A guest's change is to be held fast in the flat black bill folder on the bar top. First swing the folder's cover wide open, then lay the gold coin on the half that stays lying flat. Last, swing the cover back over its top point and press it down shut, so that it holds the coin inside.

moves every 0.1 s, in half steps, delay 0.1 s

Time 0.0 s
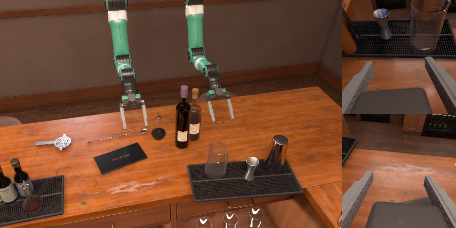C538 R461723510519554418402500478080e436704619 L558730532519554418402500478080e533704642

hold
R500494500 L500494500
R500482500e500482500 L500482500e500482500
R500462500e500464500 L500462500e500464500
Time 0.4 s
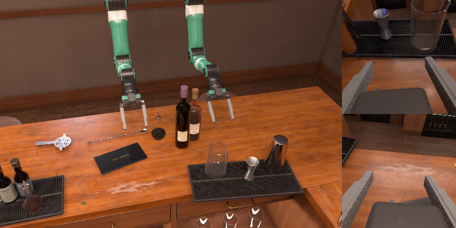C538 R461723510519554418402500478080e436704619 L558730532519554418402500478080e533704642

R500446500e500448500 L500446500e500448500
R500438500e500446500 L500438500e500446497
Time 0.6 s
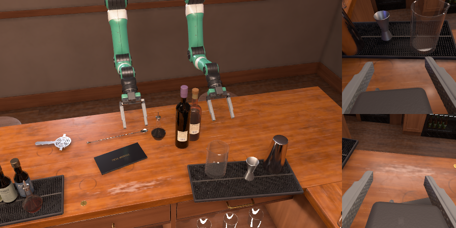C538 R461720510519554418402500478080e436702618 L558727532519554418402500478080e533702642

R500440500e500446500 L500438500e500446497
R500442500e500446500 L500442500e502446499
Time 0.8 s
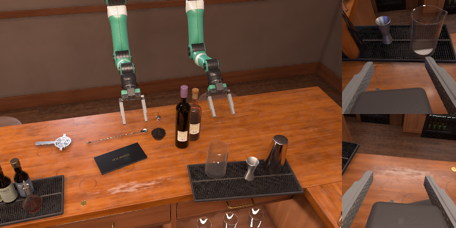C538 R461715510519554418402500478080e436697618 L558722532519554418402500478080e533697642

R500450500e500446500 L500452500e500446500
R500464500e500452503 L500464500e500452503
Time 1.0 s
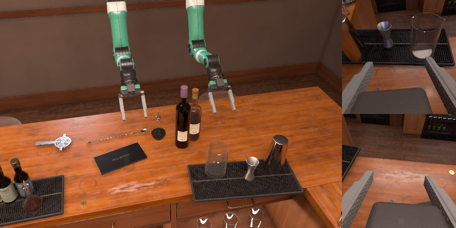C538 R461710510519554418402500478080e436692618 L558717532519554418402500478080e533692642

hold
R500496500
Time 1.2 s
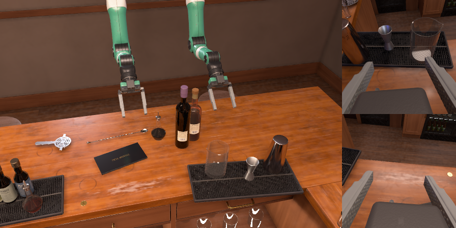C538 R461706510519554418402500478080e436687618 L558713532519554418402500478080e533688642

hold
hold
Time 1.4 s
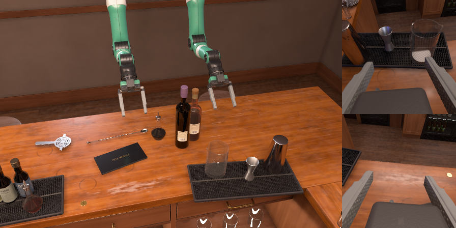C538 R461705510519554418402500478080e436686619 L558712532519554418402500478080e533686642

hold
hold
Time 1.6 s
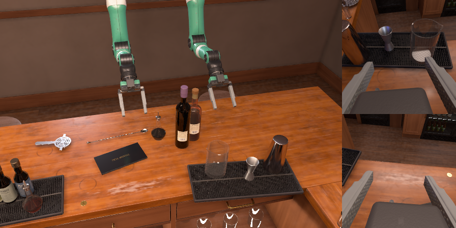C538 R461705510519554418402500478080e436686619 L558712532519554418402500478080e533686642

L509504482502494506500
L519506463505488512500
L534508438507480518500
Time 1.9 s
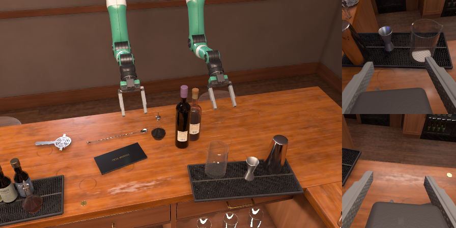C538 R461705510519554418402500478080e436686619 L558712532519554418403499477080e533686641

L542504425510474521500
L546498422509468524500
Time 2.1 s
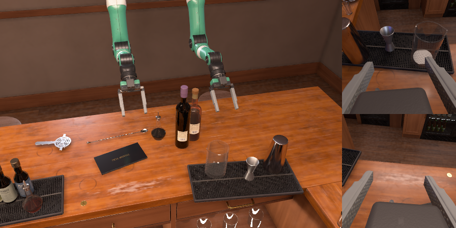C538 R461705510519554418402500478080e436686619 L561713527520557420404495472080e535684635

L546488424511466525500
L543480433509464524500
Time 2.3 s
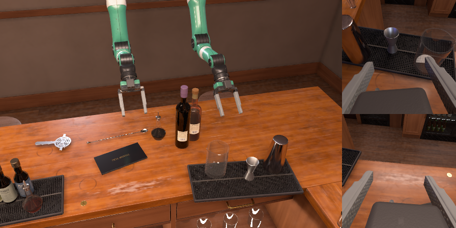C538 R461705510519554418402500478080e436686619 L565713520523561424408489463080e537679626

L542470438509464524500
L540460448508464522500
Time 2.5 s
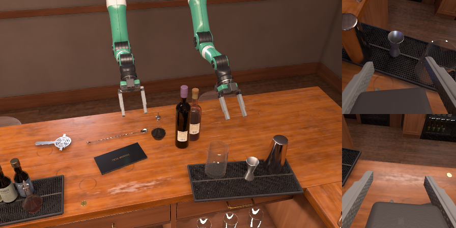C538 R461705510519554418402500478080e436686619 L569712513526565429413484453080e539672617

L541452455507464520500
L538444465507464518500
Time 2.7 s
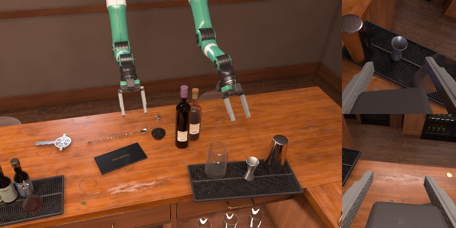C538 R461705510519554418402500478080e436686619 L572709508529568433420479443080e541664609

L536440475507464518500
L528442487504468515500
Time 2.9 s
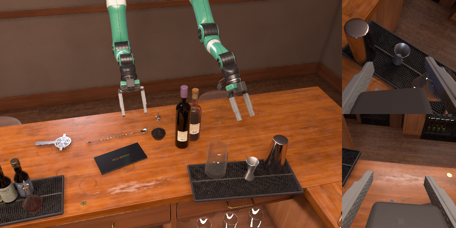C538 R461705510519554418402500478080e436686619 L576704505532571438428476435080e542654602

L522452495505474512500
L511472501502484506500
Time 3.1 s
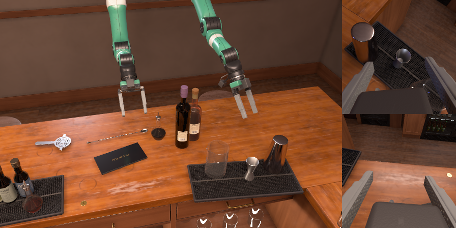C538 R461705510519554418402500478080e436686619 L579699503535574443437473427080e544644597

hold
hold
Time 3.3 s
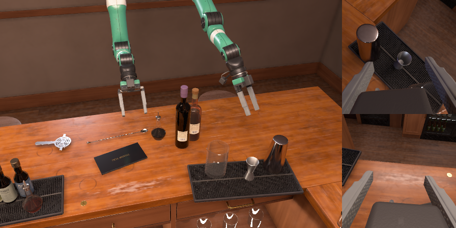C538 R461705510519554418402500478080e436686619 L580695503537576446442473423080e544638595

hold
hold
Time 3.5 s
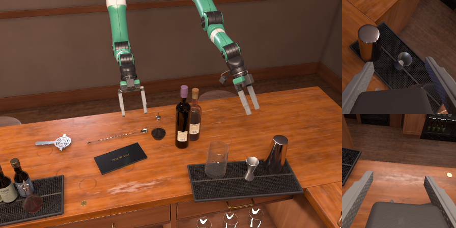C538 R461705510519554418402500478080e436686619 L581695503537576446443473422080e544639595

B502498501
B509494504
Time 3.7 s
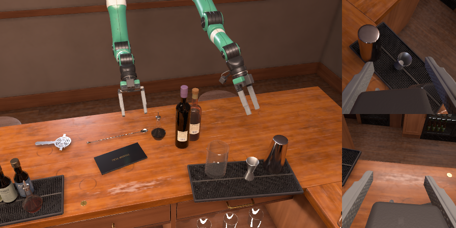C538 R461705510519554418402500478080e436686619 L581695503537576446443473423080e544639595

L499498498 B519487509
B530480515
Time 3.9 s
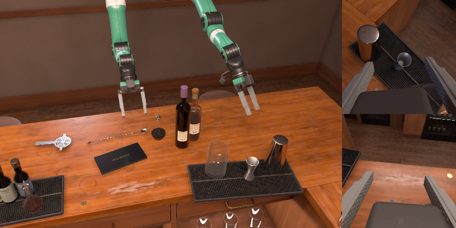C538 R461705508519554418403500477080e436686617 L581695502537576446443473422080e543639594

B539473519
B547468523
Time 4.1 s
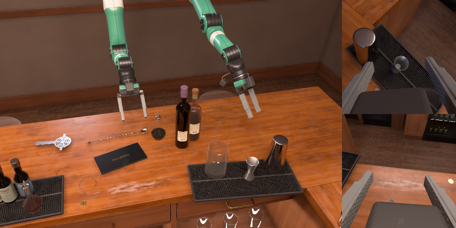C538 R461705500521554418403500475080e434686611 L581695497539576447445473421080e542639589

B553464526
B557461528
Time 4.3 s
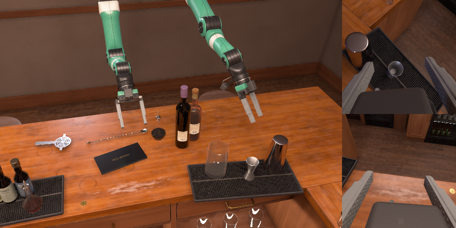C538 R462705489523554419404500472080e431686599 L582695489540576448448473419080e540639581

B559460529
B559461528
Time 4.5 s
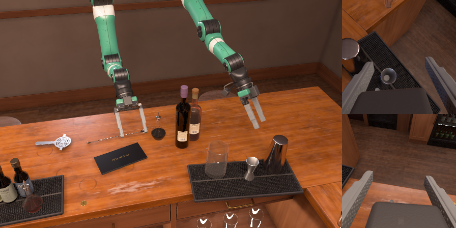C538 R463705475527554420405500468080e429686585 L583695480542576450451473417080e538639571

B557463527
B552465525
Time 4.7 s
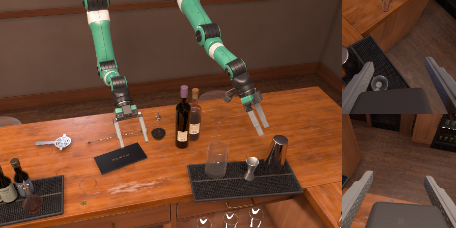C538 R465705461530554421406500465080e426686569 L585695471544575452454473415080e536639560

B546469523
B538474519
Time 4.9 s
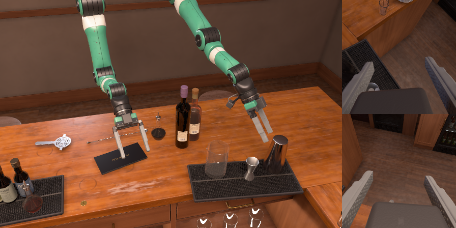C538 R467705452532554422407500462080e425686555 L586695465545575453457473414080e535639550

B529480514
B518487509
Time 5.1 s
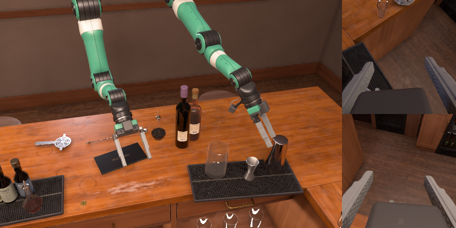C538 R469705441535554423409500459080e424686544 L588695458547576454459473413080e534639542

B508494504
hold
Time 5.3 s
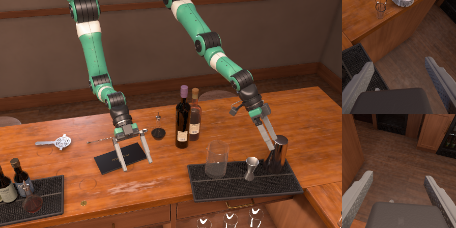C538 R470705437535554423409500458080e423686539 L588695455548576455461473412080e533639538

hold
hold
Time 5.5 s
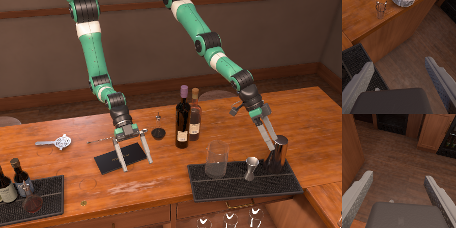C538 R470705437535554423409500458080e423686538 L589695456548576455461473412080e533639538

hold
hold
R480494488496508500500 L478508489498502501500
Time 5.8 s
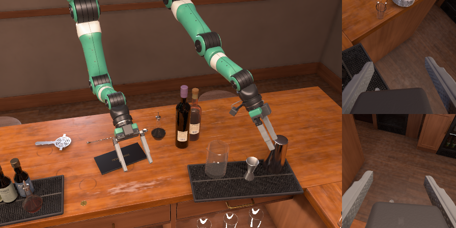C538 R470705437535554423409500458080e423686538 L589695456548576455460473412080e533639538

R456488476490516498500 L452518478498504501500
R423480462481524499500 L416530465496508502500
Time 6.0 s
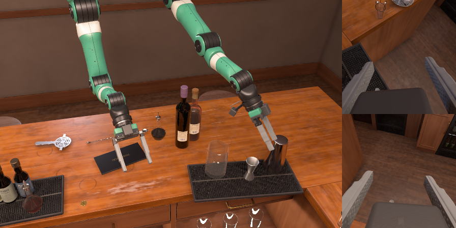C538 R469705436534553422408500460080e423686538 L587695455547575454460472413080e533639538

R406474455477530499500 L395536461496510500500
R394470454473532501500 L381542459494512501500
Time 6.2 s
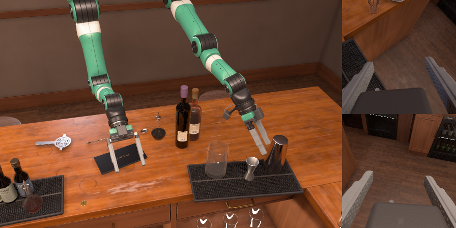C538 R462703433528548417406498467080e422686539 L579698452546575453458471414080e530640537

R394466459471532502500 L376544462494512501500
R396464467471528502500 L374544467493512504500
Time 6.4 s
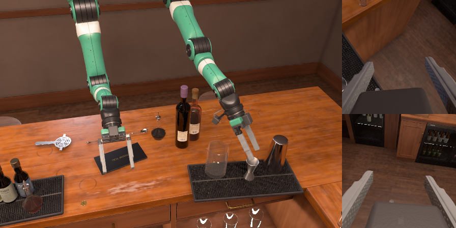C538 R452700429520541411403496477080e421687540 L569702448544574450455470416080e525643536

R401462476471526502500 L372544473493514504500
R404458481472524503500 L371546478493514504500
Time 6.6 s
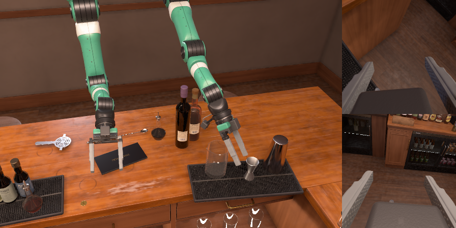C538 R443697426512533406401494485080e419687541 L557706445541574447453468418080e520646536

R409458487471522504500 L372546484495514503500
R416458491472518506500 L370546490494514506500
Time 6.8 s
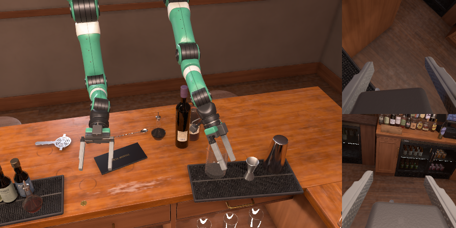C538 R435693424505525403401492493080e418688542 L546710443538573443449465421080e514649537

R421460497472516506500 L369544497494516506500
R427460503472514508500 L370546506494516506500
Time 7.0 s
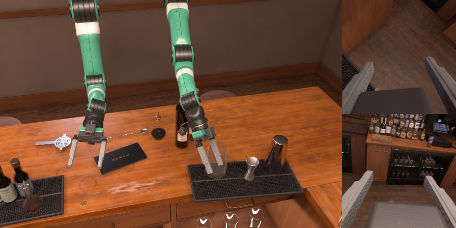C538 R427690423499517401401490499080e416688544 L535714443535572441447463424080e509652537

R430460508472512508500 L371544512496516505500
R437460509475508509500 L373546520496516505500
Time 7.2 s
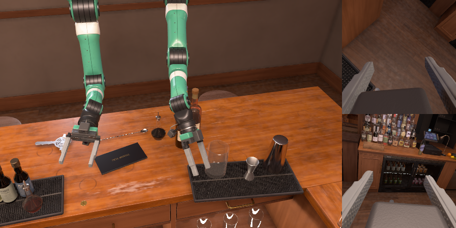C538 R421686424495508400401488504080e415688545 L523718443531572438443461427080e504656540

R441464513476506510500 L373544525496516505500
R449466516476504510500 L373544534494516506500
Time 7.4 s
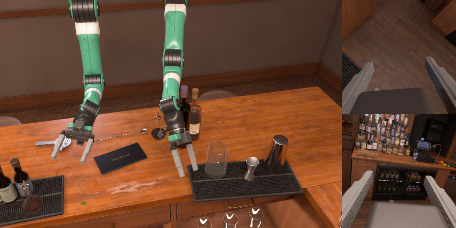C538 R415683425492501400401485507080e414689547 L512722445527571435441460430080e500660542

R456470519477502512500 L376542539495516507500
R465474523480498513500 L379544549495516507500
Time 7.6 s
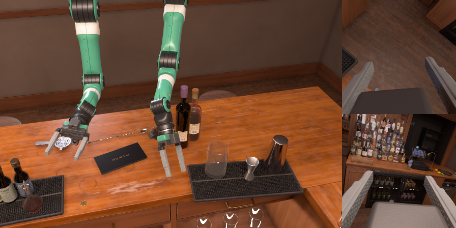C538 R411680426491493401402483510080e413689548 L500725448523571433438458434080e495664546

R470478525482496514500 L382542556497518506500
R474482528485492515500 L385542566497518506500
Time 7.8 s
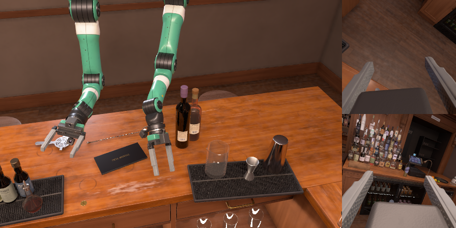C538 R408678428493487401403479510080e413689550 L490729452518570431436455438080e492668551

R481492528488490516500 L391540572497518506500
R488502529492488515500 L396538580498518508500
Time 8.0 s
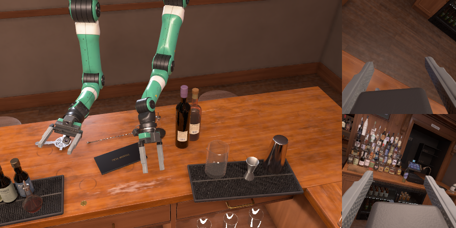C538 R406676430496482402404475509080e412689552 L480733458513570430433454442080e489672556

R496512531497484515500 L401536587498518508500
R502524533501482515500 L408534596499518507500
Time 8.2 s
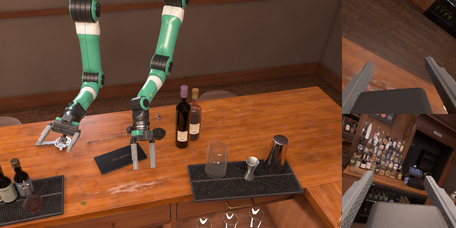C538 R405677433500480402405471506080e412690554 L470736465508569428431452446080e487676562

R506536537507480517500 L414532602499518507500
R513554541513478516500 L425528610499518507500
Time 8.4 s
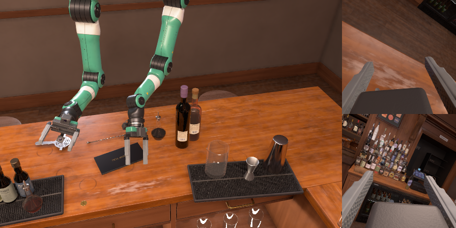C538 R405679436507480402406466500080e412690556 L462739474503569428430450450080e487680569

R515570544519476515500 L434526614499518507500
R517588550527474513500 L447524617501518506500
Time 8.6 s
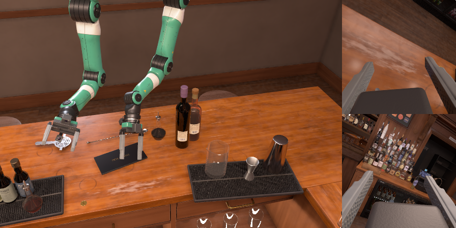C538 R406684440514485402408461492080e412690559 L455741484497569428428448454080e488684577

R516602555532474510500 L456520614501516506500
R516608560538476507500 L470516606503514505500
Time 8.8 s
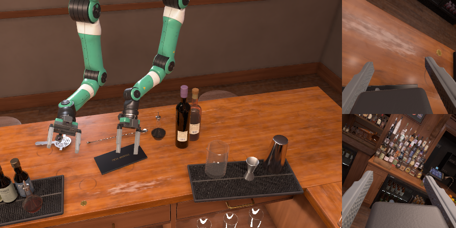C538 R408692444523494403411459482080e413690561 L451743494492569428427447457080e490687585

R513610563540480503500 L479514597503512505500
R512608566544484502500 L489512585504512503500
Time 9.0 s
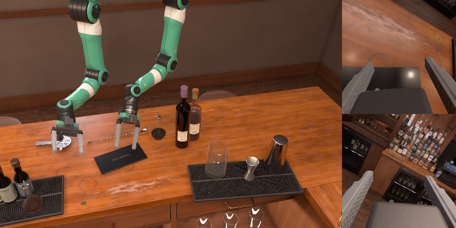C538 R409701450530505405413460471080e414690564 L448745504488569429426446460080e493688591

R510606570545486499500 L495510575504510503500
R506602571546488498500 L501508565504508503500
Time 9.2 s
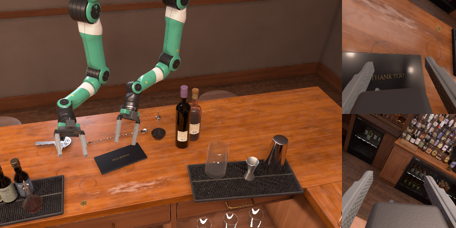C538 R410711456534518408415464462080e415690566 L447746511485570430425446462080e497689596

R505598574546490496500 L503508557504506503500
R505594577547492495500 L507508551504506500500
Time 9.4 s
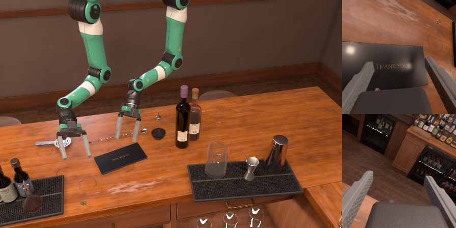C538 R411720462538530412416471454080e416690567 L447746517483570431425446463080e500690600

R507590580546494493500 L508510545
R506584583546496493500 L510510540504504498500
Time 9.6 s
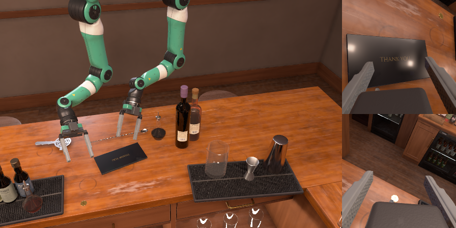C538 R411728469540541418417479449080e418689569 L448747521482571432424446464080e503690603

R505580586545498492500 L512512535504502498500
R506574588545500492500 L513512529504502498500
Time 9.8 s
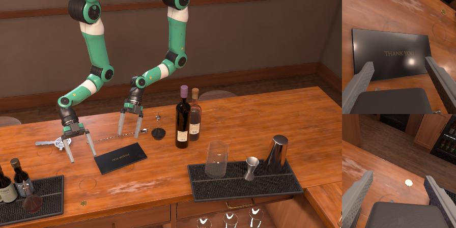C538 R412736476542551425417488446080e419689570 L449748525482572433423447464080e505690604

R507568589547500491500 L514514526504500498500
R508562591547502491500 L514514522504500498500
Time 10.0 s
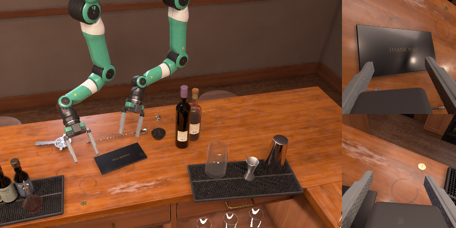C538 R412742484543560433417498445080e421689571 L450749528482573434423448464080e506690606

R509558593546502489500 L512516518503500496500
R509552593544504490500 L513518516504500495500
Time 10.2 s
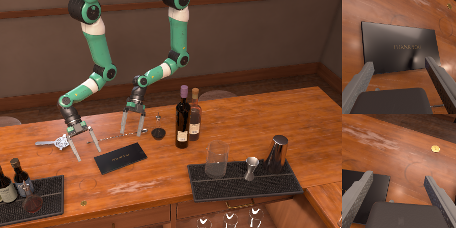C538 R413748492545567442416509446080e422689572 L451750529482574435423449463080e508690607

R512546591544504490500 L512518514504498495500
R511536580538504491500 L512516510
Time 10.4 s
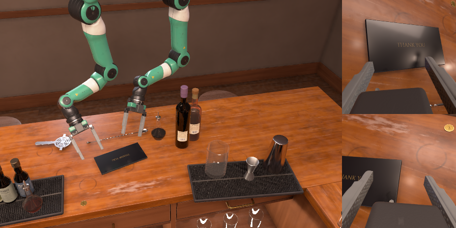C538 R414752501547573450416519449080e424688572 L452752531483575435422450463080e508690607

R510526561530504493500 L510514506503498496500
R504514537519504497500 L506508503
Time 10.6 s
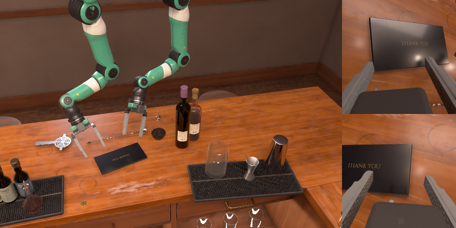C538 R415756508548577458416527453080e425688573 L453754532484575436422451462080e509690607

hold
hold
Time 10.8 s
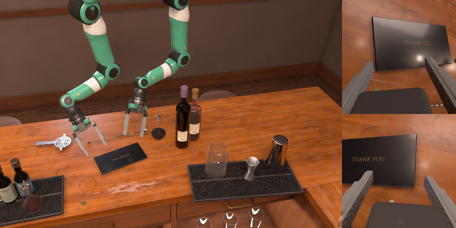C538 R415757511549579462416530455080e426688573 L454754532485576436421452461080e509690607

L500500500
hold
R502504499 L499504498
R504516495501498497500 L502518492502498499500
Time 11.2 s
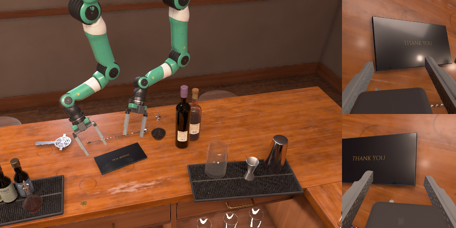C538 R415757511548579462416531456080e426688573 L454754532485576436421452461080e509690607

R508530489502498495500 L506534486503496496500
R510538485 L508546482502496495500
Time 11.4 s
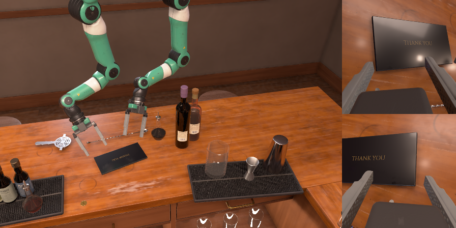C538 R415757511548579462416531456080e425688573 L454755532485576436421452461080e508690607

R510538485503500496500 L507546483502496495500
R509530491 L507536487503498496500
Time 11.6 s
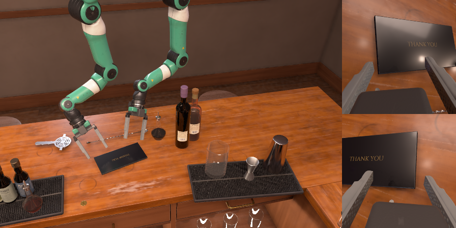C538 R416761509551578463417533455080e423689571 L455759530488577437421454459080e506690605

R505520493 L504522491
R504510498 L503512496
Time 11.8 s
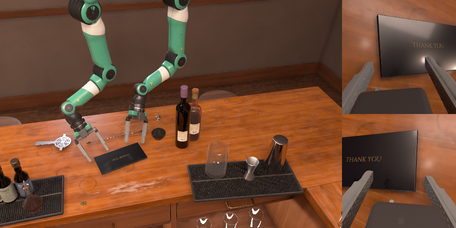C538 R417764508551578464417534455080e421689570 L455763529489577437421455458080e504690604

hold
hold
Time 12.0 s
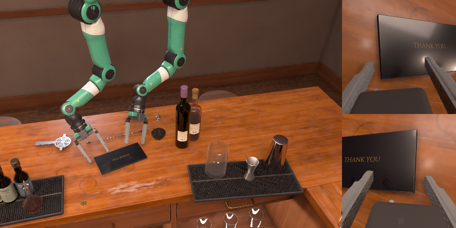C538 R417764508551578464417533455079e421689570 L455763528490578438421456458080e503690603

hold
R509500504 L496502497
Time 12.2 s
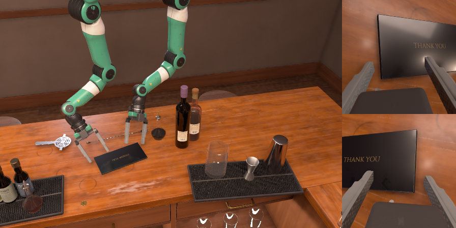C538 R417764508550578463417533455079e422689571 L455763528490578438420456458079e503690603

R514496506 L491498496
R515494508 L488496495
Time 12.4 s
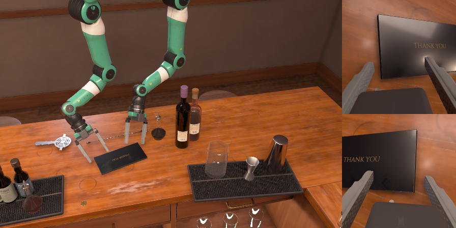C538 R417764508550578463417533455080e422689571 L455763528491578438420457458080e503690603

R510494506 L487496493499500503500
R506496503 L490498494
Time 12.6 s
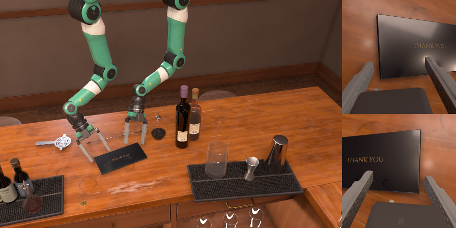C538 R419764509551578464417533456080e423689572 L454763528490578438420457458080e502690602

R509500504 L494500497
R506500503 L494500497
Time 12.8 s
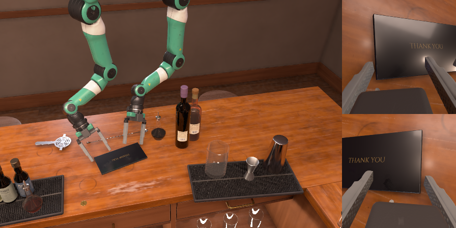C538 R419764509551578464417534455080e423689572 L453763527490578438421456458080e502690602

R506498503 L494498497
R505494504 L494492497499500503500
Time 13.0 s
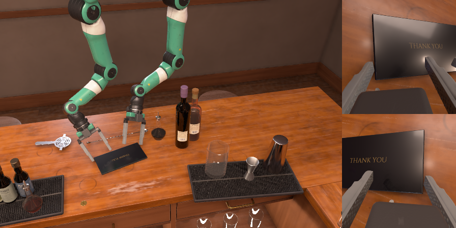C538 R420764509551578464417534455080e423688573 L453763527490578438421456458080e501690601

R505486502501500497500 L496484497497500504500
R505478502 L498472496495500507500
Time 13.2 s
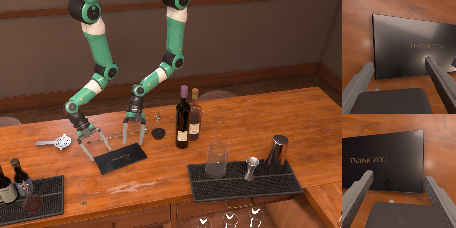C538 R420764509551578464417533455080e423688573 L453763527491578438421457457080e501690601

R506470499 L499466494496500509500
R509462495 L502456490494500510500
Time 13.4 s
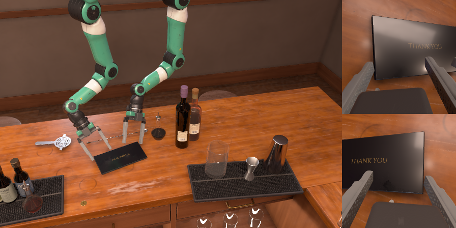C538 R420762509551578464417533456080e424688574 L453761527490578438421456458080e502690602

R511454492 L504448486493500513500
R512454489 L505448484492500511500
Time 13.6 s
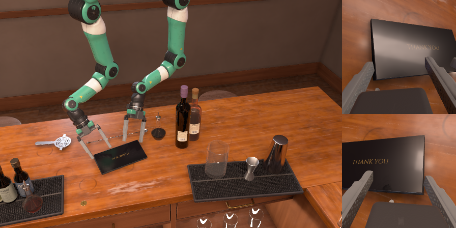C538 R420759509551578464417533456080e424688574 L454758527488577437422453458080e504690604

R514460488 L507454483494500510500
R511474492 L501470486
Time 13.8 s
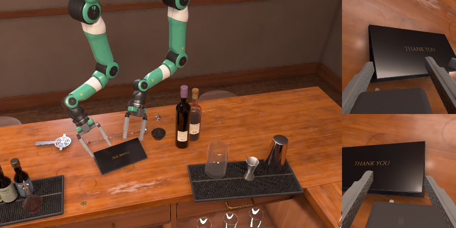C538 R421754508551578464417533456080e424688576 L454753526486575436424450459080e506690605

hold
R505496502
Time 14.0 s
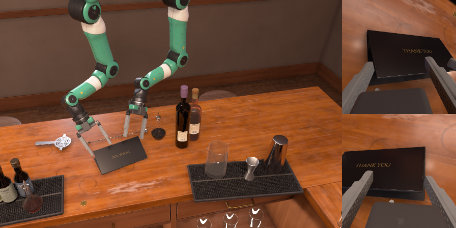C538 R422751506551578464417533456080e424688576 L455750524485574435425449459080e507690606

L495496496
hold
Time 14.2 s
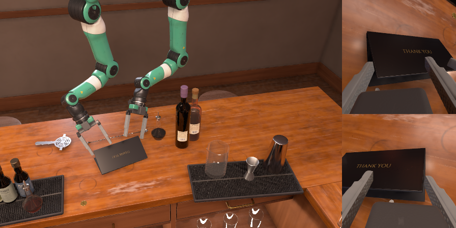C538 R422751506551578464417533456080e424688576 L455750524485574435425449459080e507690606

R505498502 L495494496497502504500
R509488495 L499484489497500506500
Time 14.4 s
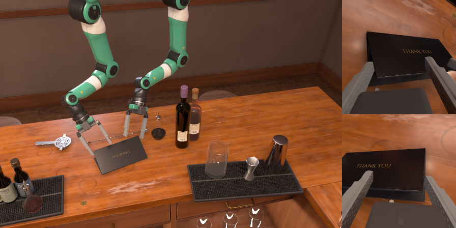C538 R422751506551578464417533456080e424688576 L455750524485574435425449459080e507690606

R513476486 L505470479495500507500
R520462474 L512456467493498508500
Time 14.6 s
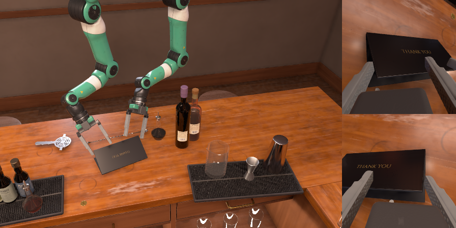C538 R422750506551578463417533456080e424688576 L456748524484574434425448459080e507690607

R526454464 L518448457490498507500
R530452454 L523448449490498507500
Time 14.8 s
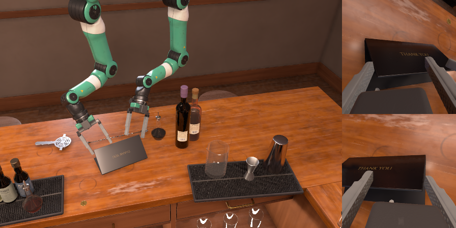C538 R424746503551578464417533456080e423688576 L457745521483572433426446460080e507690607

R533456451 L525452446489496506500
R534464445 L525460441490496503500
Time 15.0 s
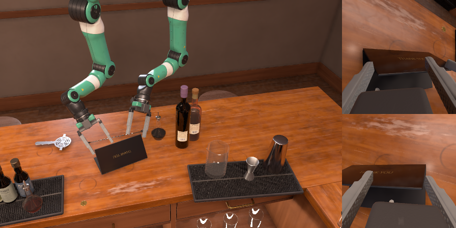C538 R426742499550578464417533456080e420688576 L460741517483571431427444461080e507690608

R534472445502500495500 L527468440
R536482445503500494500 L526480438496498500500
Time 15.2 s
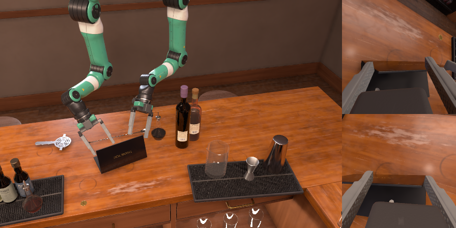C538 R429739494551578464417533456080e418689573 L462737512484569429428443461080e506690607

R534490445502498492500 L526490438497498499500
R534500445503498494500 L526500438498500496500
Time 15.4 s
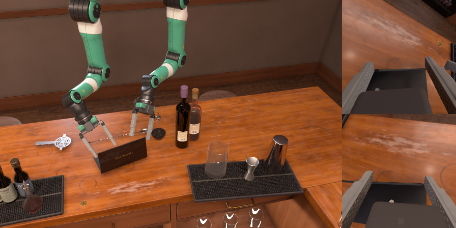C538 R431738489551578464417535456080e415689570 L465736507484569429428443461080e504690605

R534506445 L525504437500500496500
R536512445 L525512437502500495500
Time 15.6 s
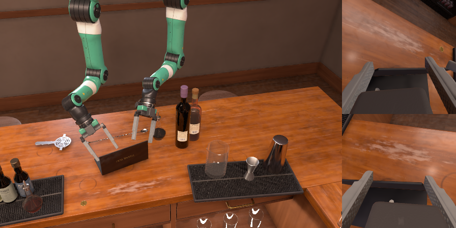C538 R434738484553577465418536456080e414690565 L468736502486569429427444461080e503690602

R535518443 L523518438503500494500
R535524443 L523526438505502493500
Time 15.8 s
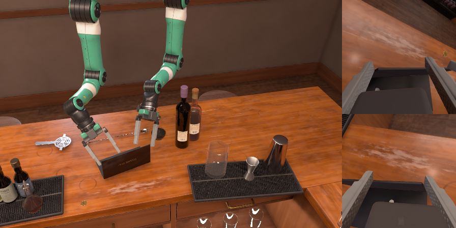C538 R436739479553577465418536456080e413690561 L470738497488570430426447460080e501690598

R535532447 L523534440508502494500
R532544454 L520544444508502494500
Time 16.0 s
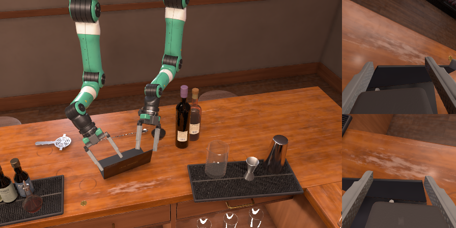C538 R439741473553577465418536456080e412690556 L473740491490572431424450459080e499689593

R529552457 L518552449508502494500
R522562470 L512562462506504494500
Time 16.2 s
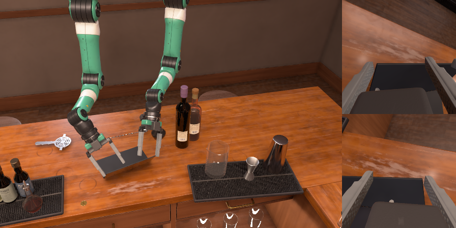C538 R442745469553577465418536456080e412689551 L475744487491574434422453458080e498688587

R517568482501500497500 L506568474506502494500
R510566493 L500566487504502495500
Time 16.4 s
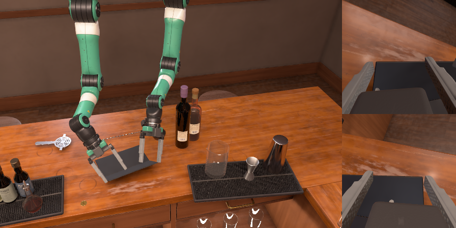C538 R443750466553577465418536456080e412689547 L476750484493576435421456457080e497687581

R506558499 L495558491503500496500
R504546500 L494544494
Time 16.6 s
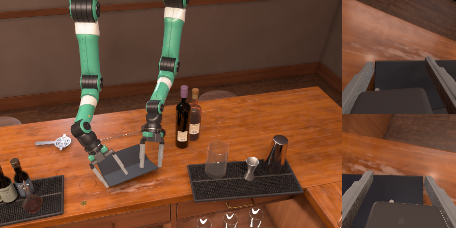C538 R444755465553577465418537456080e412688544 L477755483494577437420458457080e496685577

R505536502 L494534494
R505526502 L495524496
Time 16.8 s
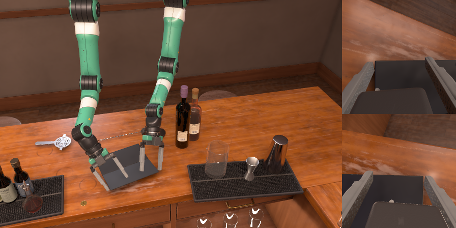C538 R444760465553577465418536456080e412688542 L477760483495578437420460456080e495684574

R504520503 L495518496498502501500
R501512502 L499510498
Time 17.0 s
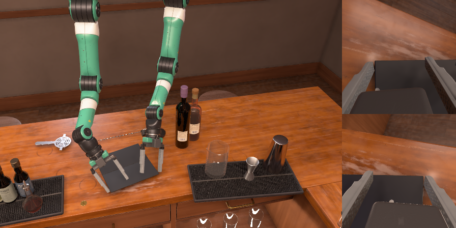C538 R444762465553577465418536456080e412687541 L477762482495578437420460456080e494683572

R497506499 L502504499
R493502495 L508500502
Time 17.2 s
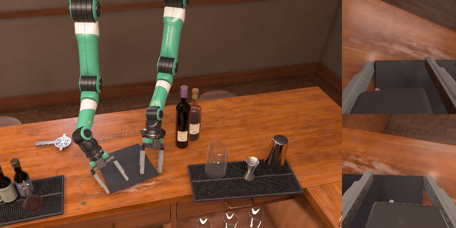C538 R444763465553577465418537456080e412687540 L477763482495577437419460457080e494682571

R486500491 L513500507
R485500492 L514500509
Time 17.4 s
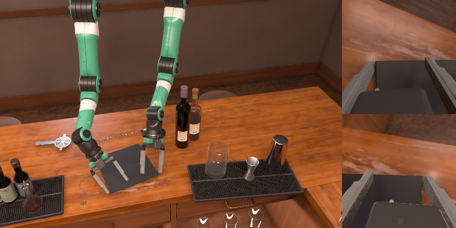C538 R443763464554577465418537456080e412687539 L478763483495577437419459457080e494683571

R487500493 L513500507
hold
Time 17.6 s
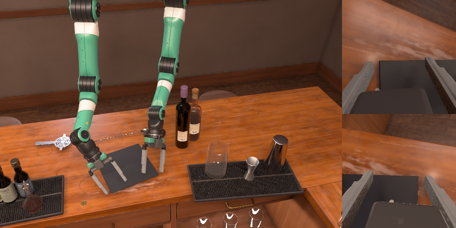C538 R442763464554577465418537456080e411687538 L479763483494577437419459457080e495683573

R496500497
hold
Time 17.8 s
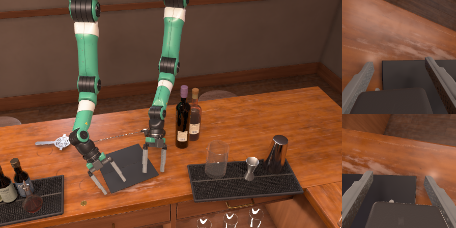C538 R442763463554577465418537456080e411686538 L480763484494577437419459457080e496684574

hold
hold
R502490499
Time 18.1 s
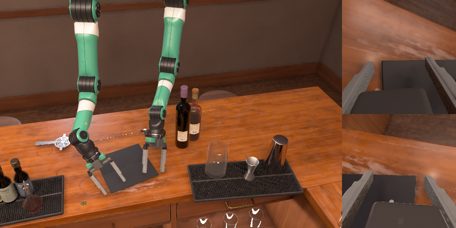C538 R441763463554577465418537456080e411686538 L480763484494577437419459457080e496684574

R498476496500500500466
R483452489496502505500
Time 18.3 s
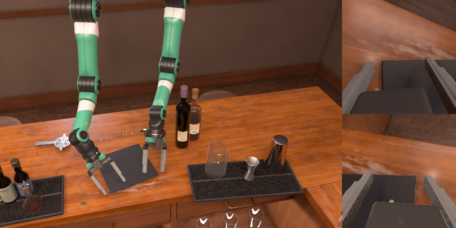C538 R441763463554577465418537456080e411686538 L480763484494577437419459457080e496684574

R462436479492504511500
R426446467486508521500
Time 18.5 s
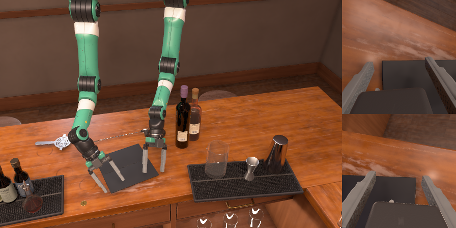C538 R441760462553577465418537456064e411687539 L480763484494577437419459457080e496684574

R397472455480510531500
R374502451477512537500
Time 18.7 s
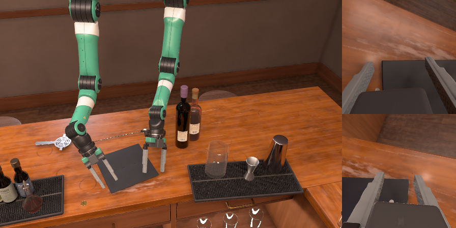C538 R436754460548578461415531456046e411688542 L480763484494577437419459457080e496684574

R373520452478512539500
R394536463483510532500
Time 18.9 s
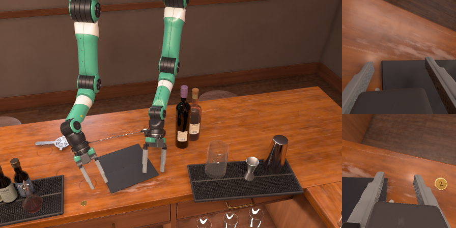C538 R425753456539580454411519458046e410688542 L480763484494577437419459457080e496684574

R424544477490506524500
R460536489494504514500
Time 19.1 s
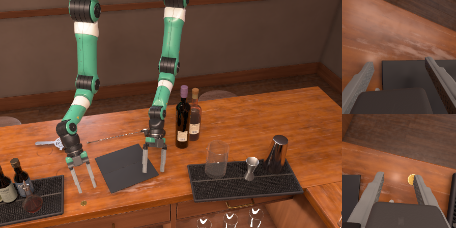C538 R414756452528581448409507460046e408687541 L480763484494577437419459457080e496684574

hold
hold
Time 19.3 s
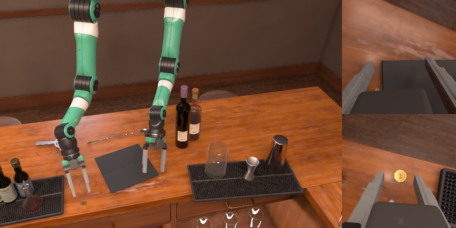C538 R410759451524581446408501461046e407687539 L480763484494577437419459457080e496684574

R500502500500500500500
R500500500
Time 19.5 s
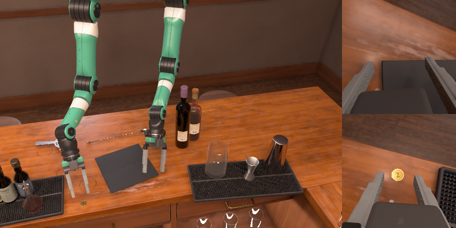C538 R409760451523581446408500461046e408687539 L480763484494577437419459457080e496684574

hold
R502502499
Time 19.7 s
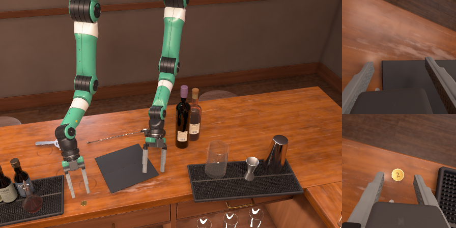C538 R409760451523581446408500461046e407687539 L480763484494577437419459457080e496684574

R505514493
R509526484
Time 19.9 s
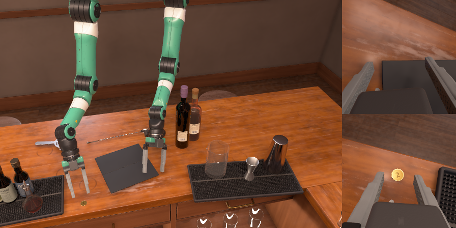C538 R409760451523581446408500461046e407687539 L480763484494577437419459457080e496684574

R511536478
R509538479
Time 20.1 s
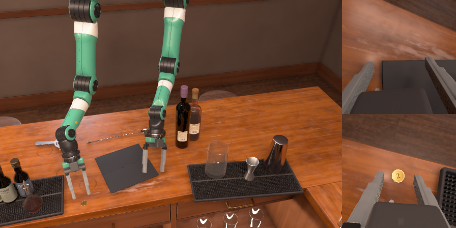C538 R410762450523581446408500461046e407686537 L480763484494577437419459457080e496684574

R506532486
R504522491
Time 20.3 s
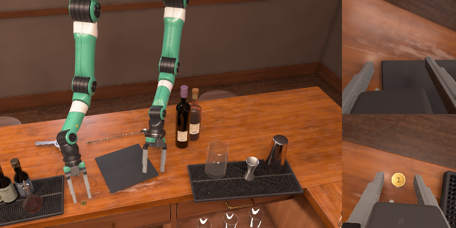C538 R411766447523581446408500461046e407684532 L480763484494577437419459457080e496684574

hold
hold
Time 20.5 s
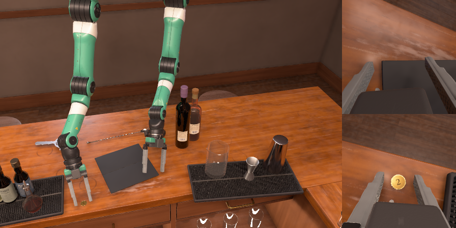C538 R411768447523581446408500461046e406683529 L480763484494577437419459457080e496684574

hold
R500502500500500500475
hold
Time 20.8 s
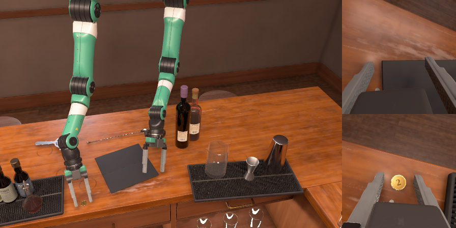C538 R412768446523581446408500461046e406682528 L480763484494577437419459457080e496684574

hold
hold
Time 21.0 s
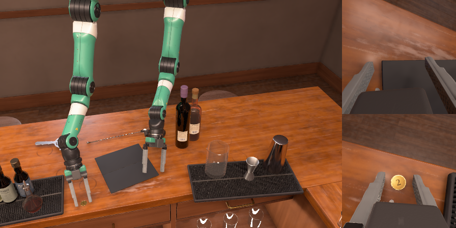C538 R411768446523581446408500461035e406682528 L480763484494577437419459457080e496684574

hold
R501502502500500500496
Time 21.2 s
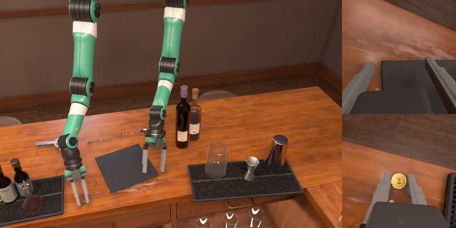C538 R411768446523581446408500461023e406682528 L480763484494577437419459457080e496684574

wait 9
R501496502
R501490502
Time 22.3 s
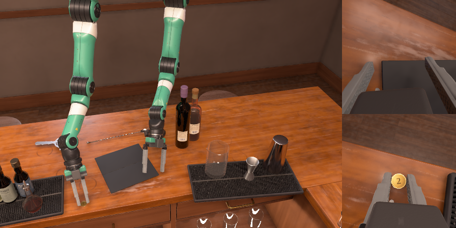C538 R411768446523581445408500461023e406682528 L480763484494577437419459457080e496684574

R500480500
R499476498
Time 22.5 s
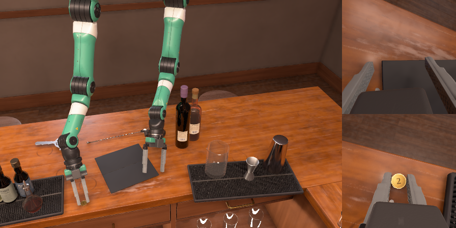C538 R412767447523581446408500461023e406683529 L480763484494577437419459457080e496684574

R500476500
R500480500
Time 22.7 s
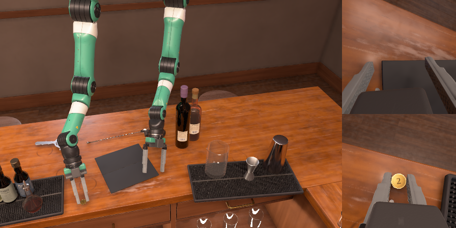C538 R411765446523581446408500461023e407684531 L480763484494577437419459457080e496684574

hold
R500494500
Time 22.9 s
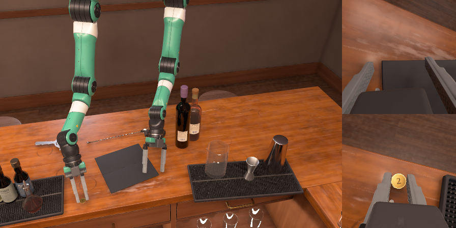C538 R411763446523581446408500461023e407684532 L480763484494577437419459457080e496684574

hold
hold
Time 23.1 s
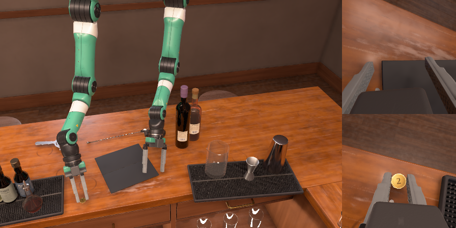C538 R411763446523581446408500461023e407684533 L480763484494577437419459457080e496684574

hold
R506484508500498500500
R516470521500494500500
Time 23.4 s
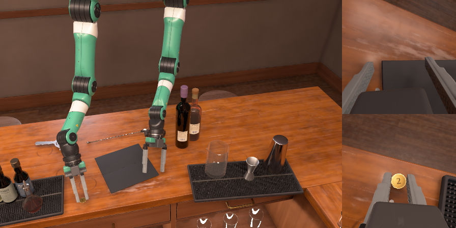C538 R411763446523581446408500461023e407684533 L480763484494577437419459457080e496684574

R530466552500488500500
R543476581502480499500
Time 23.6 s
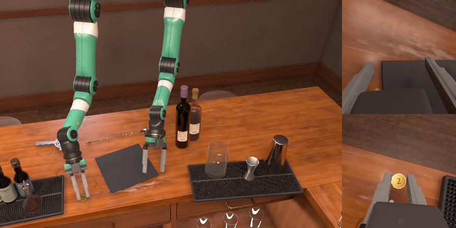C538 R413760448524581446409500459023e408686536 L480763484494577437419459457080e496684574

R553488603503476501500
R556496613503474501500
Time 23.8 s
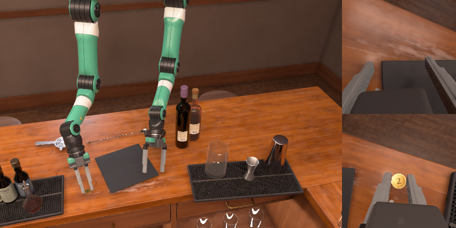C538 R417758456527581448411500454023e409688543 L480763484494577437419459457080e496684573

R554500614502474499500
R553502617502474499500
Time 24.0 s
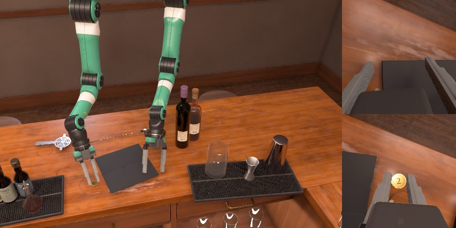C538 R422757466530582451415500447023e411689552 L480763484494577437419459457080e496684574

R550500616499474498500
R550500616500474500500
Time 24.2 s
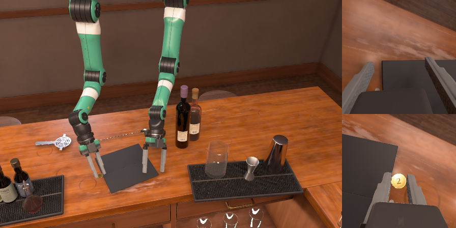C538 R426757476534582454419500441023e413690560 L480763484494577437419459457080e496684574

R548500615499474498500
R548502615499472498500
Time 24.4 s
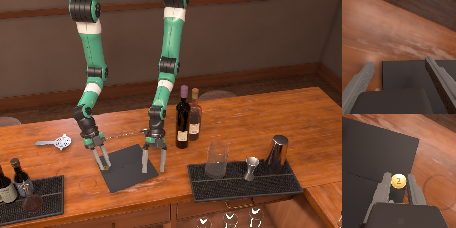C538 R431757487537582456424500435023e414690569 L480763484494577437419459457080e496684573

R544508617499472498500
R541518612499474498500
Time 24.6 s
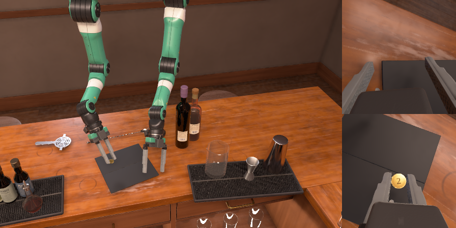C538 R435757497541581459430500429023e415688577 L480763484494577437419459457080e496684573

R533536591499480498500
R522550567499486498500
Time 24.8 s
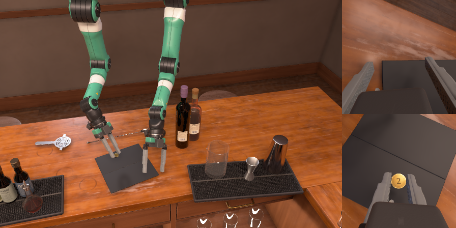C538 R438759507544581462436500423023e415686584 L480763484494577437419459457080e496684574

R511548537
R503534519
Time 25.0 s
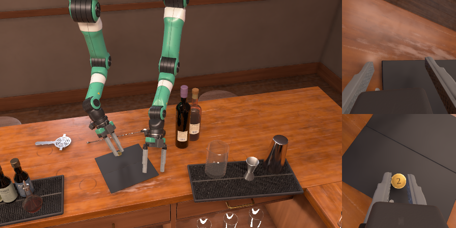C538 R440764512547581464439500421023e415685588 L480763484494577437419459457080e496684574

R500518504
hold
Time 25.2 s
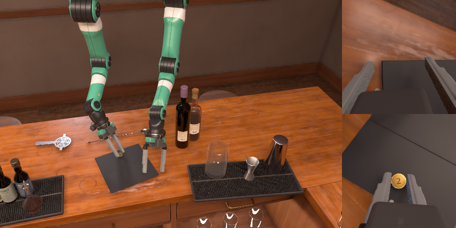C538 R440767514547581464439500421023e415685588 L480763484494577437419459457080e496684574

hold
hold
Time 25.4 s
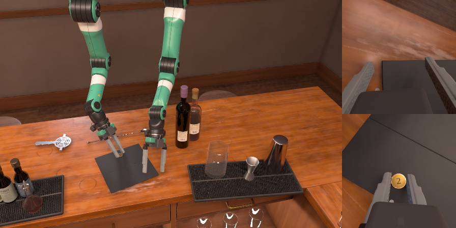C538 R440767514547581464439500421023e415685587 L480763484494577437419459457080e496684574

R500500500500498500515
hold
hold
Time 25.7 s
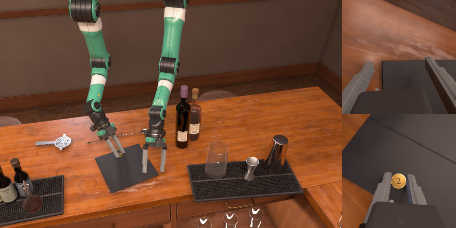C538 R440767514547581464439500421023e415685587 L480763484494577437419459457080e496684574

hold
hold
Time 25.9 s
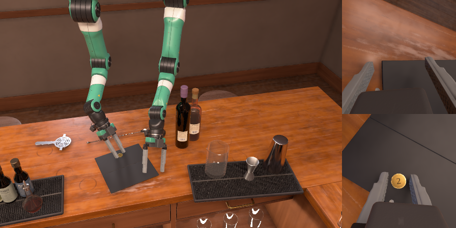C538 R440767514547581464440500420038e415685587 L480763484494577437419459457080e496684574

R500498500
R500496500
R500488500
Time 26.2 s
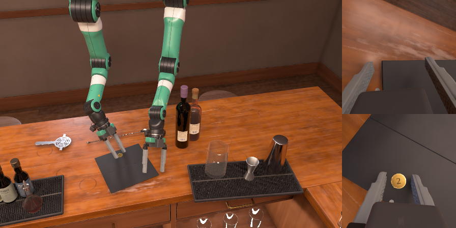C538 R440767514547581464440500420038e415685587 L480763484494577437419459457080e496684574

R500474496502502499540
R500452475504506495540
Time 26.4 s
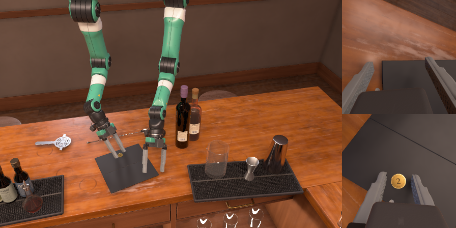C538 R440767514547581464440500420038e415685587 L480763484494577437419459457080e496684574

R501438447507514492540
R500446411513522486539
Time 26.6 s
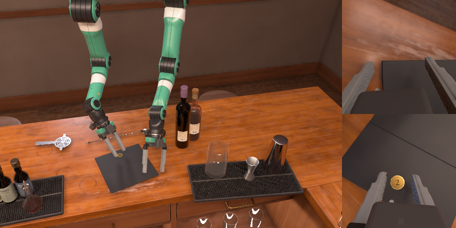C538 R440763513547581465439501421041e415685588 L480763484494577437419459457080e496684574

R503466387517528482500
R502484372520530478500
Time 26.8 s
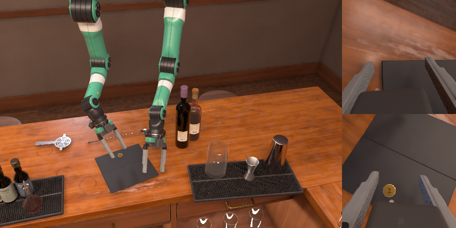C538 R440758506548580464434505425070e415686585 L480763484494577437419459457080e496684574

R502490368520532478500
R502494368521532480500
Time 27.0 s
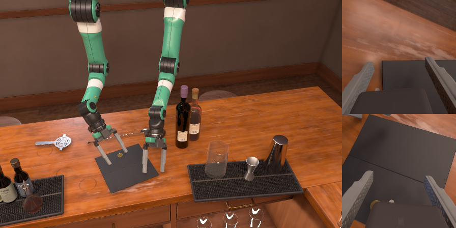C538 R441756495550579465428514432080e414689574 L480763484494577437419459457080e496684574

R504498367519532481500
R505516377520528482500
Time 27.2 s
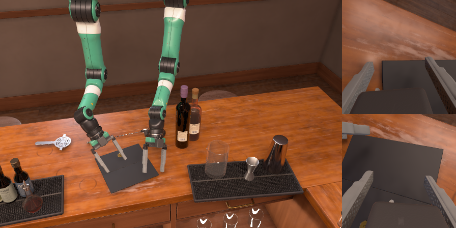C538 R441755483551578465423523440080e413690563 L480763484494577437419459457080e496684574

R504536393517524484500
R502544431510516490500
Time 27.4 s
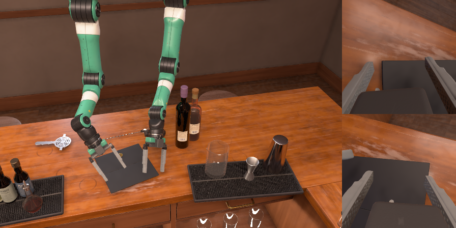C538 R441756472553577465420531449080e412689551 L480763484494577437419459457080e496684574

R498542467504510495500
R497528495
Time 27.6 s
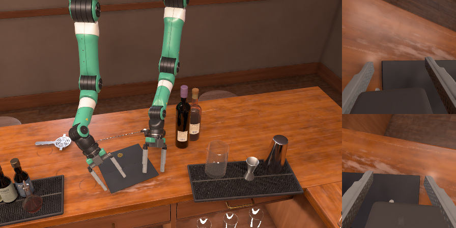C538 R442760463554576465419537456080e411687540 L480763483494577436419459457080e496684574

R498514501501502502500
hold
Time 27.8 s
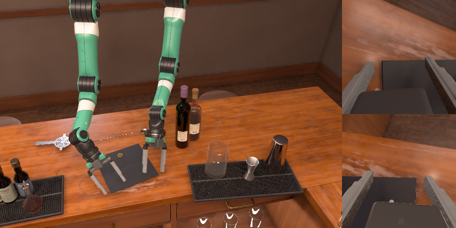C538 R441763463554576465418538457080e411686537 L480763484494577437419459457080e496684574

hold
hold
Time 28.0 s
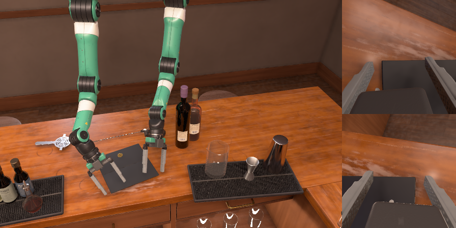C538 R441763463553577465418538457080e411686537 L480763484494577437419459457080e496684574

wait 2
R506500503 L494500494
R513500507 L491498487500502500500
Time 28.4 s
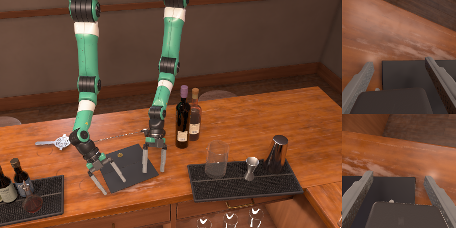C538 R441763463553577465418537457080e411686538 L480763484494577437419459457080e496684574

R514500509 L488498486
R510500506 L493500490
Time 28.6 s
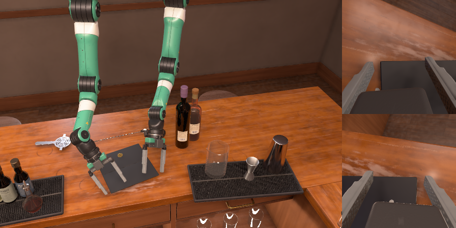C538 R442763463553577465418537457080e411686538 L479763483494577437419459458080e495683572

R507500505 L494502497
R508500502 L494500497
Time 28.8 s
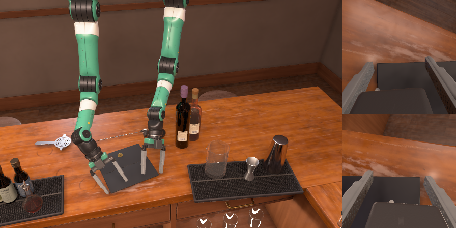C538 R443763464553577465418537457080e412687539 L478763482494577437419459458080e495682571

R506500503 L494500497
R506500503 L494498497
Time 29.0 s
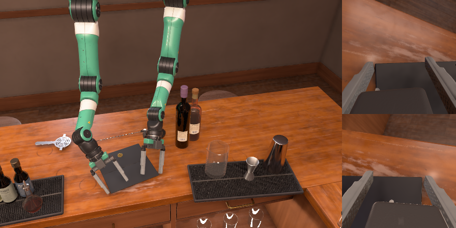C538 R444763464553577465418537457080e412687539 L477763481494577437419459458080e494682570

R505494504 L494492497
R505486504 L495484498
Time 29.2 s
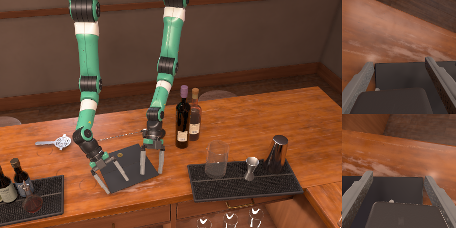C538 R444763464553577464417537457080e412687540 L477763481494577437419460458080e494682570

R503478505 L495474498
R504470507 L494468501
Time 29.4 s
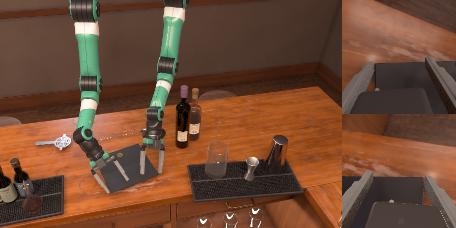C538 R444762464552577464417536457080e412687541 L477762481495578437419460458080e494682570

R501462511 L493458504498500505500
R499454514 L489450508497500506500
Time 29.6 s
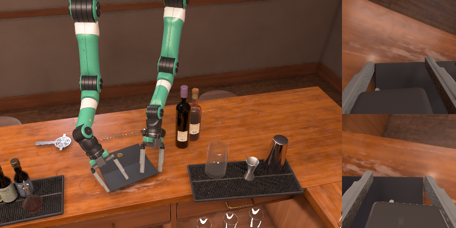C538 R444760464552577464417536457080e412688542 L477760482495578437419460457080e495683573

R496454518 L488450511495500507500
R496460518 L487456514495502507500
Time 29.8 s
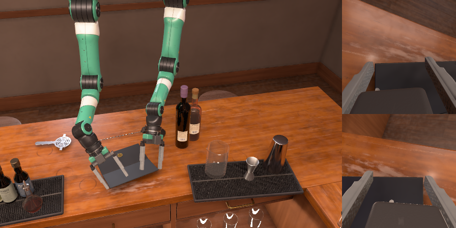C538 R444756465552577464417536458080e412688545 L477756482494578437419459457080e496685576

R499474514 L490472507
L492484502
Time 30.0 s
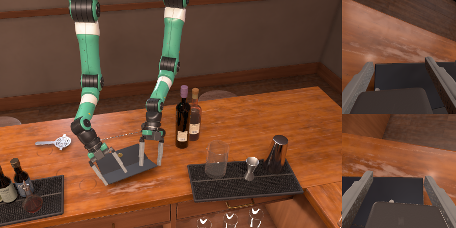C538 R443752467552577464417536458080e412689547 L476752484493577436420458458080e496686579

hold
hold
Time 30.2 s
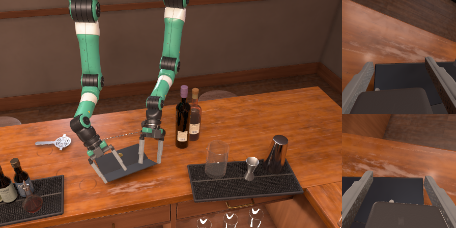C538 R443751467552577464417536458080e412689548 L476750485492577436420457458080e497686580

hold
R501490511 L493486504496500505500
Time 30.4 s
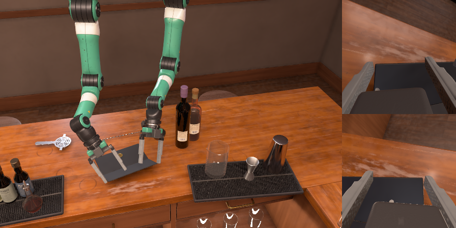C538 R443751467552577464417536458080e412689548 L476750485492577436420457458080e497686580

R496476518 L489472513495500507500
R490462532 L483458527493500508500
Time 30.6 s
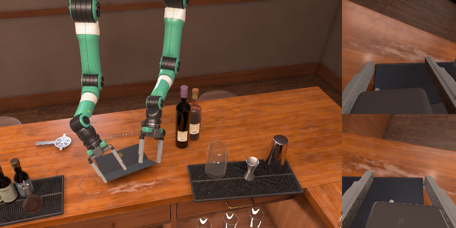C538 R442750468552577464417536457080e412689549 L476749485492576435420456458080e497686581

R485454540 L477450537492498511500
R481456549 L473450544490498512500
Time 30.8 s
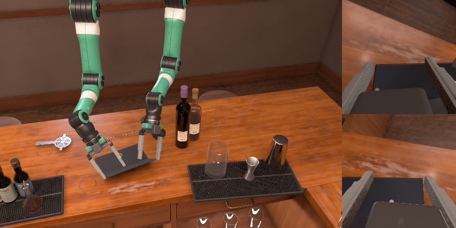C538 R441746470552577464417536458080e412689551 L474745488491575434421454459080e498687584

R480460552 L473452546489498513500
R479466554 L472460549489500513500
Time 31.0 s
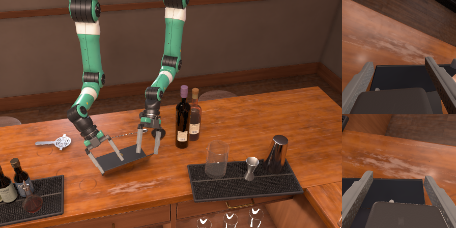C538 R439742474552577464417536458080e412690555 L473741492489573432423451459080e499689589

R477474555 L470466550491500514500
R476482558 L469476553493500513500
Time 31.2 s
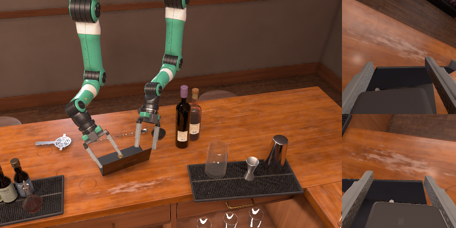C538 R437739479552577464417536458080e412690559 L471738496487571430425447460080e500689595

R476490558500498500500 L469484553495500512500
R476498558 L467494554496502509500
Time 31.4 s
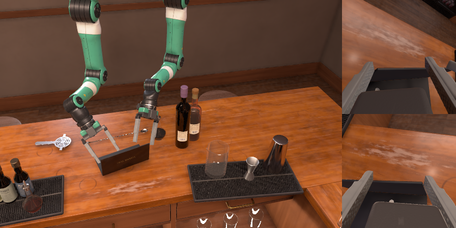C538 R434738483552577464417536458080e413690564 L468736501485569429426445461080e502690599

R476506558498498501500 L466500552
R475512559 L466506552498502505500
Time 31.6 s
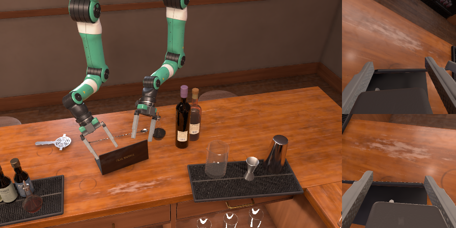C538 R432737488552577463417535457080e414690568 L466736506484568429427443462080e503690603

R476516561500500500500 L466512555498502505500
R476522561 L467518556500504504500
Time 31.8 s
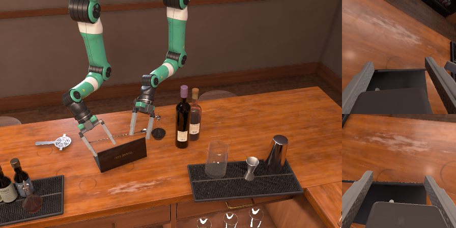C538 R429738493551577463417534457080e416689572 L463736511483568429428443462080e505690606

R476528561503500501500 L465526557
R477536560502498499500 L466534552502504504500
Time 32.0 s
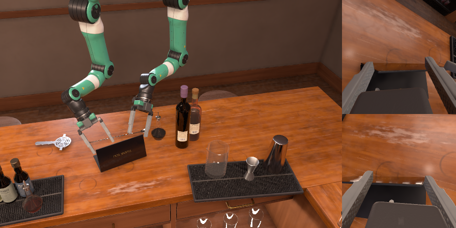C538 R426740498550578462416534457080e419688575 L461738516483568429427442462080e507690608

R479544554 L467544549503502501500
R484554547 L471554538504502498500
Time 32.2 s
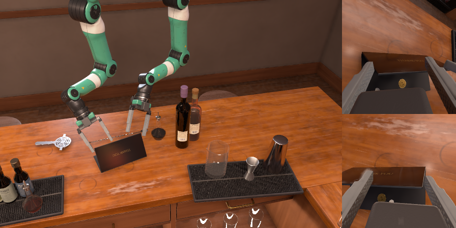C538 R424743503550578462416533457080e422688577 L458741521482569430427443462080e509690609

R487564536 L475562529505500493500
R494566523 L482566517506500490500
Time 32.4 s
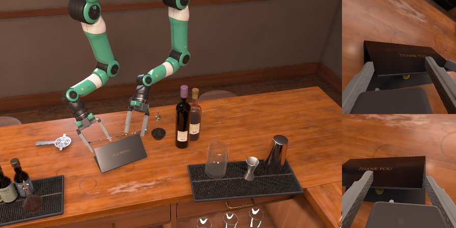C538 R422748507550578462416533457080e425687578 L456746524483570431426445461080e509690609

R498564517 L486564508505500488500
R501554511 L488556502503500489500
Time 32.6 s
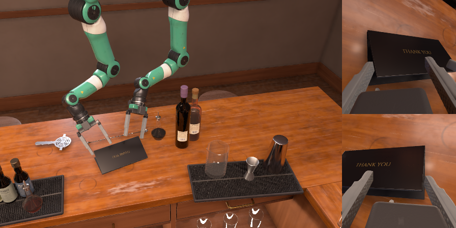C538 R421754508551578462416533456080e425687577 L455752526487572432424449460080e508690607

R502544508 L489546501502500490500
R501534506 L491534500501500493500
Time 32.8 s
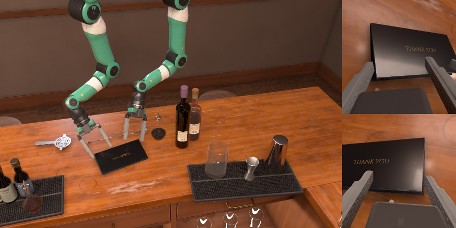C538 R421757509551578462416533457080e425688576 L455756526489573433423452459080e505690604

R503526505 L493526499500500496500
R499516503 L498516501
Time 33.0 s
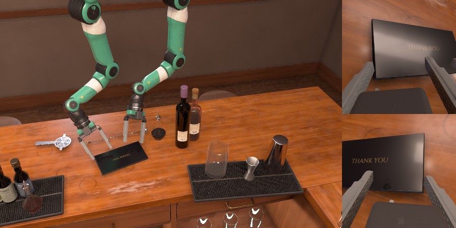C538 R421761509550578463416533456080e424688575 L454760526493574433421455459080e503690603

R496506500 L504506503
R495498498 L504496503
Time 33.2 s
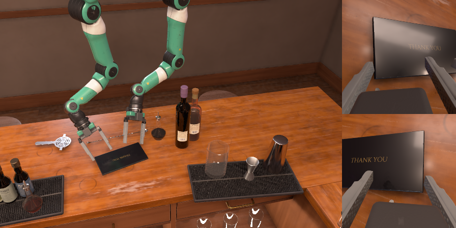C538 R421762509551578463416534456080e424688574 L454761527493574433421455459080e502690602

R496492497 L504490500
R504486498 L497486495
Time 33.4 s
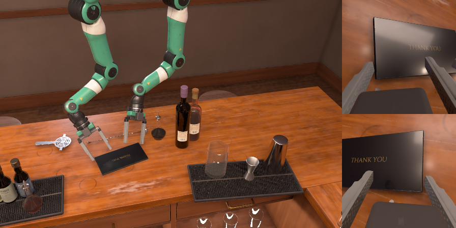C538 R420762509551578463417534457080e424688573 L455761527493574433421455459080e502690602

R512484501 L494484489
R518486500 L490486485
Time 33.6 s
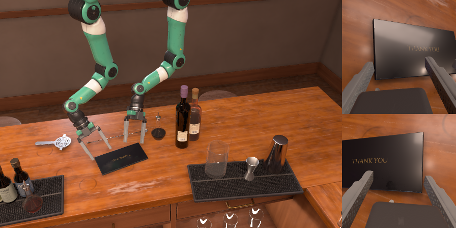C538 R421761509551578463417534456080e424688573 L454760526493574433421455459080e503690603

R522492499 L488490482
R524500498 L488500482
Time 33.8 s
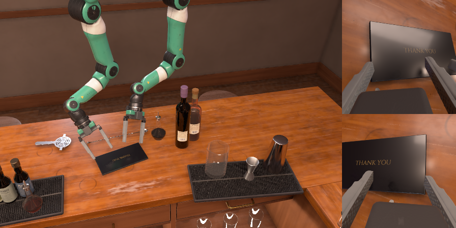C538 R422760509551578463417534457080e424688575 L453758525492574433421455459080e502690602

R522506499 L488506482
R515510499 L491510487
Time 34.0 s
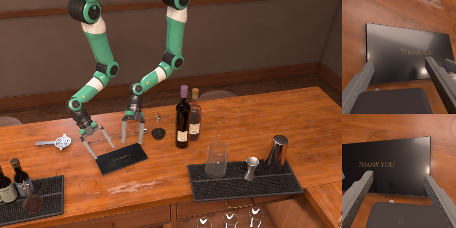C538 R424760509551578463417534457080e424688576 L452759523492574433421455459080e501690601

R509512500 L495512491
R504512500 L498512496
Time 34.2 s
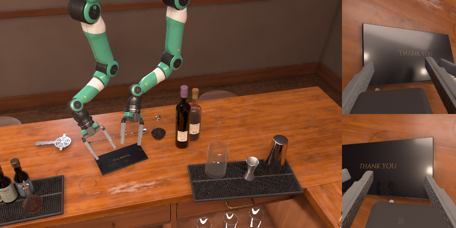C538 R426761509551578463417534457080e424687577 L452760522492574433421455459080e499690600

R502510499 L500510500
R500508500
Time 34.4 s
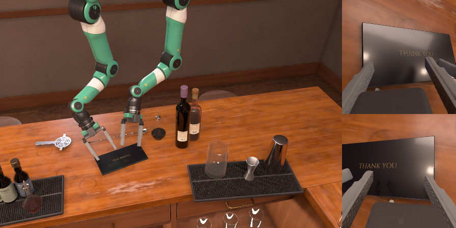C538 R426762509551578463417534456080e424687577 L451760522492574433421455459080e498690599

hold
R500504500
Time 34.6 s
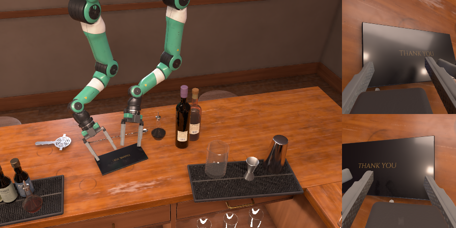C538 R426762509551578463417534456079e423687577 L451761522493574433421455459080e498690599

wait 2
R497492499 L497494504
R490478498 L494478506499502503500
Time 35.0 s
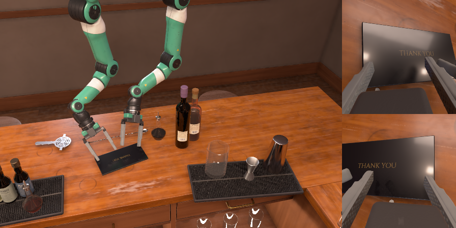C538 R426762509551578463417534456079e424687577 L451761522493574433421455459080e498690599

R473452496 L484446517494508510500
R457432496499500498500 L475418529490514515500
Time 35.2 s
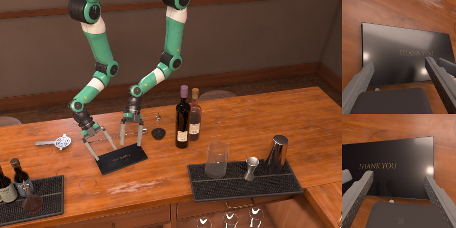C538 R426761509551578463417534456080e424687577 L451760522492574433421455459080e499690599

R441420504 L468396542486518521500
R436420511 L467388549485520524500
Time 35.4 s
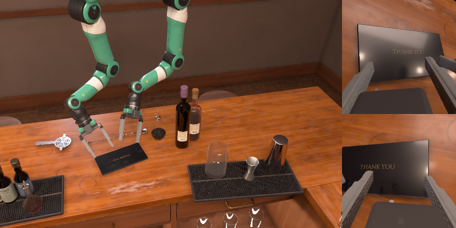C538 R422755508551578463417534456080e425688576 L449753524487572431421450463080e503690603

R441432518 L474400545487518523500
R454450520503500501500 L481420537489514517500
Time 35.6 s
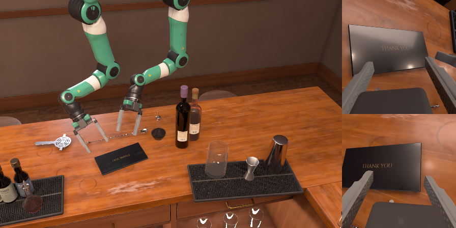C538 R417748509551577463417534457080e426688574 L446743528478568430423444470080e508690606

R474472514 L491452521492508511500
R488488507
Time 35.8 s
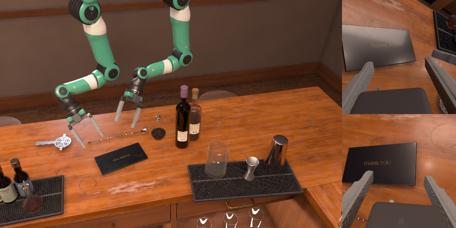C538 R412743511551577463417534457080e426688571 L445736532471564429425438476080e513689609

L499494503
hold
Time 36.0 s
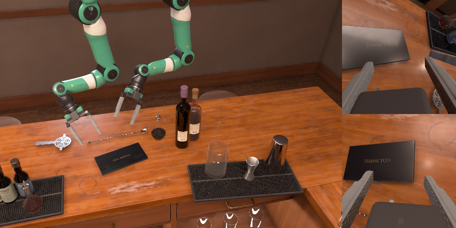C538 R411741512551578463417534457080e426688571 L444733533468562428426436478080e515689610

R500500500
hold
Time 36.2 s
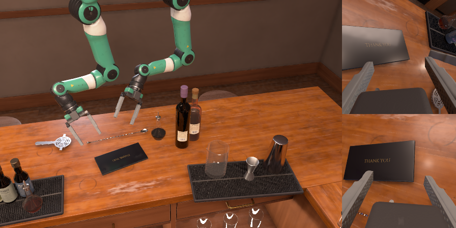C538 R411741512551578463417534457080e426688571 L444733534468562428426436478080e515689610

hold
hold
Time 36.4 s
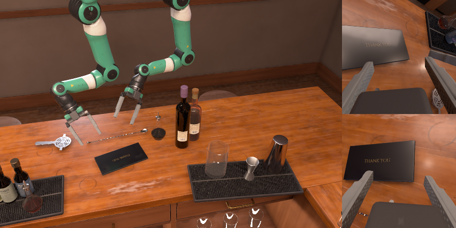C538 R411741512551578463417535457080e426688571 L444733534468562428426436478080e515689610

hold
hold
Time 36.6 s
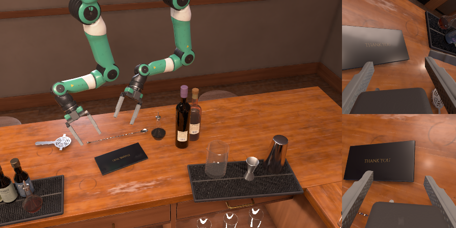C538 R411741512551578463417535457080e426688571 L444733534468562428426436478080e515689610

hold
hold
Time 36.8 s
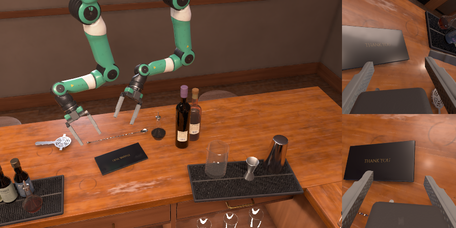C538 R411741512551578463417535457080e426688571 L444733534468562428426436478080e515689610

done
